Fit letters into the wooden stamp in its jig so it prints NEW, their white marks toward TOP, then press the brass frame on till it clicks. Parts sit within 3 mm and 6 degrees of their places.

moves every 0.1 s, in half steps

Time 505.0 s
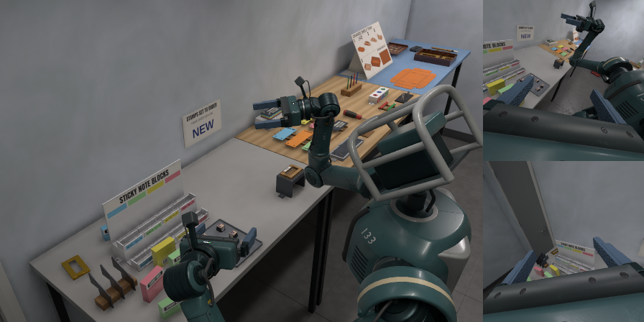C532 R508635535401512498498497600110e565701555 L492655431531527591595488471110e512699352

hold
B501500497
B504499488
B509498476
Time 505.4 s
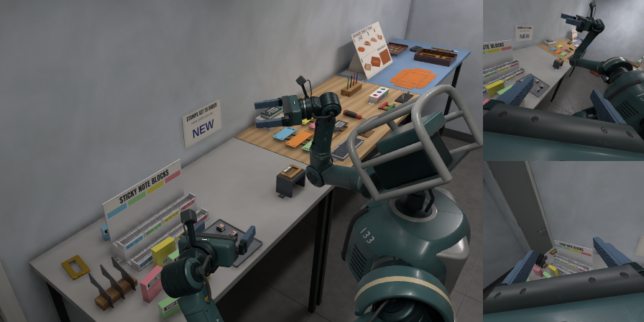C532 R510635537401512501500497600110e567701556 L491654434533527590594488469110e510699353

B514497465
B518497454
B521496445
B523495438
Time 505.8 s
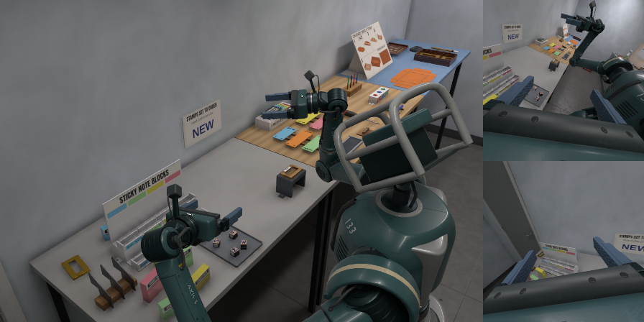C532 R518635554402512515515497599110e576701563 L485654454546527584589488455110e493699370

B526494431
B528494426
B528494424
B528493423
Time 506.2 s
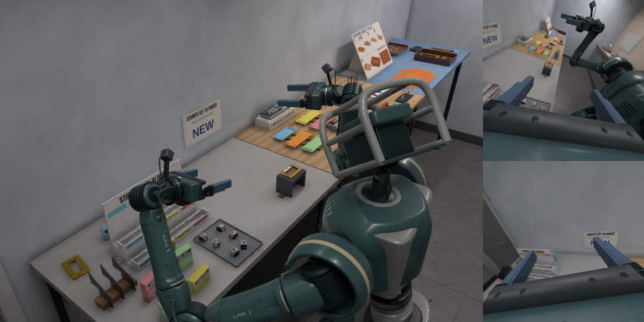C532 R536635576408512537537497593110e594701572 L481655487564527572576488436110e471699401

B528493424
B528494427
B526494431
B523495438
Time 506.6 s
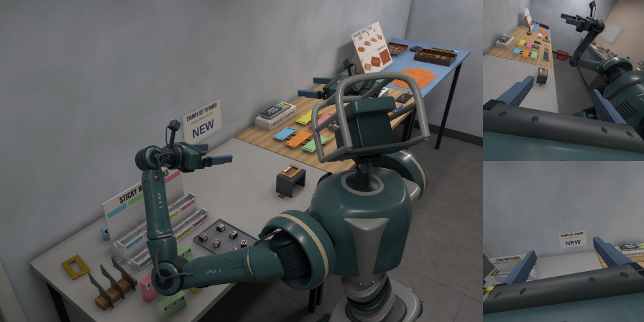C532 R557635593418512556556497583110e614701576 L484655518578527556560488421110e455699438

B520496446
B517497455
B513497465
B509498476
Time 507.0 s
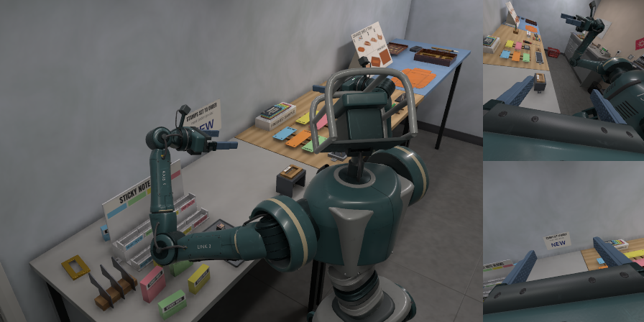C532 R571635601426512566566497575110e626701577 L489655536585527545550488414110e450699462

B504499488
hold
hold
hold
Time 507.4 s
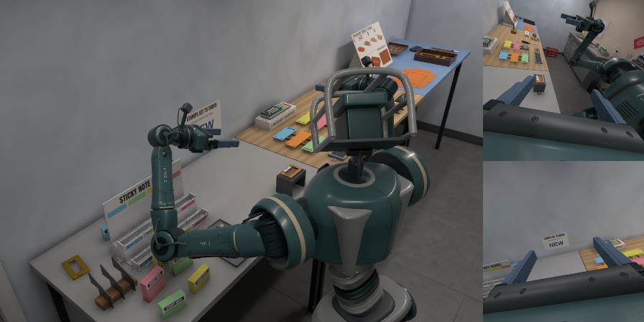C532 R573635601427512567567497574110e628701577 L490654537585527545549488414110e450699466

hold
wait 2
R481516491500500500460
R458534481499498499460
R431556469494494495460
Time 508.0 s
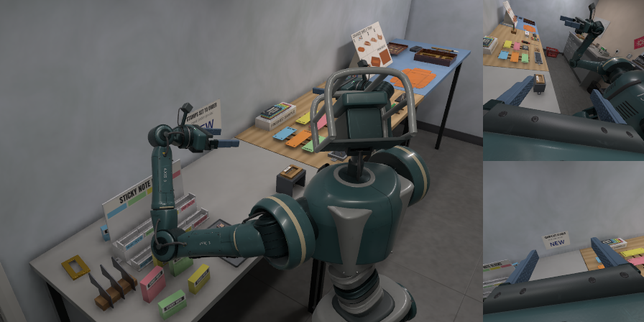C532 R568639599427513567567497574097e627704576 L490654537585527545549488414110e450699466

R414570459492490491460
R408578450488486487460e458530490
R409582446485480481460e451524492
R411584440484478478463
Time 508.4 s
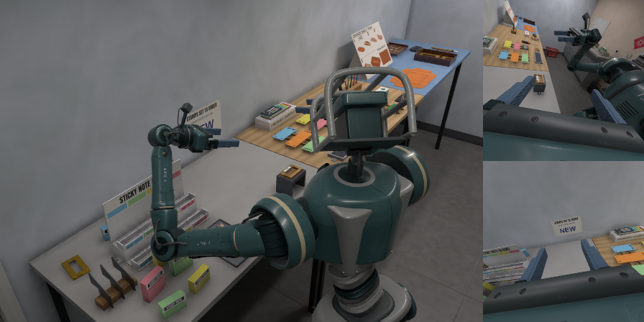C532 R549655589422526557559497581061e619710574 L490654537585527545549488414110e450699466

R412584436483476477500e470506498
R416582431483476477500e477498501
R422582428484476475500
R427580422487476475500e457502497
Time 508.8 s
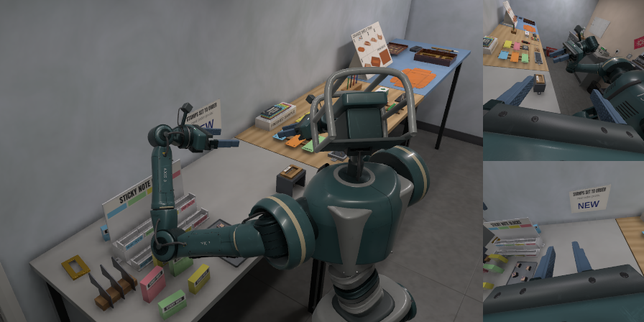C532 R531674574420546539543498590033e611711573 L490654537585527545549488414110e450699466

R431580418488476474500e463492502
R439580412488478474500e454494497
R446576407488478474500e452488500
R454574401491478474500e447488496
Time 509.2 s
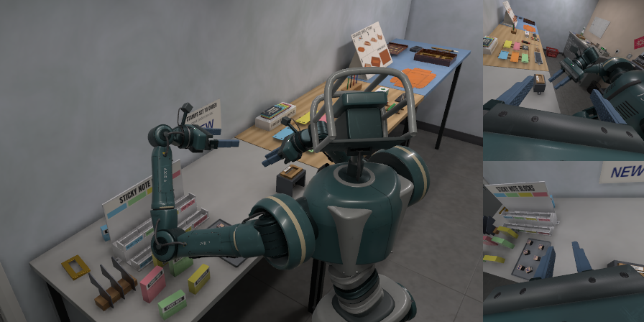C532 R517691555426564522527499596033e602709573 L490655537585527545549488414110e450699466

R462572395493476472500e446480498
R466574393493476472500e440486490
R471574397494478473500
R474574405497482476500
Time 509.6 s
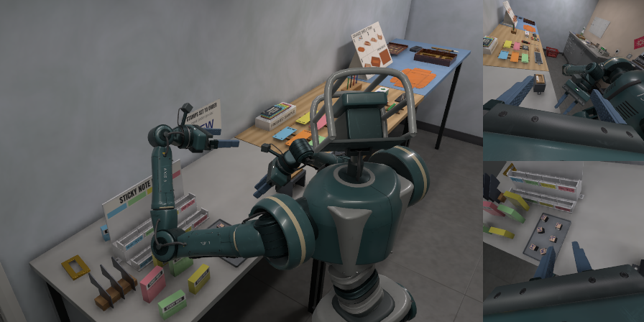C532 R509707532438578507510499599033e588708570 L490655537585527545549488414110e449699466

R476574415497486482500
R480566435498490487500
R486552456498494493500
R493542472
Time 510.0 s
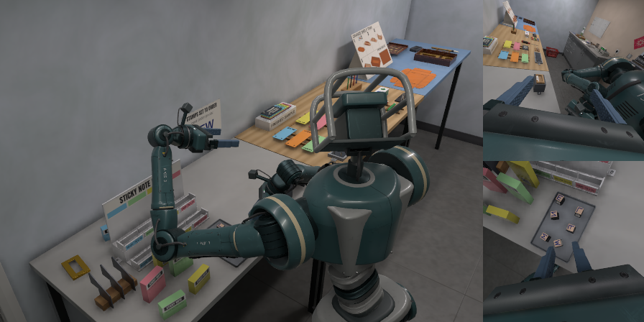C532 R505722517447585501502500600033e580712563 L490654537585527545549488414110e449699466

R496534483500498500500
R497528492
R498520496
R500510500
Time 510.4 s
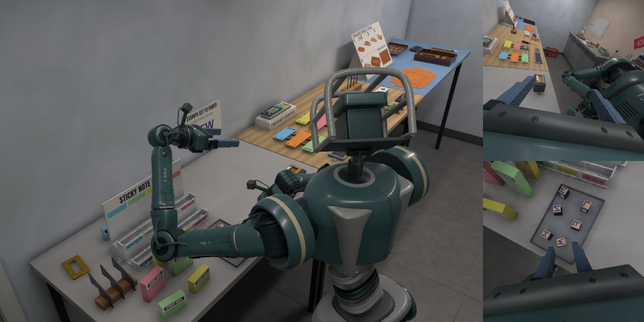C532 R504728514447585501501500600033e581715561 L490654537585527545549488414110e450699466

hold
R500500500
hold
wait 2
R491510498
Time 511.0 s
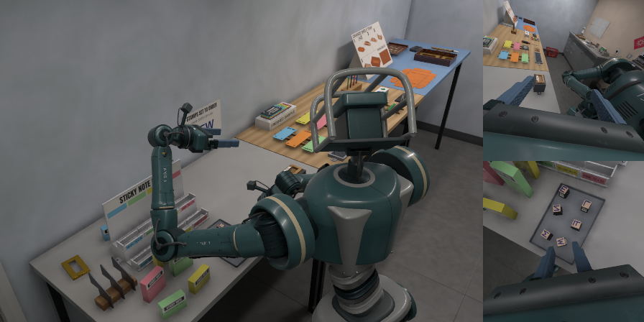C532 R504729514447585501502500600033e581715561 L490654537585527545549488414110e449699466

R484522494
R478534491499498499500
R475542492
R481538494500498500500
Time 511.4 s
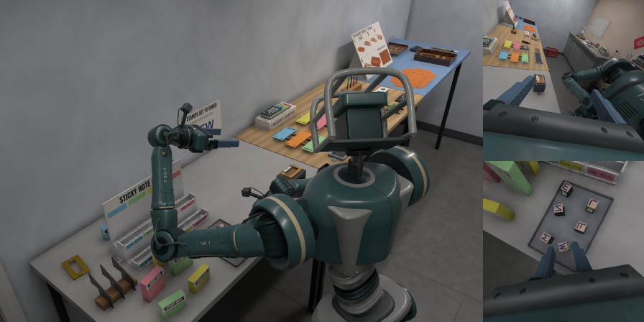C532 R499735513447585500501500600033e580717559 L490654537585527545549488414110e449699466

R488532495
R494524498
R499518499
hold
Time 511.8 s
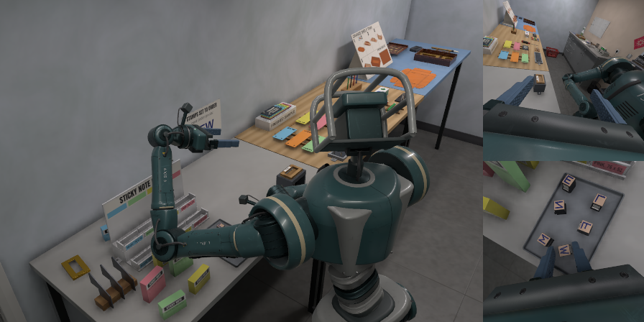C532 R498741512447585500500500600033e581719558 L490654537585527545549488414110e449699466

hold
R500500500
hold
R500500500500500500477
hold
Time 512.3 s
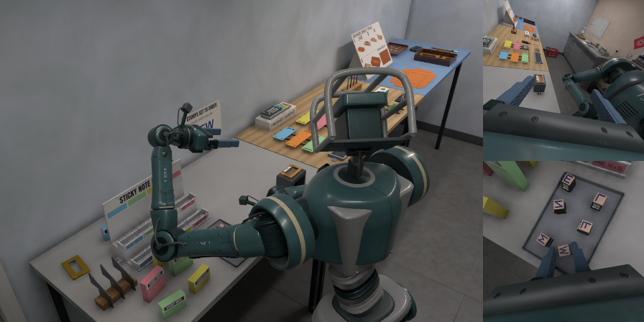C532 R498741512447585500500500600025e581719558 L490654537585527545549488414110e449699466

hold
hold
hold
hold
R501476501
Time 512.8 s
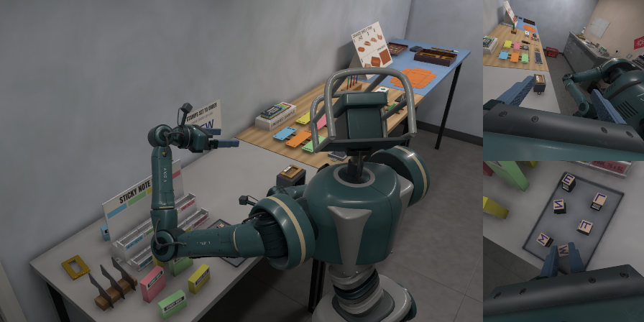C532 R498741512447585500500500600019e581719558 L490654537585527545549488414110e449699466

R502450504500498500500
R510426519500494500500
R521410537500488500500
R535418560499478499500e533464545
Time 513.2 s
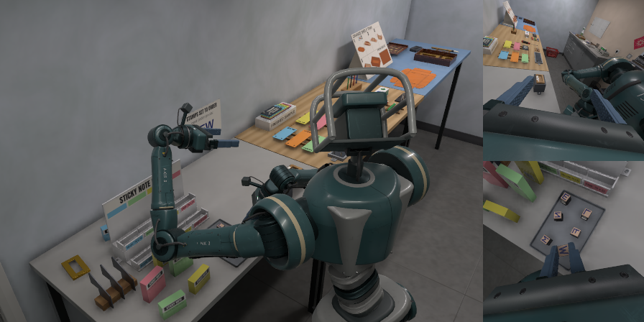C532 R501724518447585496493500600019e580712563 L490654537585527545549488414110e449699466

R546434578499470499500e560470550
R552452589500466500500
R554464596500464500500
R557478598500464500500
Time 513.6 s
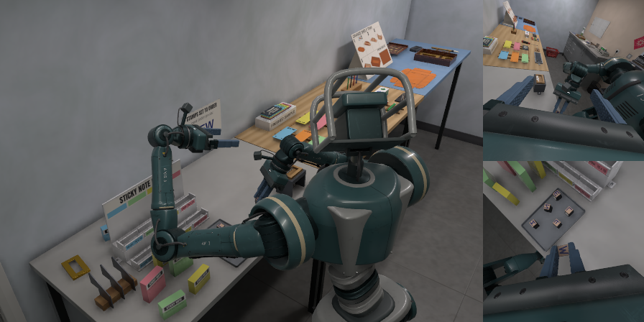C532 R513714538450585483468500595019e597706574 L490654537585527545549488414110e449699466

R557486598500464500500
R559492600500464500500
R559494600500464500500
R560498601500464500500
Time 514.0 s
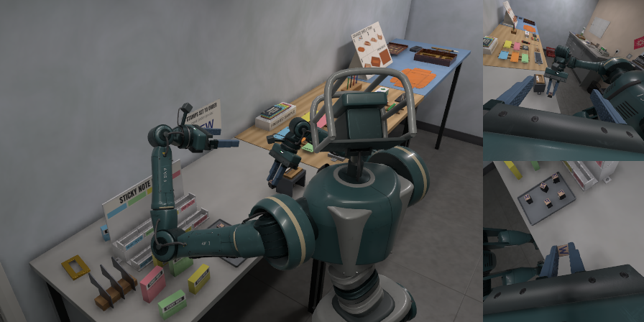C532 R526712560456585470444501583019e614702578 L490654537585527545549488414110e449699466

R560498601500464500500
R558498597500464500500
R555498594503468500500
R548500582503476500500
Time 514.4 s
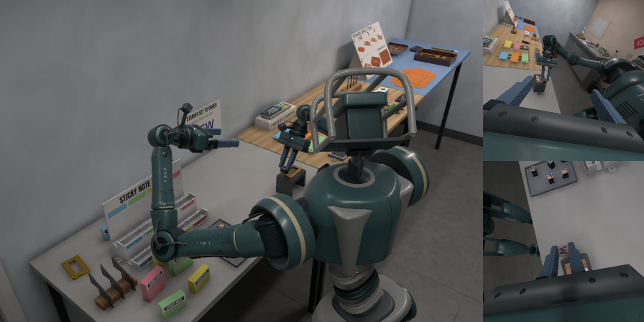C532 R538712582465585460425500567019e621697579 L490654537585527545549488414110e449699466

R538502566500484500500e513474506
R529504549500492500500e510476506
R521502537501496499500
R516504527501498499500
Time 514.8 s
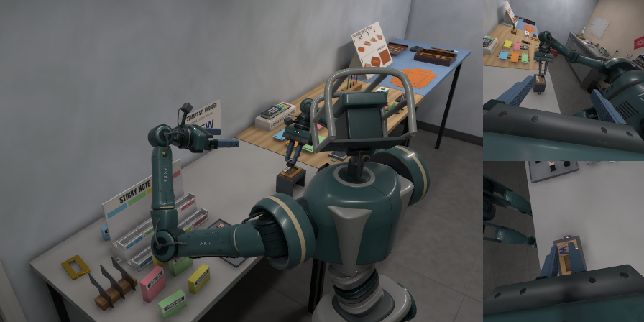C532 R544712592468585458421501562019e623693580 L490655537585527545549488414110e450699466

R513504522
R508504515
R505506510
R502508504
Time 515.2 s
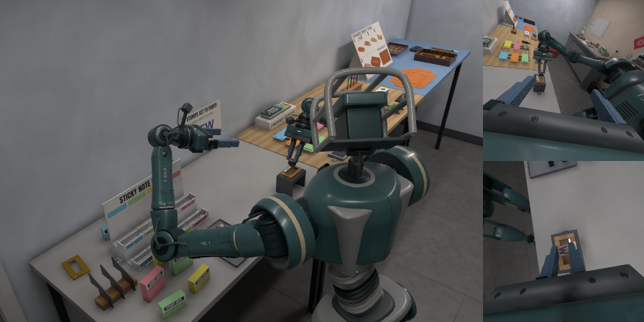C532 R546713595468585458421501562019e623693581 L490654537585527545549488414110e450699466

R499508501
R500508500
R500508500
R500504500
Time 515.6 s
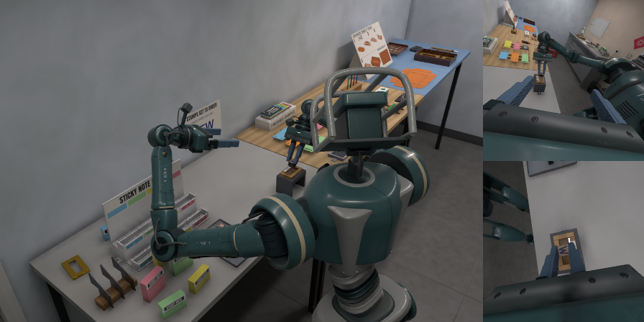C532 R546715595468585458421501562019e624693580 L490654537585527545549488414110e450699466

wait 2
R499500499
R496504496
R493506493
R493506493
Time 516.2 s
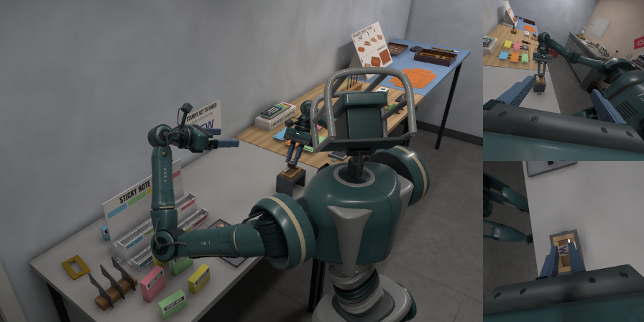C532 R545716594468585458421501562019e623694580 L490654537585527545549488414110e450699466

R495506493
R495508493
R494508495
R493508496
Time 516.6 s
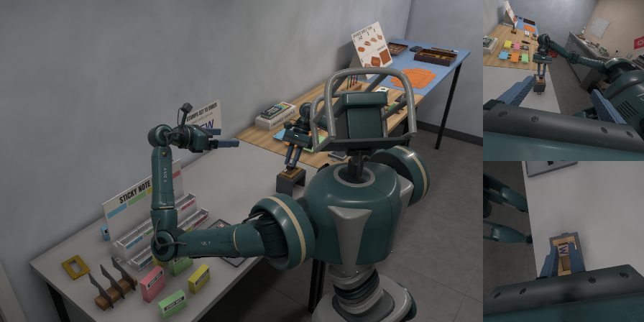C532 R543717593468585458421501562019e623695580 L490654537585527545549488414110e450699466

R494508495501500501500
R496510496
R499510499
R499510499
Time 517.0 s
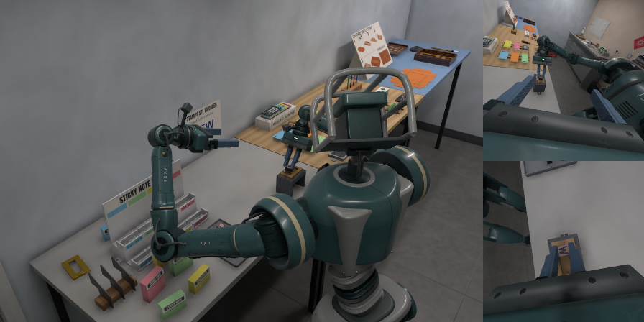C532 R542719592467585459421500562019e623696580 L490654537585527545549488414110e450699466

R501508499
R501508499
R501506499
R503504497
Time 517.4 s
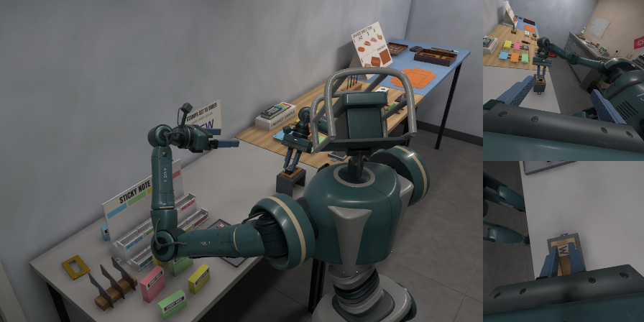C532 R543721592467585459421500562019e623696579 L490654537585527545549488414110e450699466

R501504496
R498506496
R497506497
R499504499
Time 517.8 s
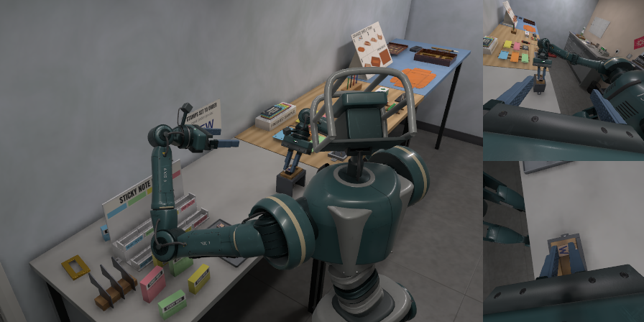C532 R543722591467585459421500562019e624697579 L490654537585527545549488414110e450699466

R499504499
R499506499
hold
hold
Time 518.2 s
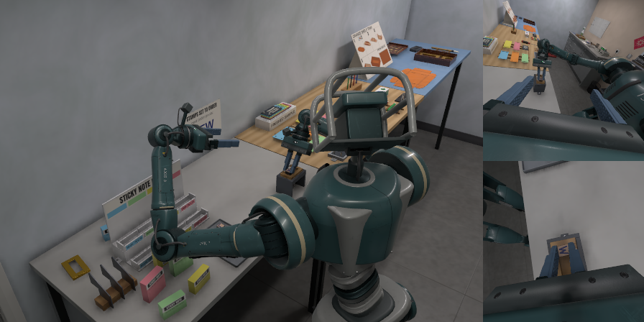C532 R542723591467585459421500562019e624697579 L490654537585527545549488414110e450699466

hold
R499502499499500501510
R499502499499500501508
hold
hold
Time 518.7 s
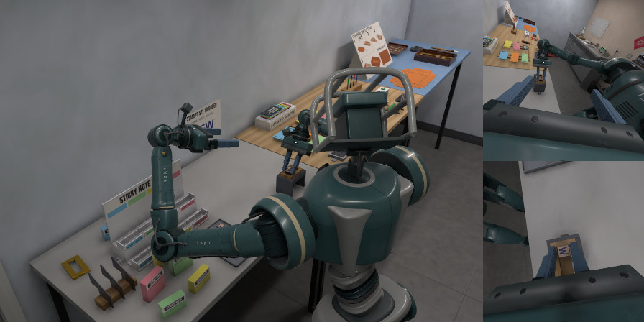C532 R542723591467585458421500562027e624698579 L490655537585527545549488414110e450699466

R497492497500500500505
R491476492
R473470476
R443482450
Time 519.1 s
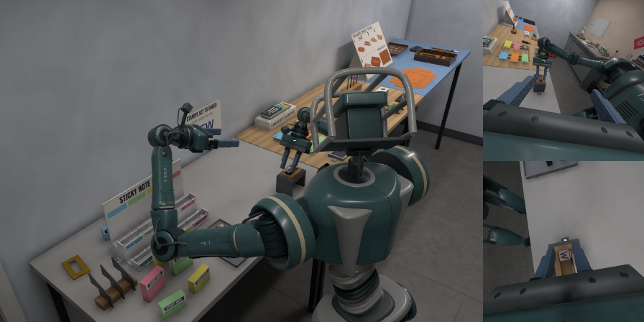C532 R540719588467585458421500562032e622696580 L490654537585527545549488414110e450699466

R419496428499502499500
R410502423499506499500
R410504423499506501500
R410506421500506503500
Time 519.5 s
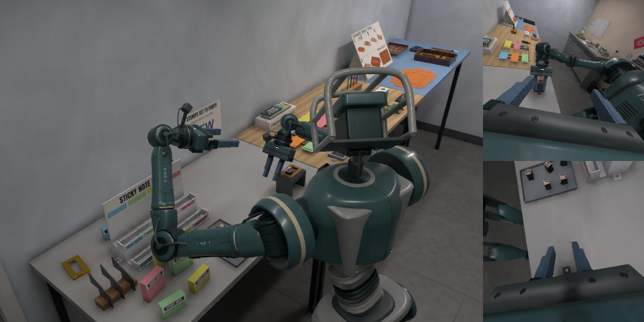C532 R521719572466584459423501564032e608699579 L490654537585527545549488414110e450699466

R410508421499508501500
R412508422499508501500
R410510423499506501500
R410510423499506501500
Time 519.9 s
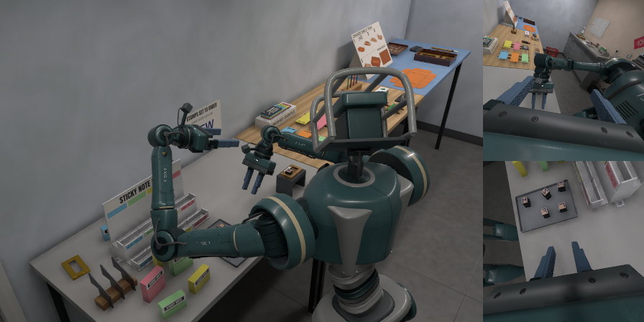C532 R501721555464584460427501568032e592700575 L490654537585527545549488414110e450699466

R412512422497506503500
R412512422497508503500e422508458
R413514426499508501500
R422516431
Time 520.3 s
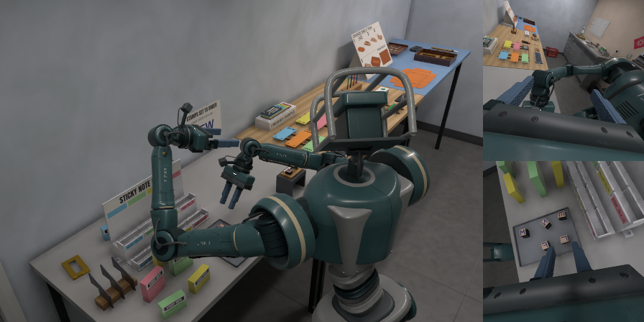C532 R482724537461583460430501572032e575701566 L490654537585527545549488414110e450698466

R434516442500504503500
R448516456
R460514467
R470512476
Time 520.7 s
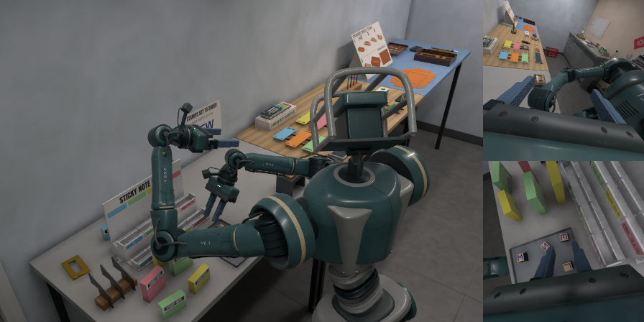C532 R470727527459583461431501573032e564700558 L490654537585527545549488414110e450698466

R481514483
R487514488
R493512493
hold
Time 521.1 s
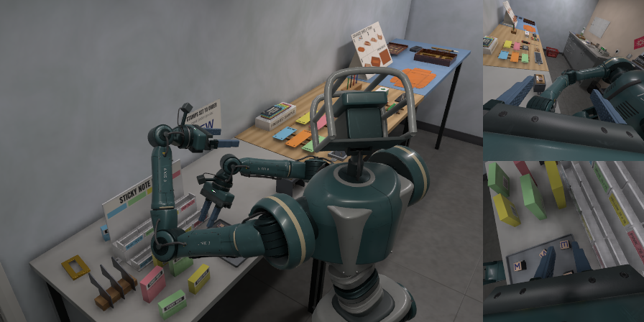C532 R466730524459583461431501573032e562700555 L490654537585527545549488414110e450698466

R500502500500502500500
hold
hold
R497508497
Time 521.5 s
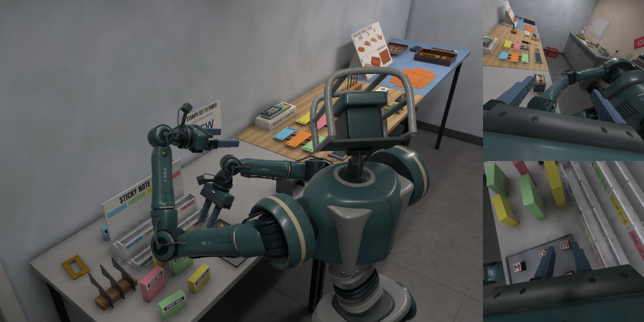C532 R466730524459583461432501573032e562700555 L490654537585527545549488414110e450698466

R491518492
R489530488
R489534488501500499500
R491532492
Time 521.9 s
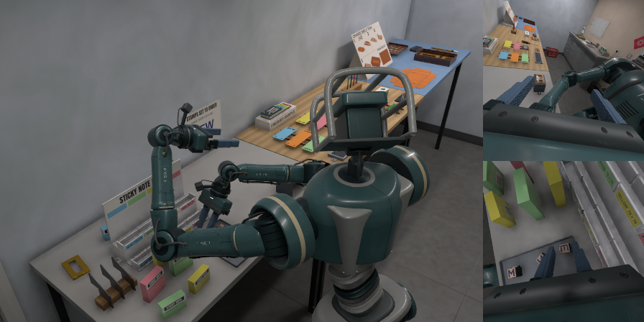C532 R464736522459583462432501573032e560702553 L490655537585527545549488414110e450698466

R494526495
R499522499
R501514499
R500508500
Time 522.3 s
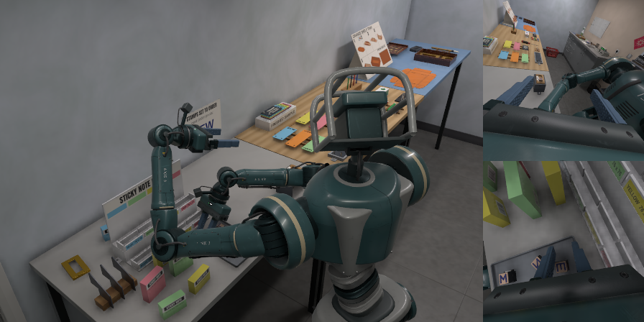C532 R464741521459583462432501573032e560704551 L490654537585527545549488414110e450698466

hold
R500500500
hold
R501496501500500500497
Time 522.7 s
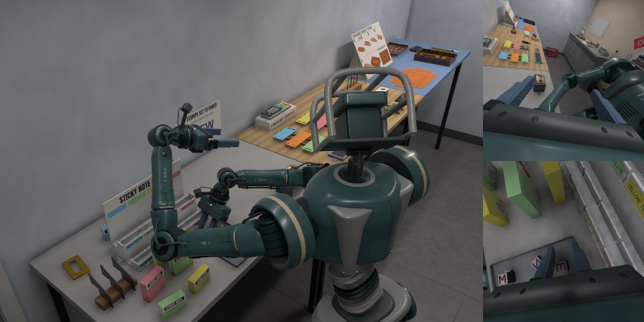C532 R464741521459583462432501573031e560704551 L490654537585527545549488414110e450698466

R503480503
R509462505
R523460513
R535468520e530504529
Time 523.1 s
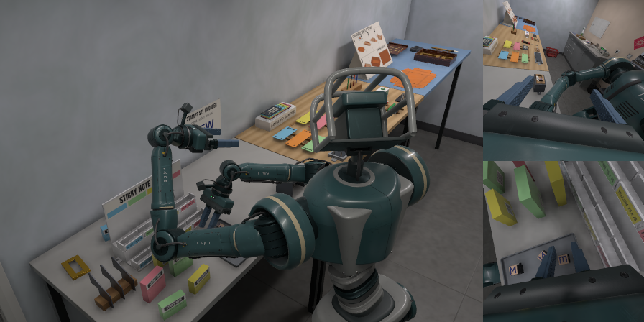C532 R467734523459583462432500573029e562702554 L490654537585527545549488414110e450698466

R535478520501500501500e530508526
R529486515e527508521
R522490511500500500500
R517494507
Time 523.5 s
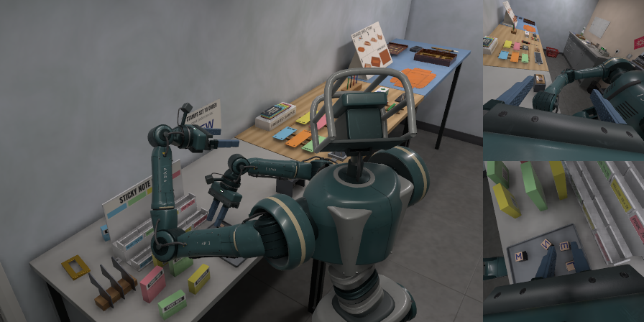C532 R473731526459583462432499574029e568703559 L490654537585527545549488414110e449699466

R509498505
hold
R500500500
hold
R499500499
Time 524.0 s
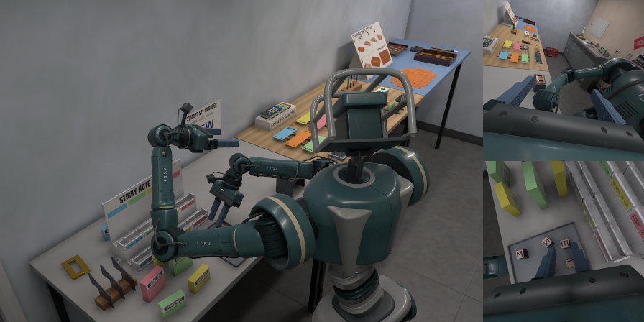C532 R474731527459583462432500574029e569703560 L490654537585527545549488414110e449699466

R494508495
R490516491
R487526488500502500500
R487532488
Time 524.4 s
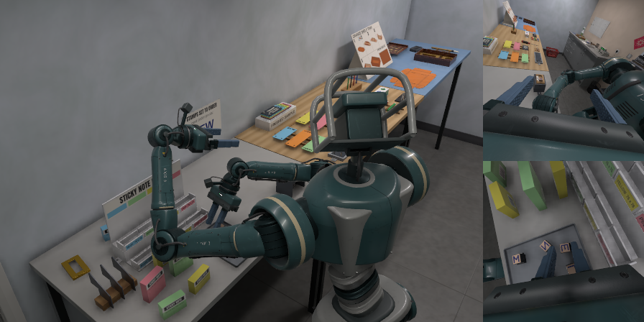C532 R472735525459583463433500574029e567704558 L490654537585527545549488414110e449699466

R490532491
R494526495
R499520499
R500516500
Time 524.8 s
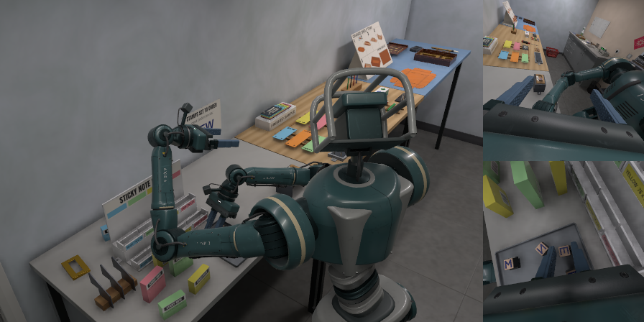C532 R470740524458583463433500574029e567707556 L490654537585527545549488414110e449699466

hold
hold
hold
R500500500499500499480
hold
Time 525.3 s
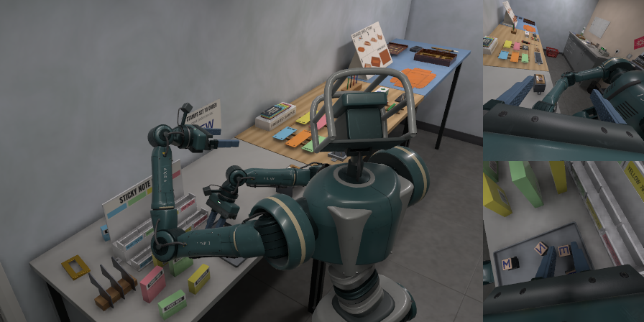C532 R470741524459583462433500574028e567707556 L490654537585527545549488414110e449699466

hold
hold
hold
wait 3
R501474501500502500500
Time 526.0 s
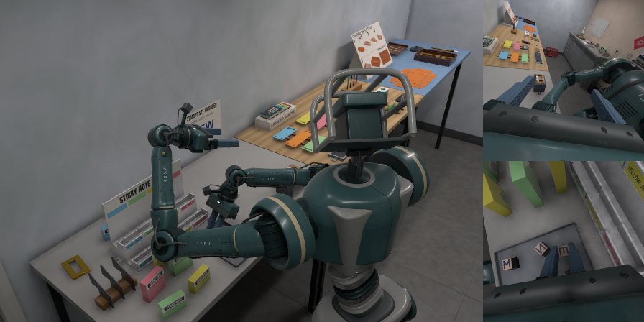C532 R470741524459583462433501574019e567707556 L490654537585527545549488414110e449699466

R503446505500506500500
R515422519500522500500
R529410536500542500500
R540424549500558500500e541488539
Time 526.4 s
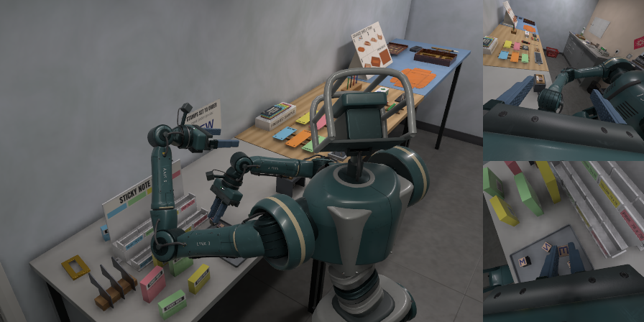C532 R474725528453583470447500585019e570702562 L490654537585527545549488414110e449699466

R546446554500568500500
R546464557500574500500
R547474558500574500500
R550480558499572499500
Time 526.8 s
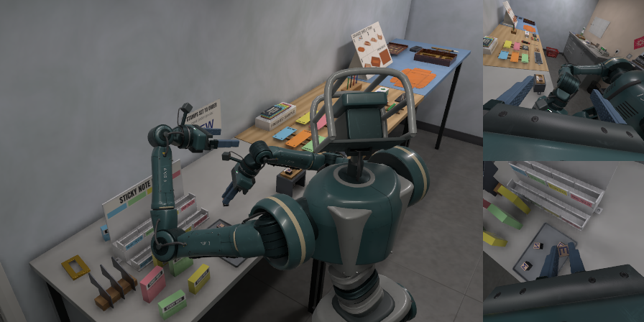C532 R484716540443582498497500600019e579701568 L490654537585527545549488414110e450699466

R553484560499572499500
R555488562501574499500
R556490560501574499500e517480517
R557494559499574499500e517454526
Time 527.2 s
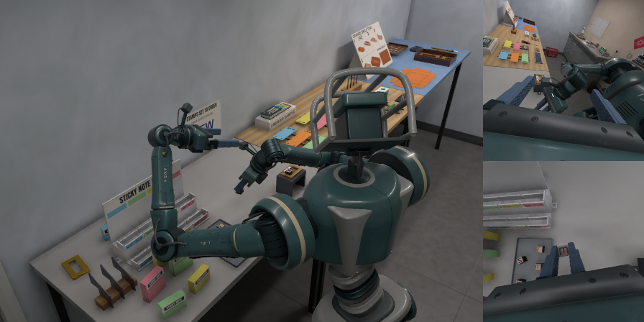C532 R496713553451582528550501587019e583699572 L490654537585527545549488414110e449699466

R562496560499574499500e519440530
R562498557499574499500e514436526
R562498557499574499500e513434522
R563498556501574499500e510436516
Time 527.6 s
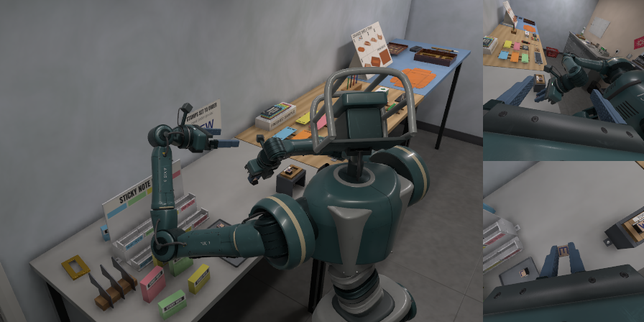C532 R510712566473583549588501547019e587685577 L490654537585527545549488414110e450699466

R564498554501572499500e514436515
R564498554500572500500e516440512
R564498551497574500500e512444508
R565500550499574499500e514444505
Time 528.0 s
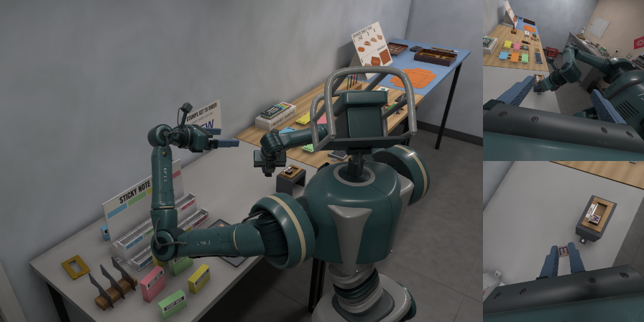C532 R524712578503583556600501494019e590672580 L490654537585527545549488414110e450698466

R565498550500572500500e516446503
R565498550500564500500e527454505
R565500550500554500500e530464505
R555500543500538500500e531466504
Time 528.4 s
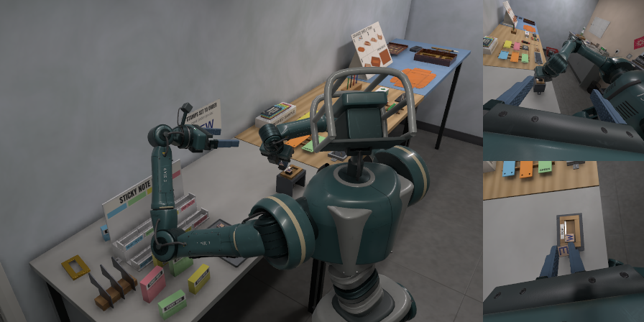C532 R538712589529583548585501447019e595662581 L490654537585527545549488414110e450698466

R539502534500522500500e530470502
R528502525500512500500e523480501
R522502520e520486502
R515506513e513490501
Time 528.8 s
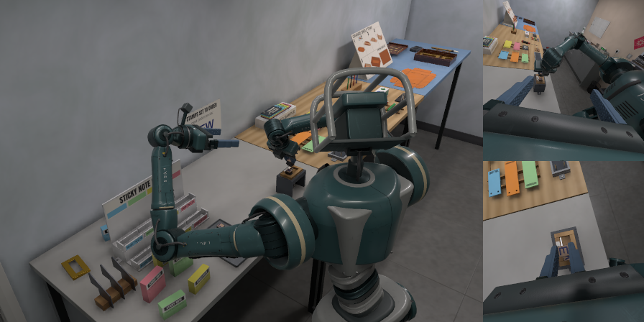C532 R545712595534583544578501438019e601657582 L490654537585527545549488414110e450699466

R509506508500500500500e508490499
R504506504e500486497
R501508501e497488497
R500508500e497490497
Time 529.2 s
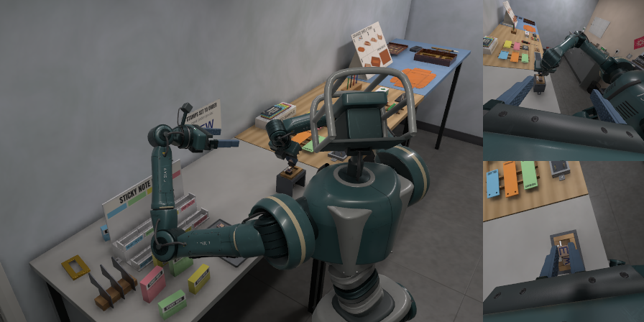C532 R547714597534583544578501438019e601655581 L490654537585527545549488414110e450698466

R500508500e497492497
Re497492497
hold
hold
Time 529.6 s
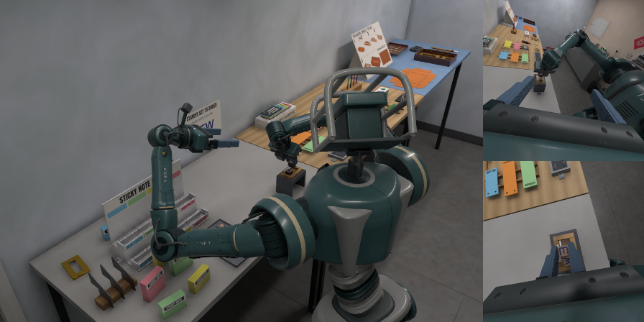C532 R547715597534583544578501438019e601653581 L490654537585527545549488414110e449699466

hold
R500502500
R500506503
R500510503501500499500
R500512503
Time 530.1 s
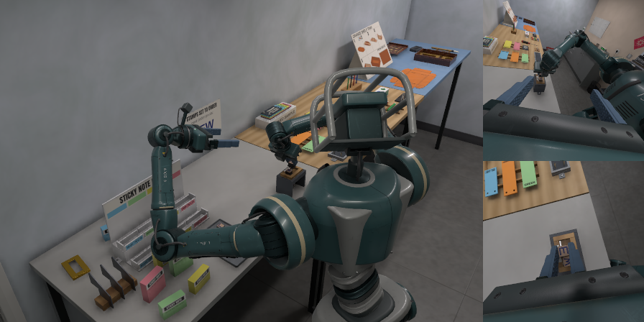C532 R547716597534583544578501438019e601654581 L490654537585527545549488414110e449699466

R500512500
R500512500500498500500
R500512500
R500512500
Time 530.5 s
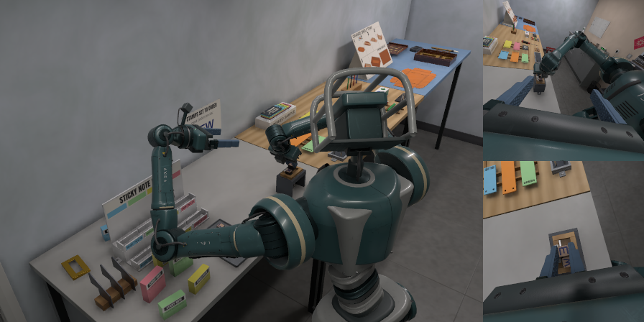C532 R547719597534583545579501439019e600655581 L490654537585527545549488414110e450699466

R500510500
R501508499
R501506499
R503504497
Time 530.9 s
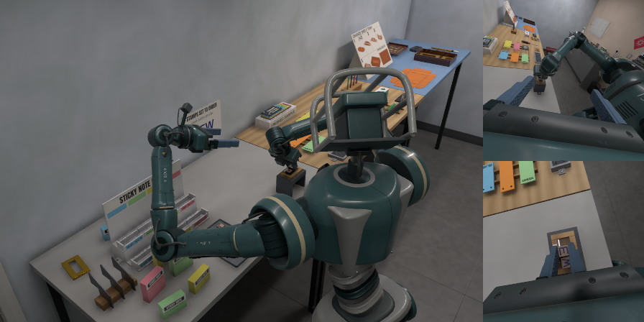C532 R547720597534583545579500439019e600656581 L490654537585527545549488414110e450699466

R501504496
R498506496
R498506496499500499500
R499506499
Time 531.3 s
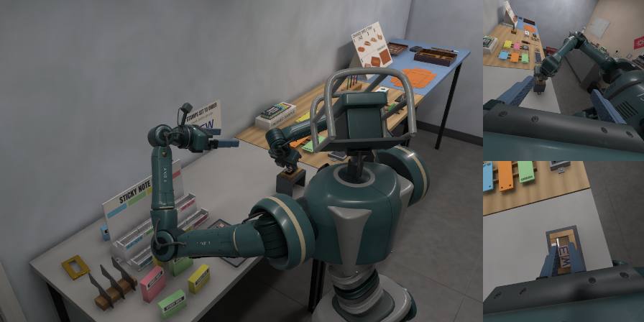C532 R547721596534583545579500439019e600657581 L490655537585527545549488414110e449699466

R499506499
R499506499
hold
hold
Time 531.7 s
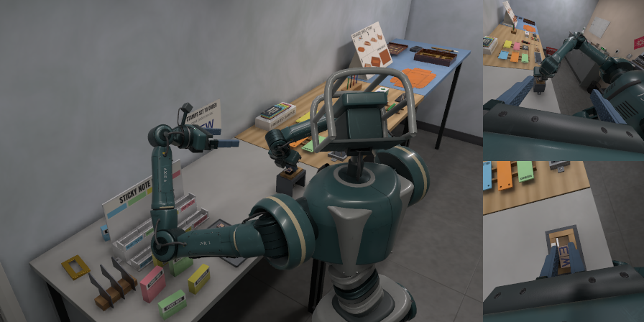C532 R547722596535583545579500439019e599657581 L490654537585527545549488414110e450699466

R500504497500500500510
R500504497500500500509
hold
hold
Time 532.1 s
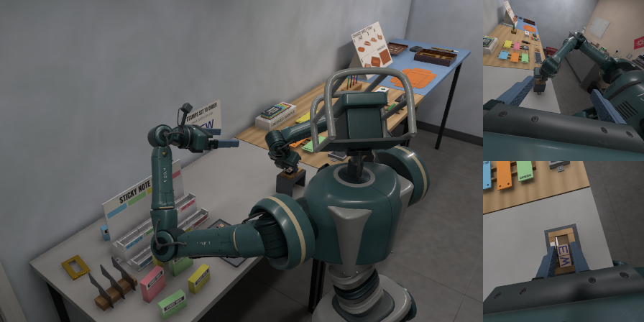C532 R547723596535582545579500439028e599657581 L490655537585527545549488414110e450699466

R499492499499500501504
R494474495
R482462478500494500500
R456468447500480500500e462462483
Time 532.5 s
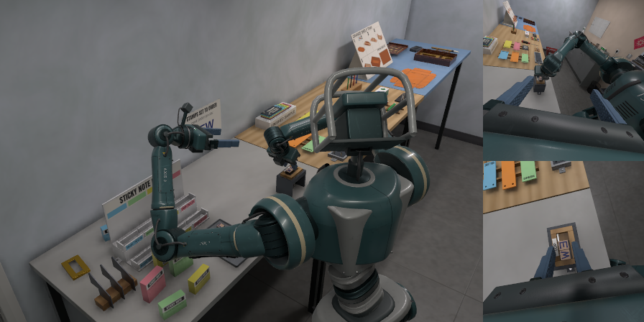C532 R544717592532583545581500442032e599655581 L490654537585527545549488414110e449699466

R434482423500464500500e445460475
R427494417500446500500
R427502419497434500500
R429504424497430500500
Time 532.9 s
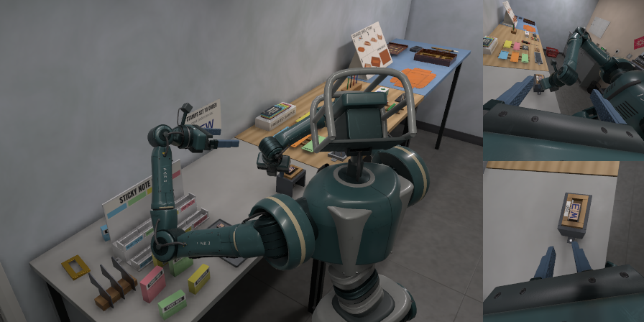C532 R528716575511583554598500480032e588649576 L490654537585527545549488414110e449699466

R430506422499430501500
R430508422499430501500
R431508421499430501500
R431508421497430500500
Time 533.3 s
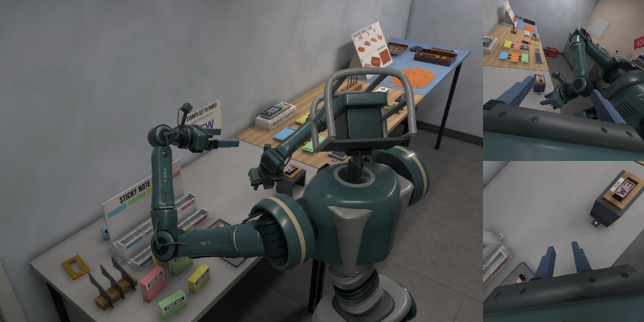C532 R513718557482583552594500533032e580650573 L490654537585527545549488414110e449699466

R431510418499430499500
R431510418499430501500
R432512416499428501500
R435514416497428500500
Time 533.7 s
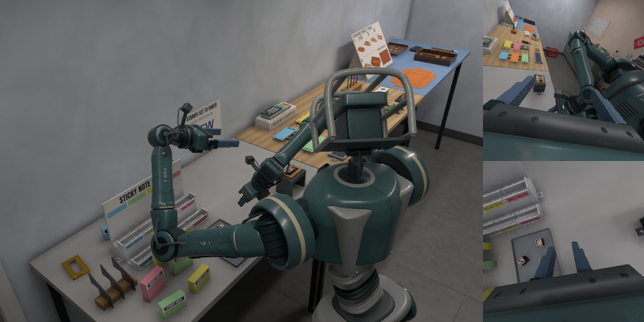C532 R498720538458584535564500577032e574652570 L490654537585527545549488414110e449699466

R437516415497432500500
R438520416499436501500
R441522421500444500500e462516474
R452522436500462500500
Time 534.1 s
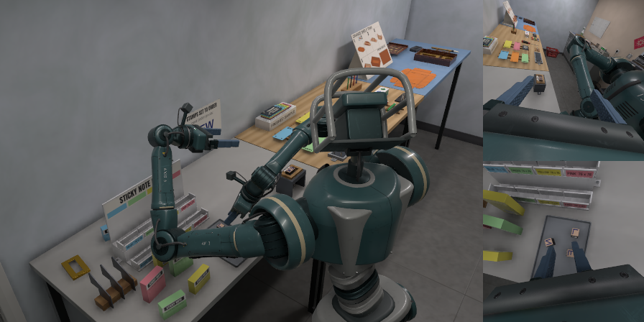C532 R485725521448584513524500597032e566657565 L490655537585527545549488414110e449699466

R464520453499478501500
R477522469499488501500
R484522478
R489520488500498500500
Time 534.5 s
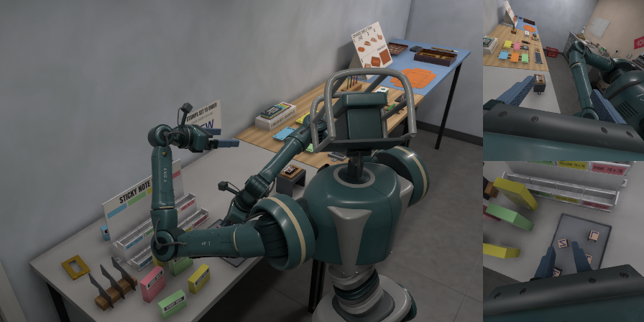C532 R480729514446584509516500599032e560661561 L490654537585527545549488414110e449699466

R495516493
hold
hold
R493508502
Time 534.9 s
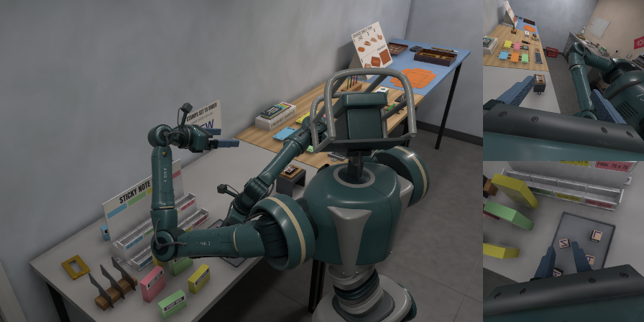C532 R480731514446584508516500599032e559662560 L490654537585527545549488414110e449699466

R485518502
R482526503
R482530503
R486530501
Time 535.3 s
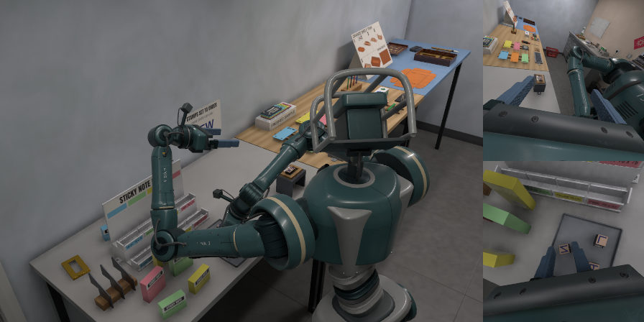C532 R476737514446584508516500599032e557666559 L490654537585527545549488414110e449699466

R493526499
R499520501
R499514501
R500508500
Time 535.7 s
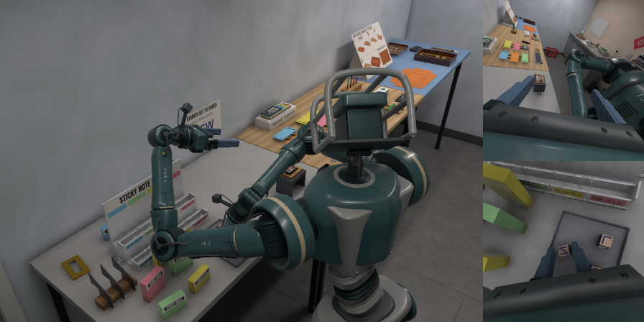C532 R475741514446584508516500599032e556669558 L490654537585527545549488414110e449699466

hold
hold
hold
R500500500500500500478
hold
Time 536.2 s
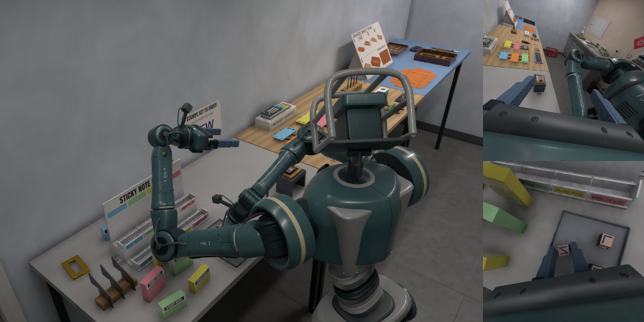C532 R475741514446584508516500599023e556669558 L490654537585527545549488414110e449699466

hold
hold
hold
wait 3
R500476500
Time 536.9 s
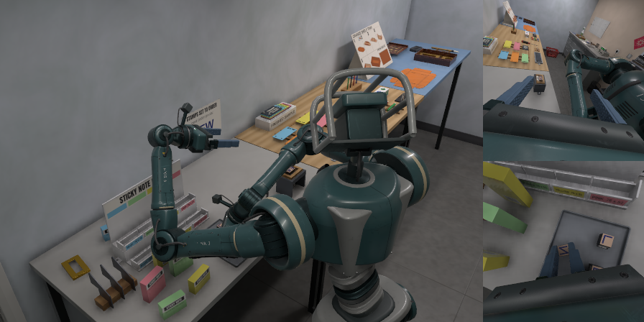C532 R475741514446584508516500599019e556669558 L490655537585527545549488414110e449699466

R503448505500504500500e504460501
R516422522500514497500
R531410541500526497500
R549420562500544494500
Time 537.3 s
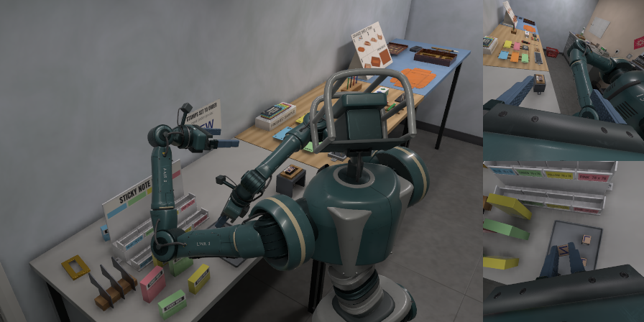C532 R480723520449585516530500595019e560659560 L490654537585527545549488414110e449699466

R564438578497558492500
R570456586497566492500
R573468589497570492500
R576480589494572492500e541474523
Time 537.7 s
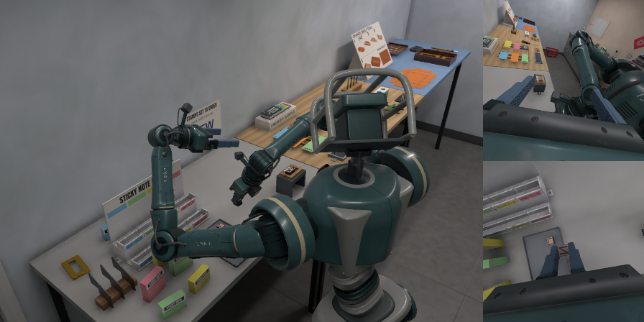C532 R495714539467588534572501569019e569651566 L490654537585527545549488414110e449699466

R576486589493572493500
R576492589494572495500
R578496587494570495500
R578496587493570496500
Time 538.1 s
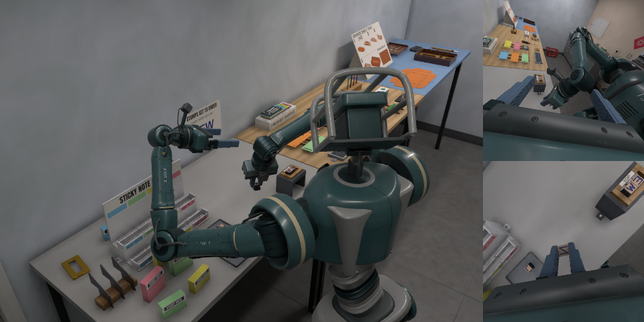C532 R512712558490591540597500523019e580648572 L490655537585527545549488414110e450699466

R579498586491570498500
R576498583493570499500
R574498582492570501500
R576500580493568502500
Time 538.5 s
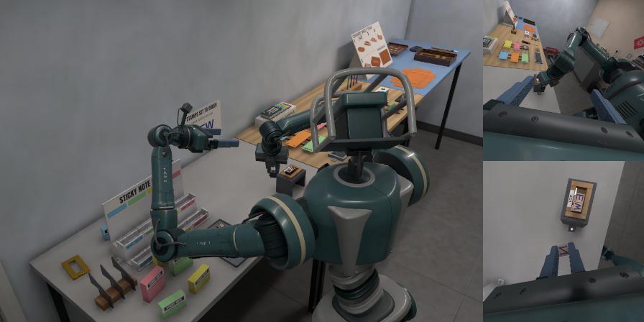C532 R529712577510594534595501470019e593650578 L490654537585527545549488414110e450699466

R574500579493562502500
R562500571496548502500e555502511
R552500559496532502500
R540500546499518501500
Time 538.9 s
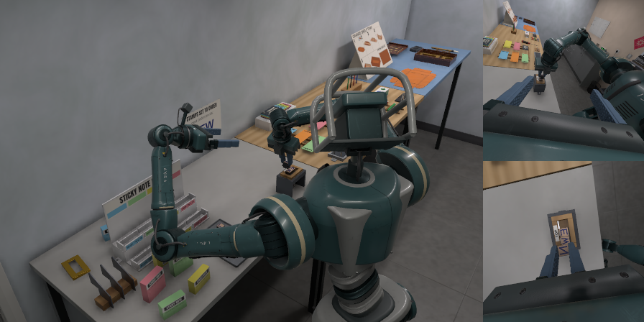C532 R542712591518595525581500441019e605651581 L490654537585527545549488414110e449699466

R529502536500510500500
R522502527
R515502519500502500500
R509504514
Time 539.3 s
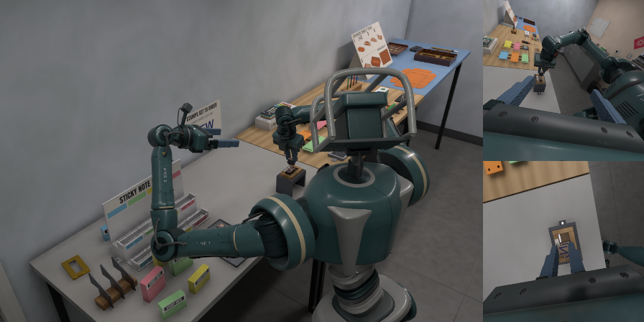C532 R546712597519595524579500438019e610652582 L490654537585527545549488414110e449699466

R508506509
R503508505
R501508501
R500508500
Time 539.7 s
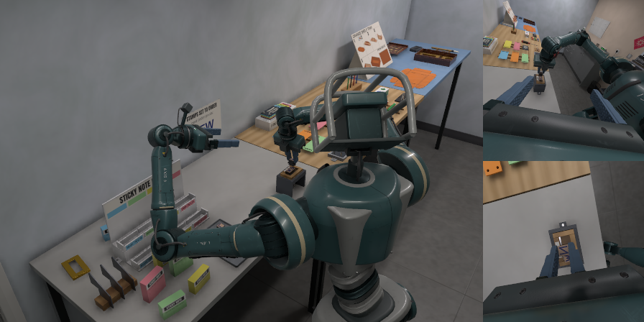C532 R547714598519595525579500438019e611653582 L490654537585527545549488414110e449699466

R500508500
hold
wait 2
R501500501
R504502504
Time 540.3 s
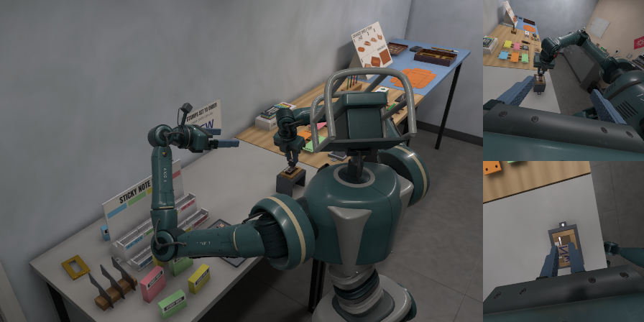C532 R547715598519595525579500438019e611653582 L490654537585527545549488414110e449699466

R506502508
R508502509
R508502509
R506502508
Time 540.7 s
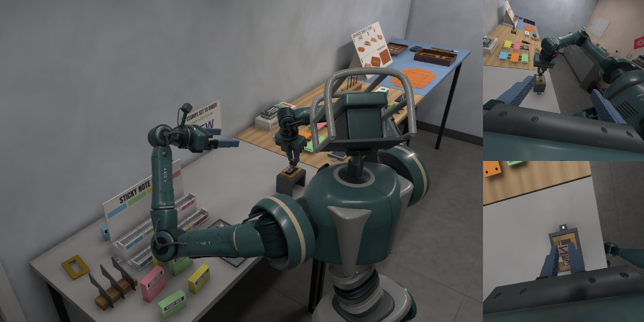C532 R549715600519595525579500438019e613654582 L490654537585527545549488414110e449699466

R506502508
R507504507
R507506507
R505508507
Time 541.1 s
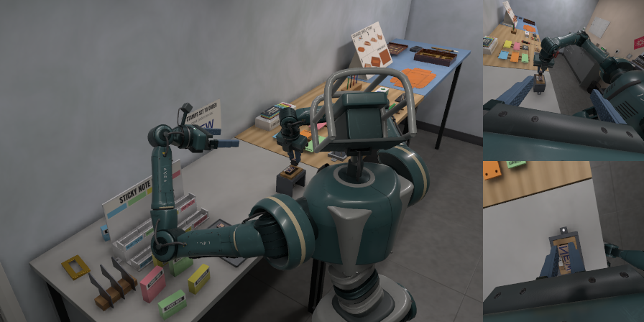C532 R550716601519595525579500438019e614654582 L490654537585527545549488414110e449699466

R502508504
R500510500
R500510497
R497510497
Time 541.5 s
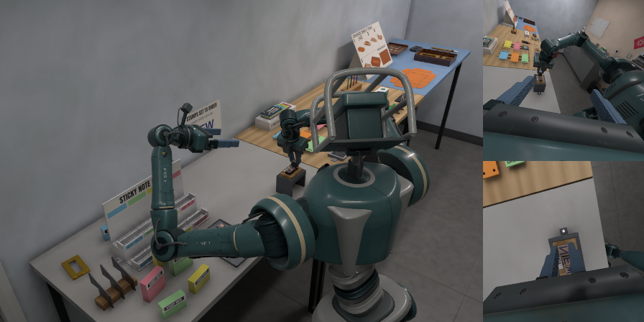C532 R550718602519595525579500438019e614655583 L490654537585527545549488414110e449699466

R497510497
R499508499
R501506499503500497500
R503506497505500494500
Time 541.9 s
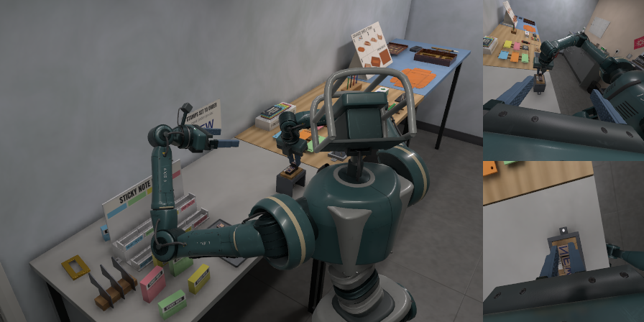C532 R550720601520595525579500438019e613656583 L490654537585527545549488414110e449699466

R501506496511500491500
R498506496515498489500
R498506496516498488500
R500506497515500486500
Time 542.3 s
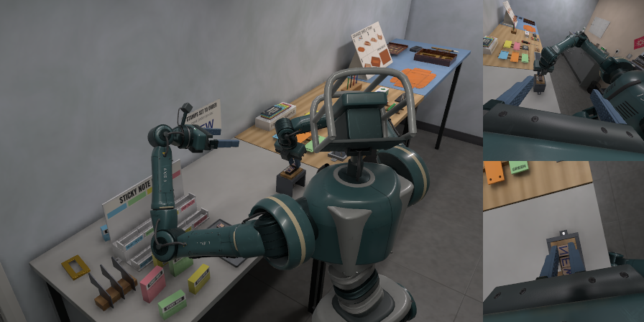C532 R550721601526590535579501439019e609655582 L490654537585527545549488414110e449699466

R500506497513500488500
R500506497512500489500
R499508499509500492500
hold
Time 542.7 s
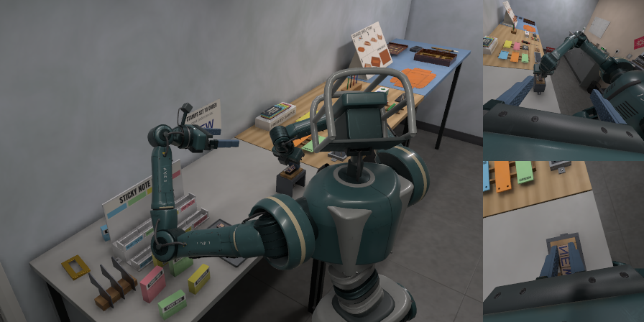C532 R550722600533584543579500439019e603655582 L490654537585527545549488414110e449699466

hold
R500500500500500500500
hold
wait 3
R500500500500500500510 L476504494500498500464
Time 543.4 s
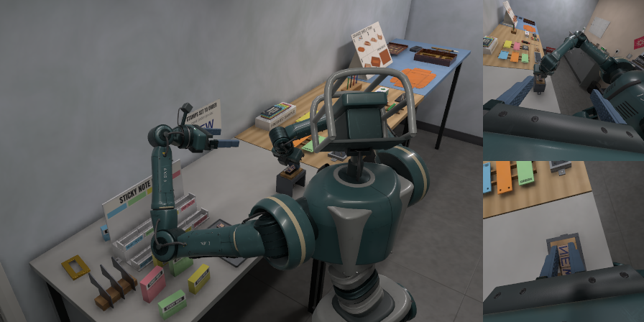C532 R550722600534583544579500439019e603655582 L490654537585527545549488414110e449699466

R500498500500500500513 L444508488499496501500
R503482500 L412514481499492504500
R512462505499496501500 L389518477498484509500
R544454517500480500500 L378520475495474512500
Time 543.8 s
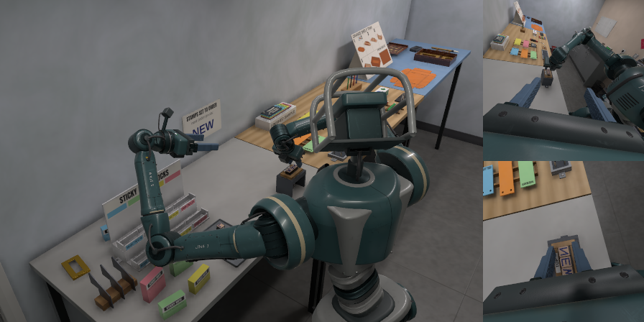C532 R551719601533584544580500440032e605653581 L472657533581530550555489418080e447697459

R575454529501462499500 L377522474491464513500
R594464538503446497500 L375522472488458516500
R597472541504436498500 L372524470486454519500
R599478539506432500500 L371524468484452518500
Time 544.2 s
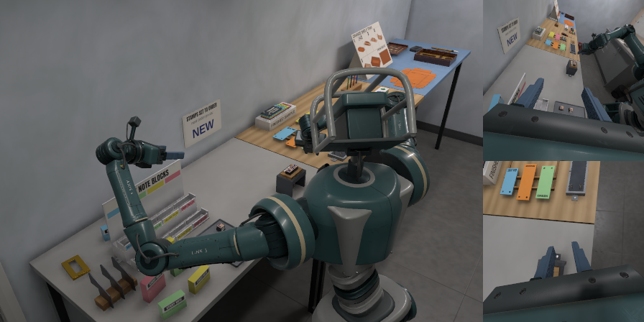C532 R569710608515582555596500474032e635651579 L444662527559543568578490439074e444691445

R597482538506432500500e671542430 L373524465483452517500
R593486534504442498500e645550420 L374522461481452513500
R581488529504454498500 L372524454479452511500
R562492523503472500500 L374524450479452511500
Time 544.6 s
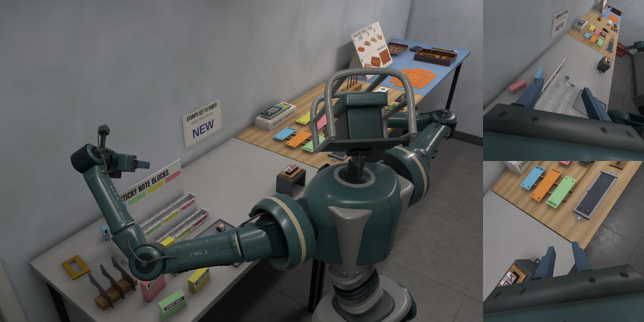C532 R589707616490580559599500517032e667662563 L416667518527558577596493471074e443684436

R544496517503488500500 L376526444479452508500
R522498509 L383530436479452506500
L388536433478452504500
R500500500499500499500 L398554434476452503500
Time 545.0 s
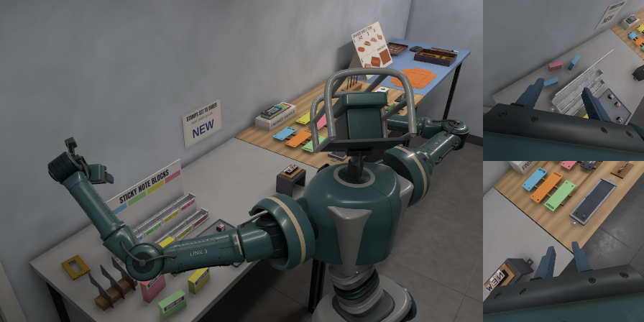C532 R595706618486579560597500522032e673667558 L390674504498570571600495508074e443679431

L411574440476452500500
L426596448476452497500
L442610457477454496500
L455618466478456494500
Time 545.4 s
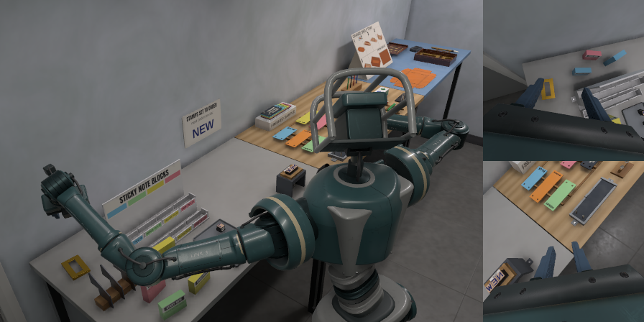C532 R595706618486579559597500523032e672666558 L374694493477582553590498543074e444681427

L467622474481458494500e508532491
L479618481487466494500
L488608487490476494500
L492588491493484496500
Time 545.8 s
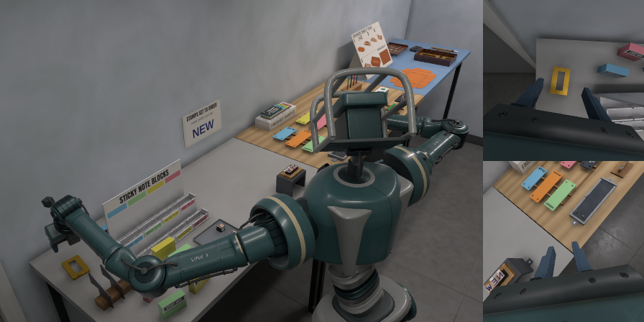C532 R595706618487579559597500523032e672666558 L368719488470588536576499564074e445687426

L497566497496492499500
L499548499499496499500
L500538500
L500528500
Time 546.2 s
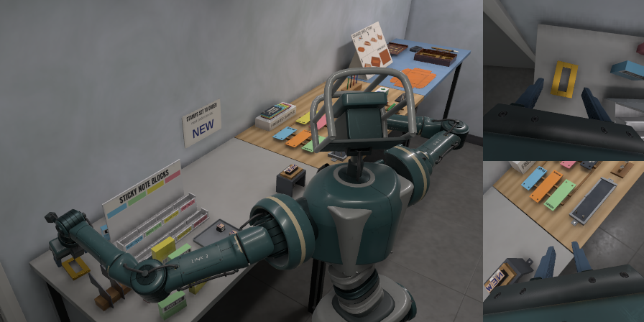C532 R595706618487579559597500523032e672666558 L368731488470589534574499568074e446690426

L500520500
L501510499
hold
hold
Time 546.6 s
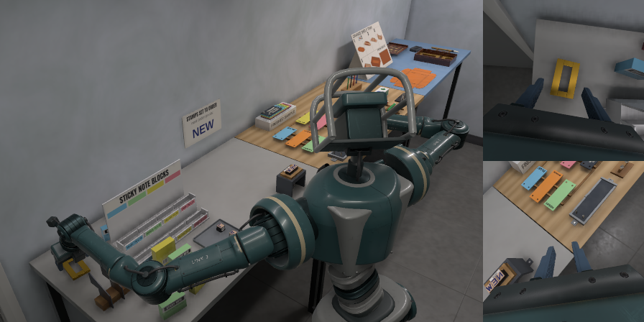C532 R595706618487579559597500523032e672666558 L368734488470589534574500568074e446691425

hold
L493508507
L490518515
L489530522497500500500
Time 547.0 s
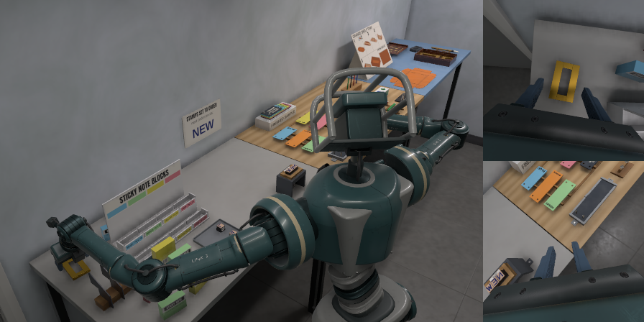C532 R595706618487579559597500523032e672666558 L367737490470589534574500568074e446692428

L489536522
L491534516
L493528507
L497522503
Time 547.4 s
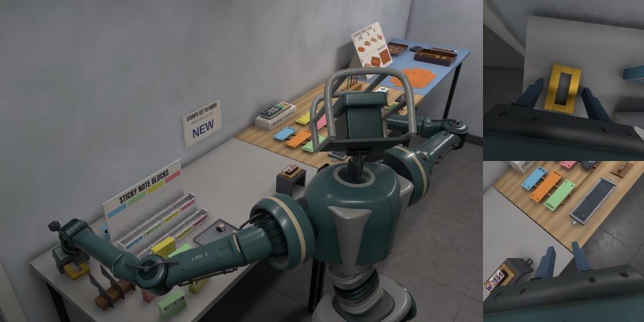C532 R595706618487579559597500523032e672666558 L365743493470589533574500568074e445695435

L499516501
L500510500
hold
hold
hold
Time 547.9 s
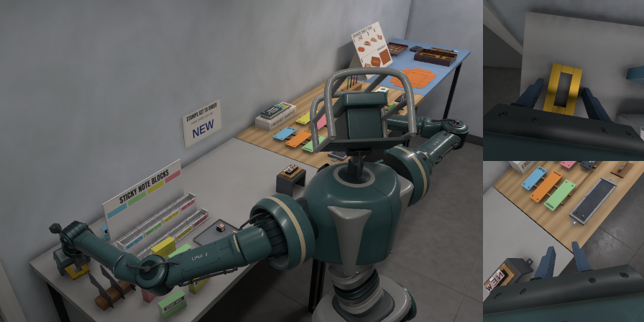C532 R595706618487579559597500523032e672666558 L365745493469589533574500568074e446696435

L499498499500500500471
hold
L500500500
hold
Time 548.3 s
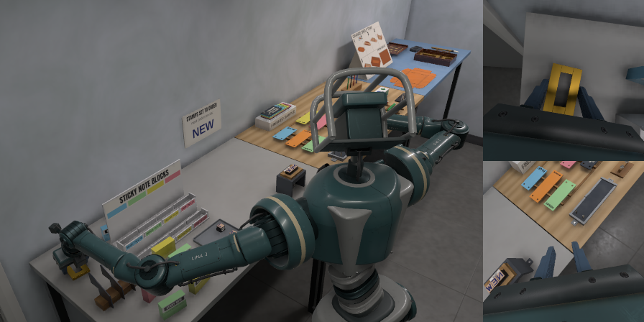C532 R595706618487579559597500523032e672666558 L365745493470589533574500568057e446696435

hold
hold
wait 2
L500474500
L501442501
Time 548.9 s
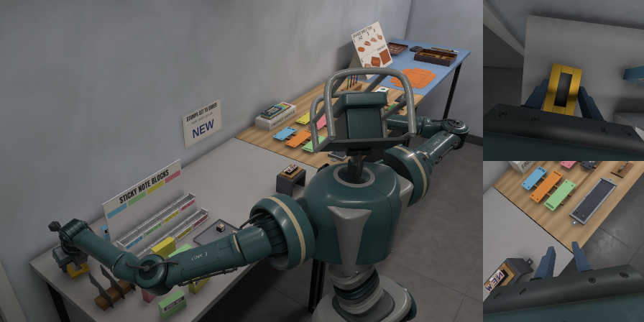C532 R595706618487579559597500523032e672666558 L365741493470589533574500568056e445695435

L501406501500502500500
L504386504500504500500
L507376507500506500500
L512376511500508500500
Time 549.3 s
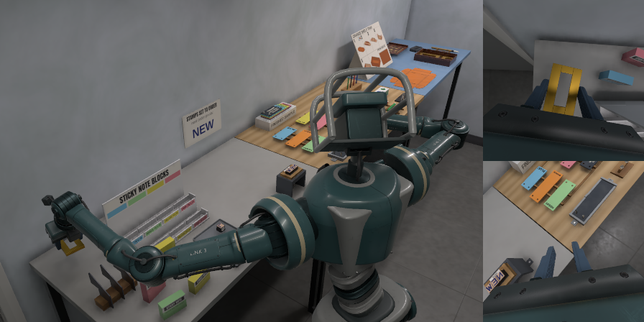C532 R595706618487579559597500523032e672666558 L366716494470589534576501565056e443687434

L518378513500510500500
L522378517501512499500
L530380524501514499500
L536384529500516500500
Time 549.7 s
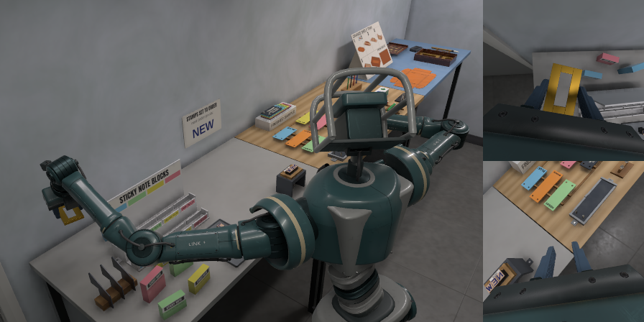C532 R595706618487579559597500523032e672666558 L372689498474589537582500557056e441677440

L543390536500520500500
L552396541500520500500
L565406550500520500500
L574416558500522500500
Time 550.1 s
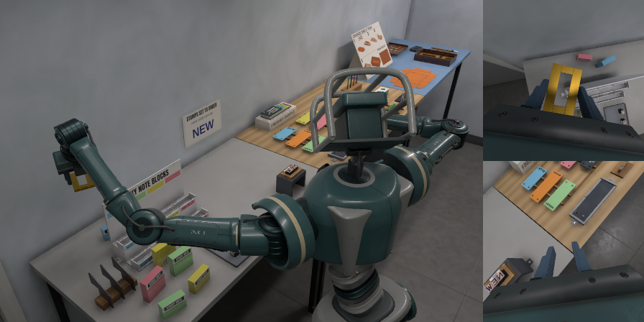C532 R595706618487579559597500523032e672666558 L384667507479589540590501544056e441667448

L583434566500522500500
L592450571501520499500e506478521
L598468573501520499500e503474505
L600482575501522499500e504478501
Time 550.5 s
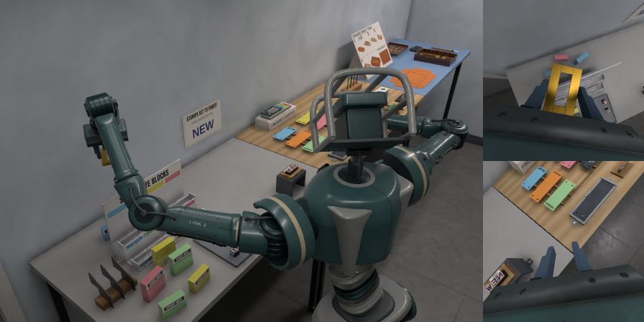C532 R595706618487579559597500523032e672666558 L405658523486589542596501530056e442661454

L601494576501522499500e504484514
L604498576501520499500e505492528
L605500574501520499500e506488532
L607500573500522500500e509486538
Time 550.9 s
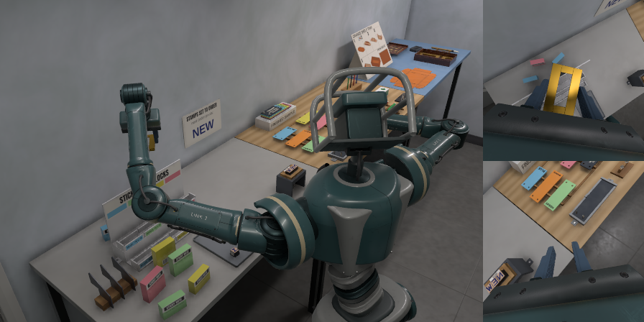C532 R595706618487579559597500523032e672666558 L428657539493589544599501514056e444658458

L608498568500522500500e513488543
L609498567501520499500
L610498565501520499500
L609498564501520499500
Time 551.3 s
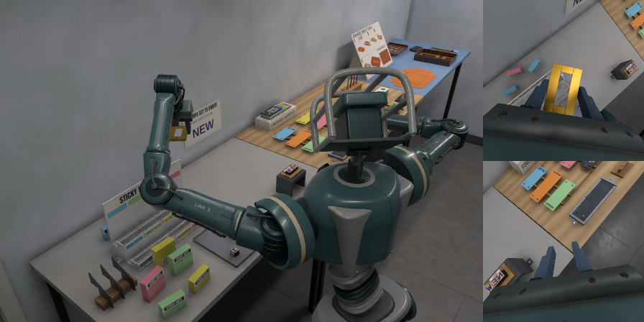C532 R595706618487579559597500523032e672666558 L452657554500589545600501498056e447656469

L610498563500522500500
L613498560500522500500
L614498558500520500500
L615498557501520499500
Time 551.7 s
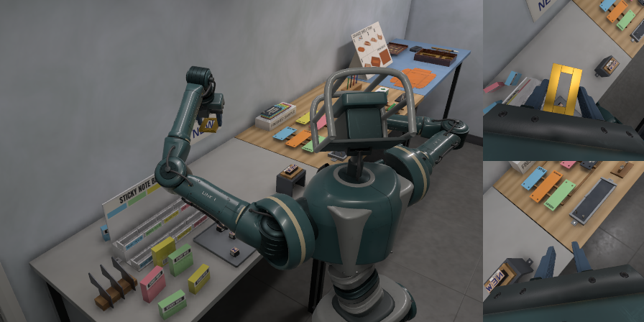C532 R595706618487579559597500523032e672666558 L477657567507590544598501483056e454654483

L615496554501520499500
L615498551500522500500
L615500551500522500500
L616504549501520499500
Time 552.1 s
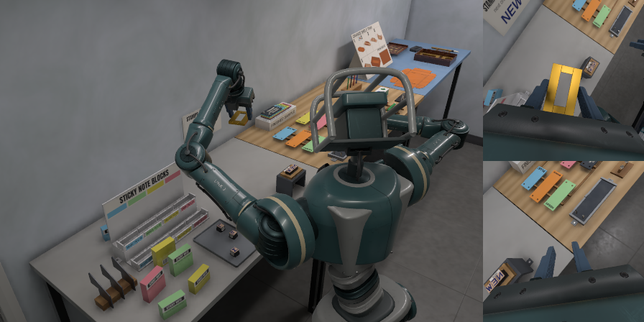C532 R595706618487579559597500523032e672666558 L502657578514590542594500467056e466651497

L615516548501520499500
L611528547500520500500
L605546545500520500500
L600562541503520500500
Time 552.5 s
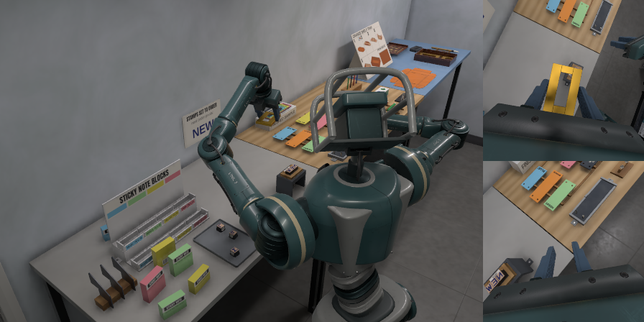C532 R595706618487579559597500523032e672666558 L527665588521590539588500453056e480651508

L587582534503518500500
L573594530500516500500
L558606525500514500500
L545612518500510500500
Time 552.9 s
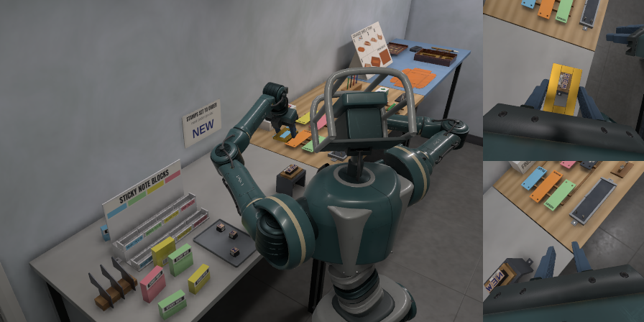C532 R595706618487579559597500523032e672666558 L542686595525590537582501443056e488661515

L530614511500508500500
L520606507501508499500
L512588505
L506570502500502500500
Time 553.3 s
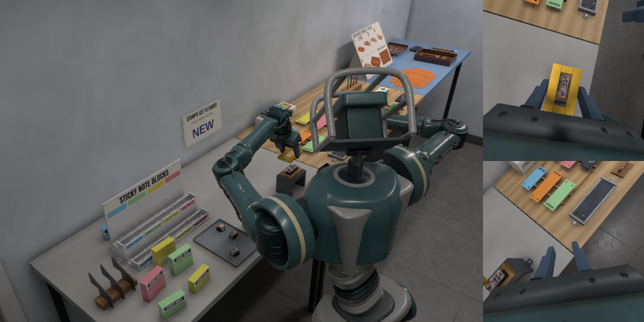C532 R595706618487579559597500523032e672666558 L546708596527589536579500439056e489674516

L503552500
L501538499e503530500
L500528500e501522499
L500520500
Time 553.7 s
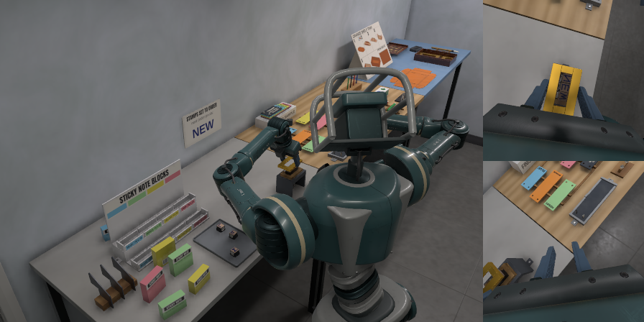C532 R595706618487579559597500523032e672666558 L546716596527589536579501439056e489680515

L500514500
L500512500
L500510500
L500508500
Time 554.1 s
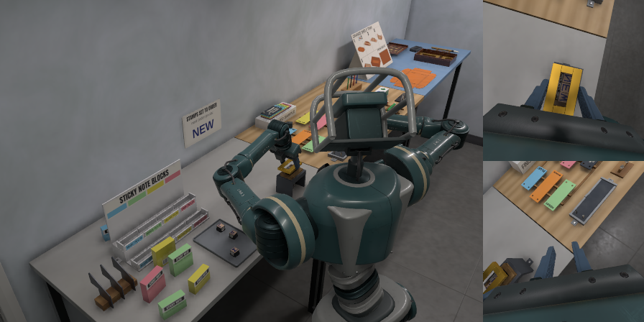C532 R595706618487579559597500523032e672666558 L546718596527589536579501439056e489681515

L500508500
L500506500
L500504500
hold
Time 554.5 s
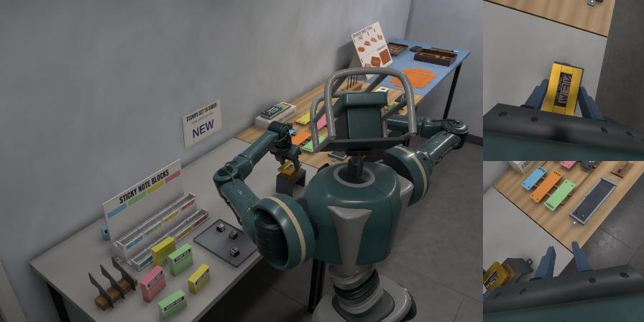C532 R595706618487579559597500523032e672666558 L546720596527589536579501439056e489682515

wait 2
L501500499
L507500498500502500500
L510502498499504499500
L510502498
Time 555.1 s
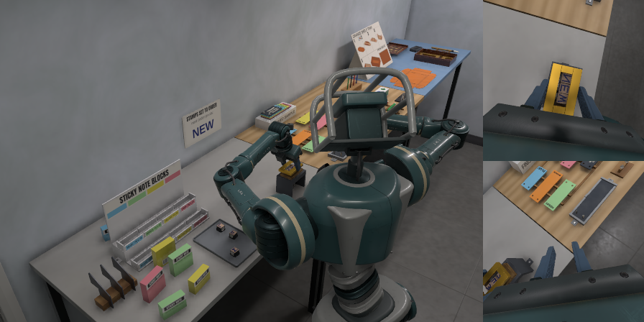C532 R595706618487579559597500523032e672666558 L548720596528589535578500438056e490682515

L506504500
L500504500
L499504501
L500506500
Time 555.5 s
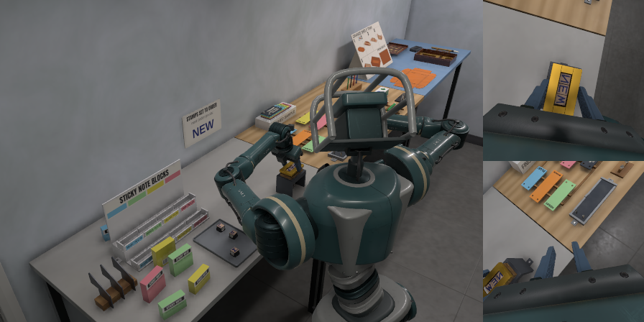C532 R595706618487579559597500523032e672666558 L548721596528589535578500438056e490683515

L500508500
L499506499
L499506499
L500508500
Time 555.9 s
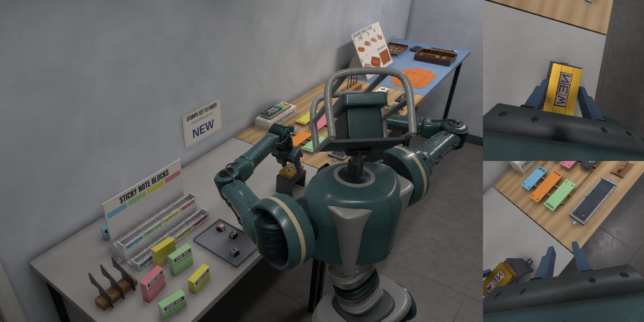C532 R595706618487579559597500523032e672666558 L548722596528589535578500438056e490683515

L500508500
L500508500
L500508500
L500506500
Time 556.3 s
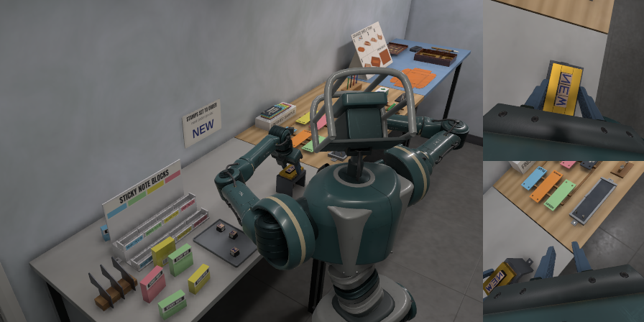C532 R595706618487579559597500523032e672666558 L548724596528589535578500438056e490684515

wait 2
L500510500
L500516500
L499522499
L499526499
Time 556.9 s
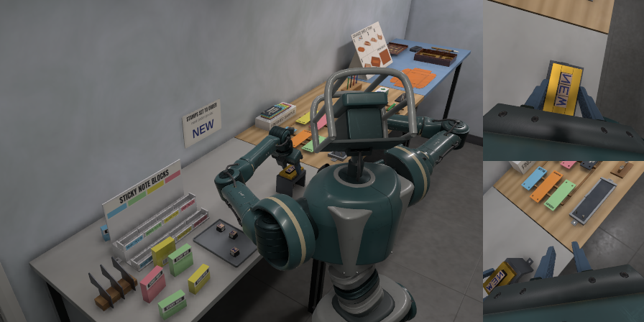C532 R595706618487579559597500523032e672666558 L548724596528589536578501437056e490684515

L499532499
L500534497
L499536499
hold
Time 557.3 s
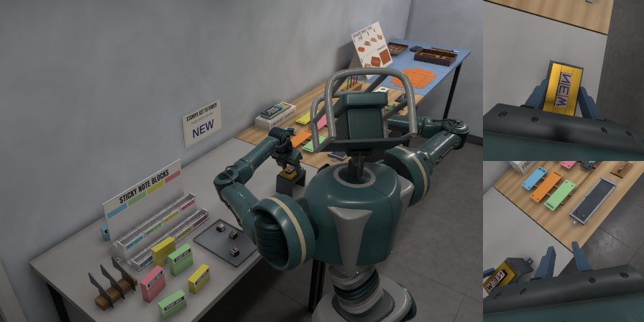C532 R595706618486579559597500523032e672666558 L548724596529588537578501437056e490685514

hold
L499528499
L499520499
L500512500
L500506500496500502510
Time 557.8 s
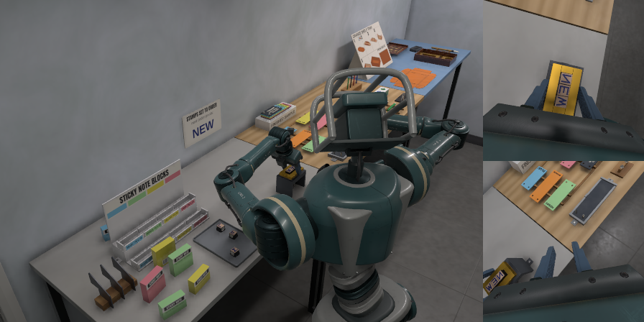C532 R595706618487579559597500523032e672666558 L548724596528589536578501437056e490685515

L500504500
L500502500
hold
L501494499500500500512
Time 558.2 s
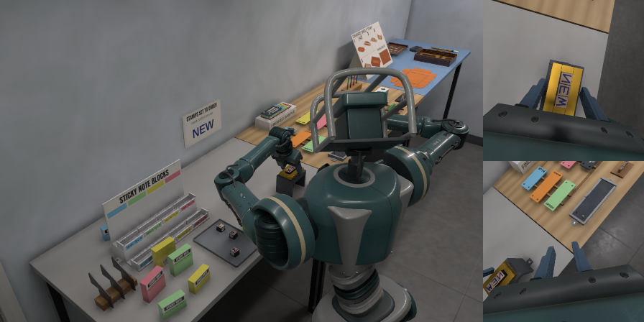C532 R595706618487579559597500523032e672666558 L548725596528589535578500437071e490685515

L500478500
L497458497
L485436481
L468422464
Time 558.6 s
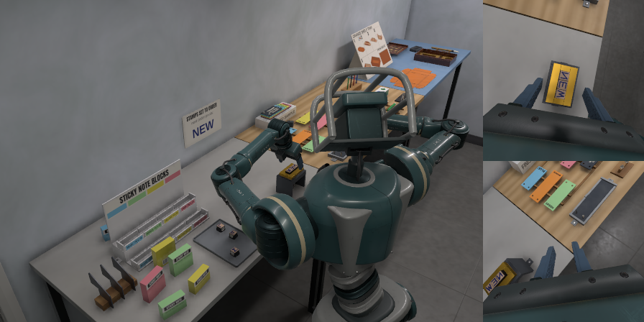C532 R595706618486579559597500523032e672666558 L546714593528589536578501438078e488680514

L460424454
L460438451
L469458459
L478472473
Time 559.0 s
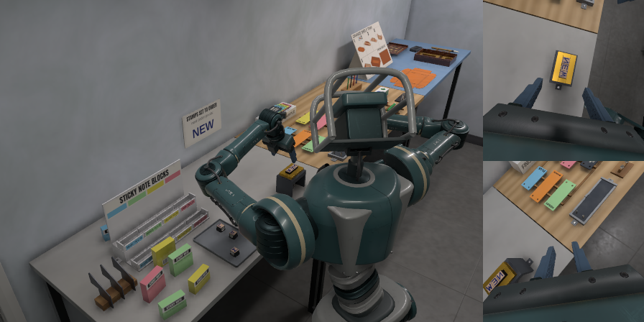C532 R595706618487579559597500523032e672666558 L538702584528589536578501438078e477675509

L489486488
hold
L500502500
hold
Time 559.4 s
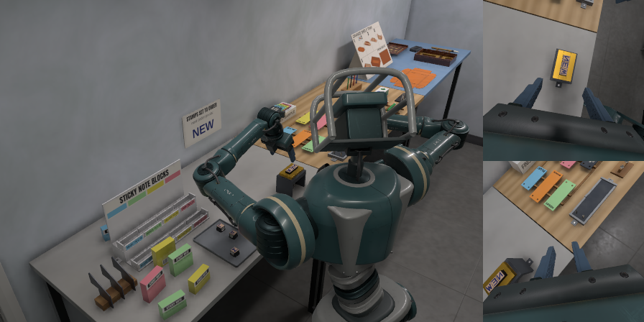C532 R595706618487579559597500523032e672666558 L537701583528589536578500438078e475674508

hold
hold
hold
hold
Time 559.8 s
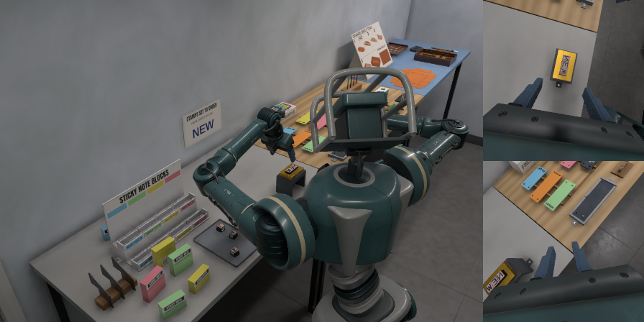C532 R595706618487579559597500523032e672666558 L537701583528589536578500438078e475674508

done
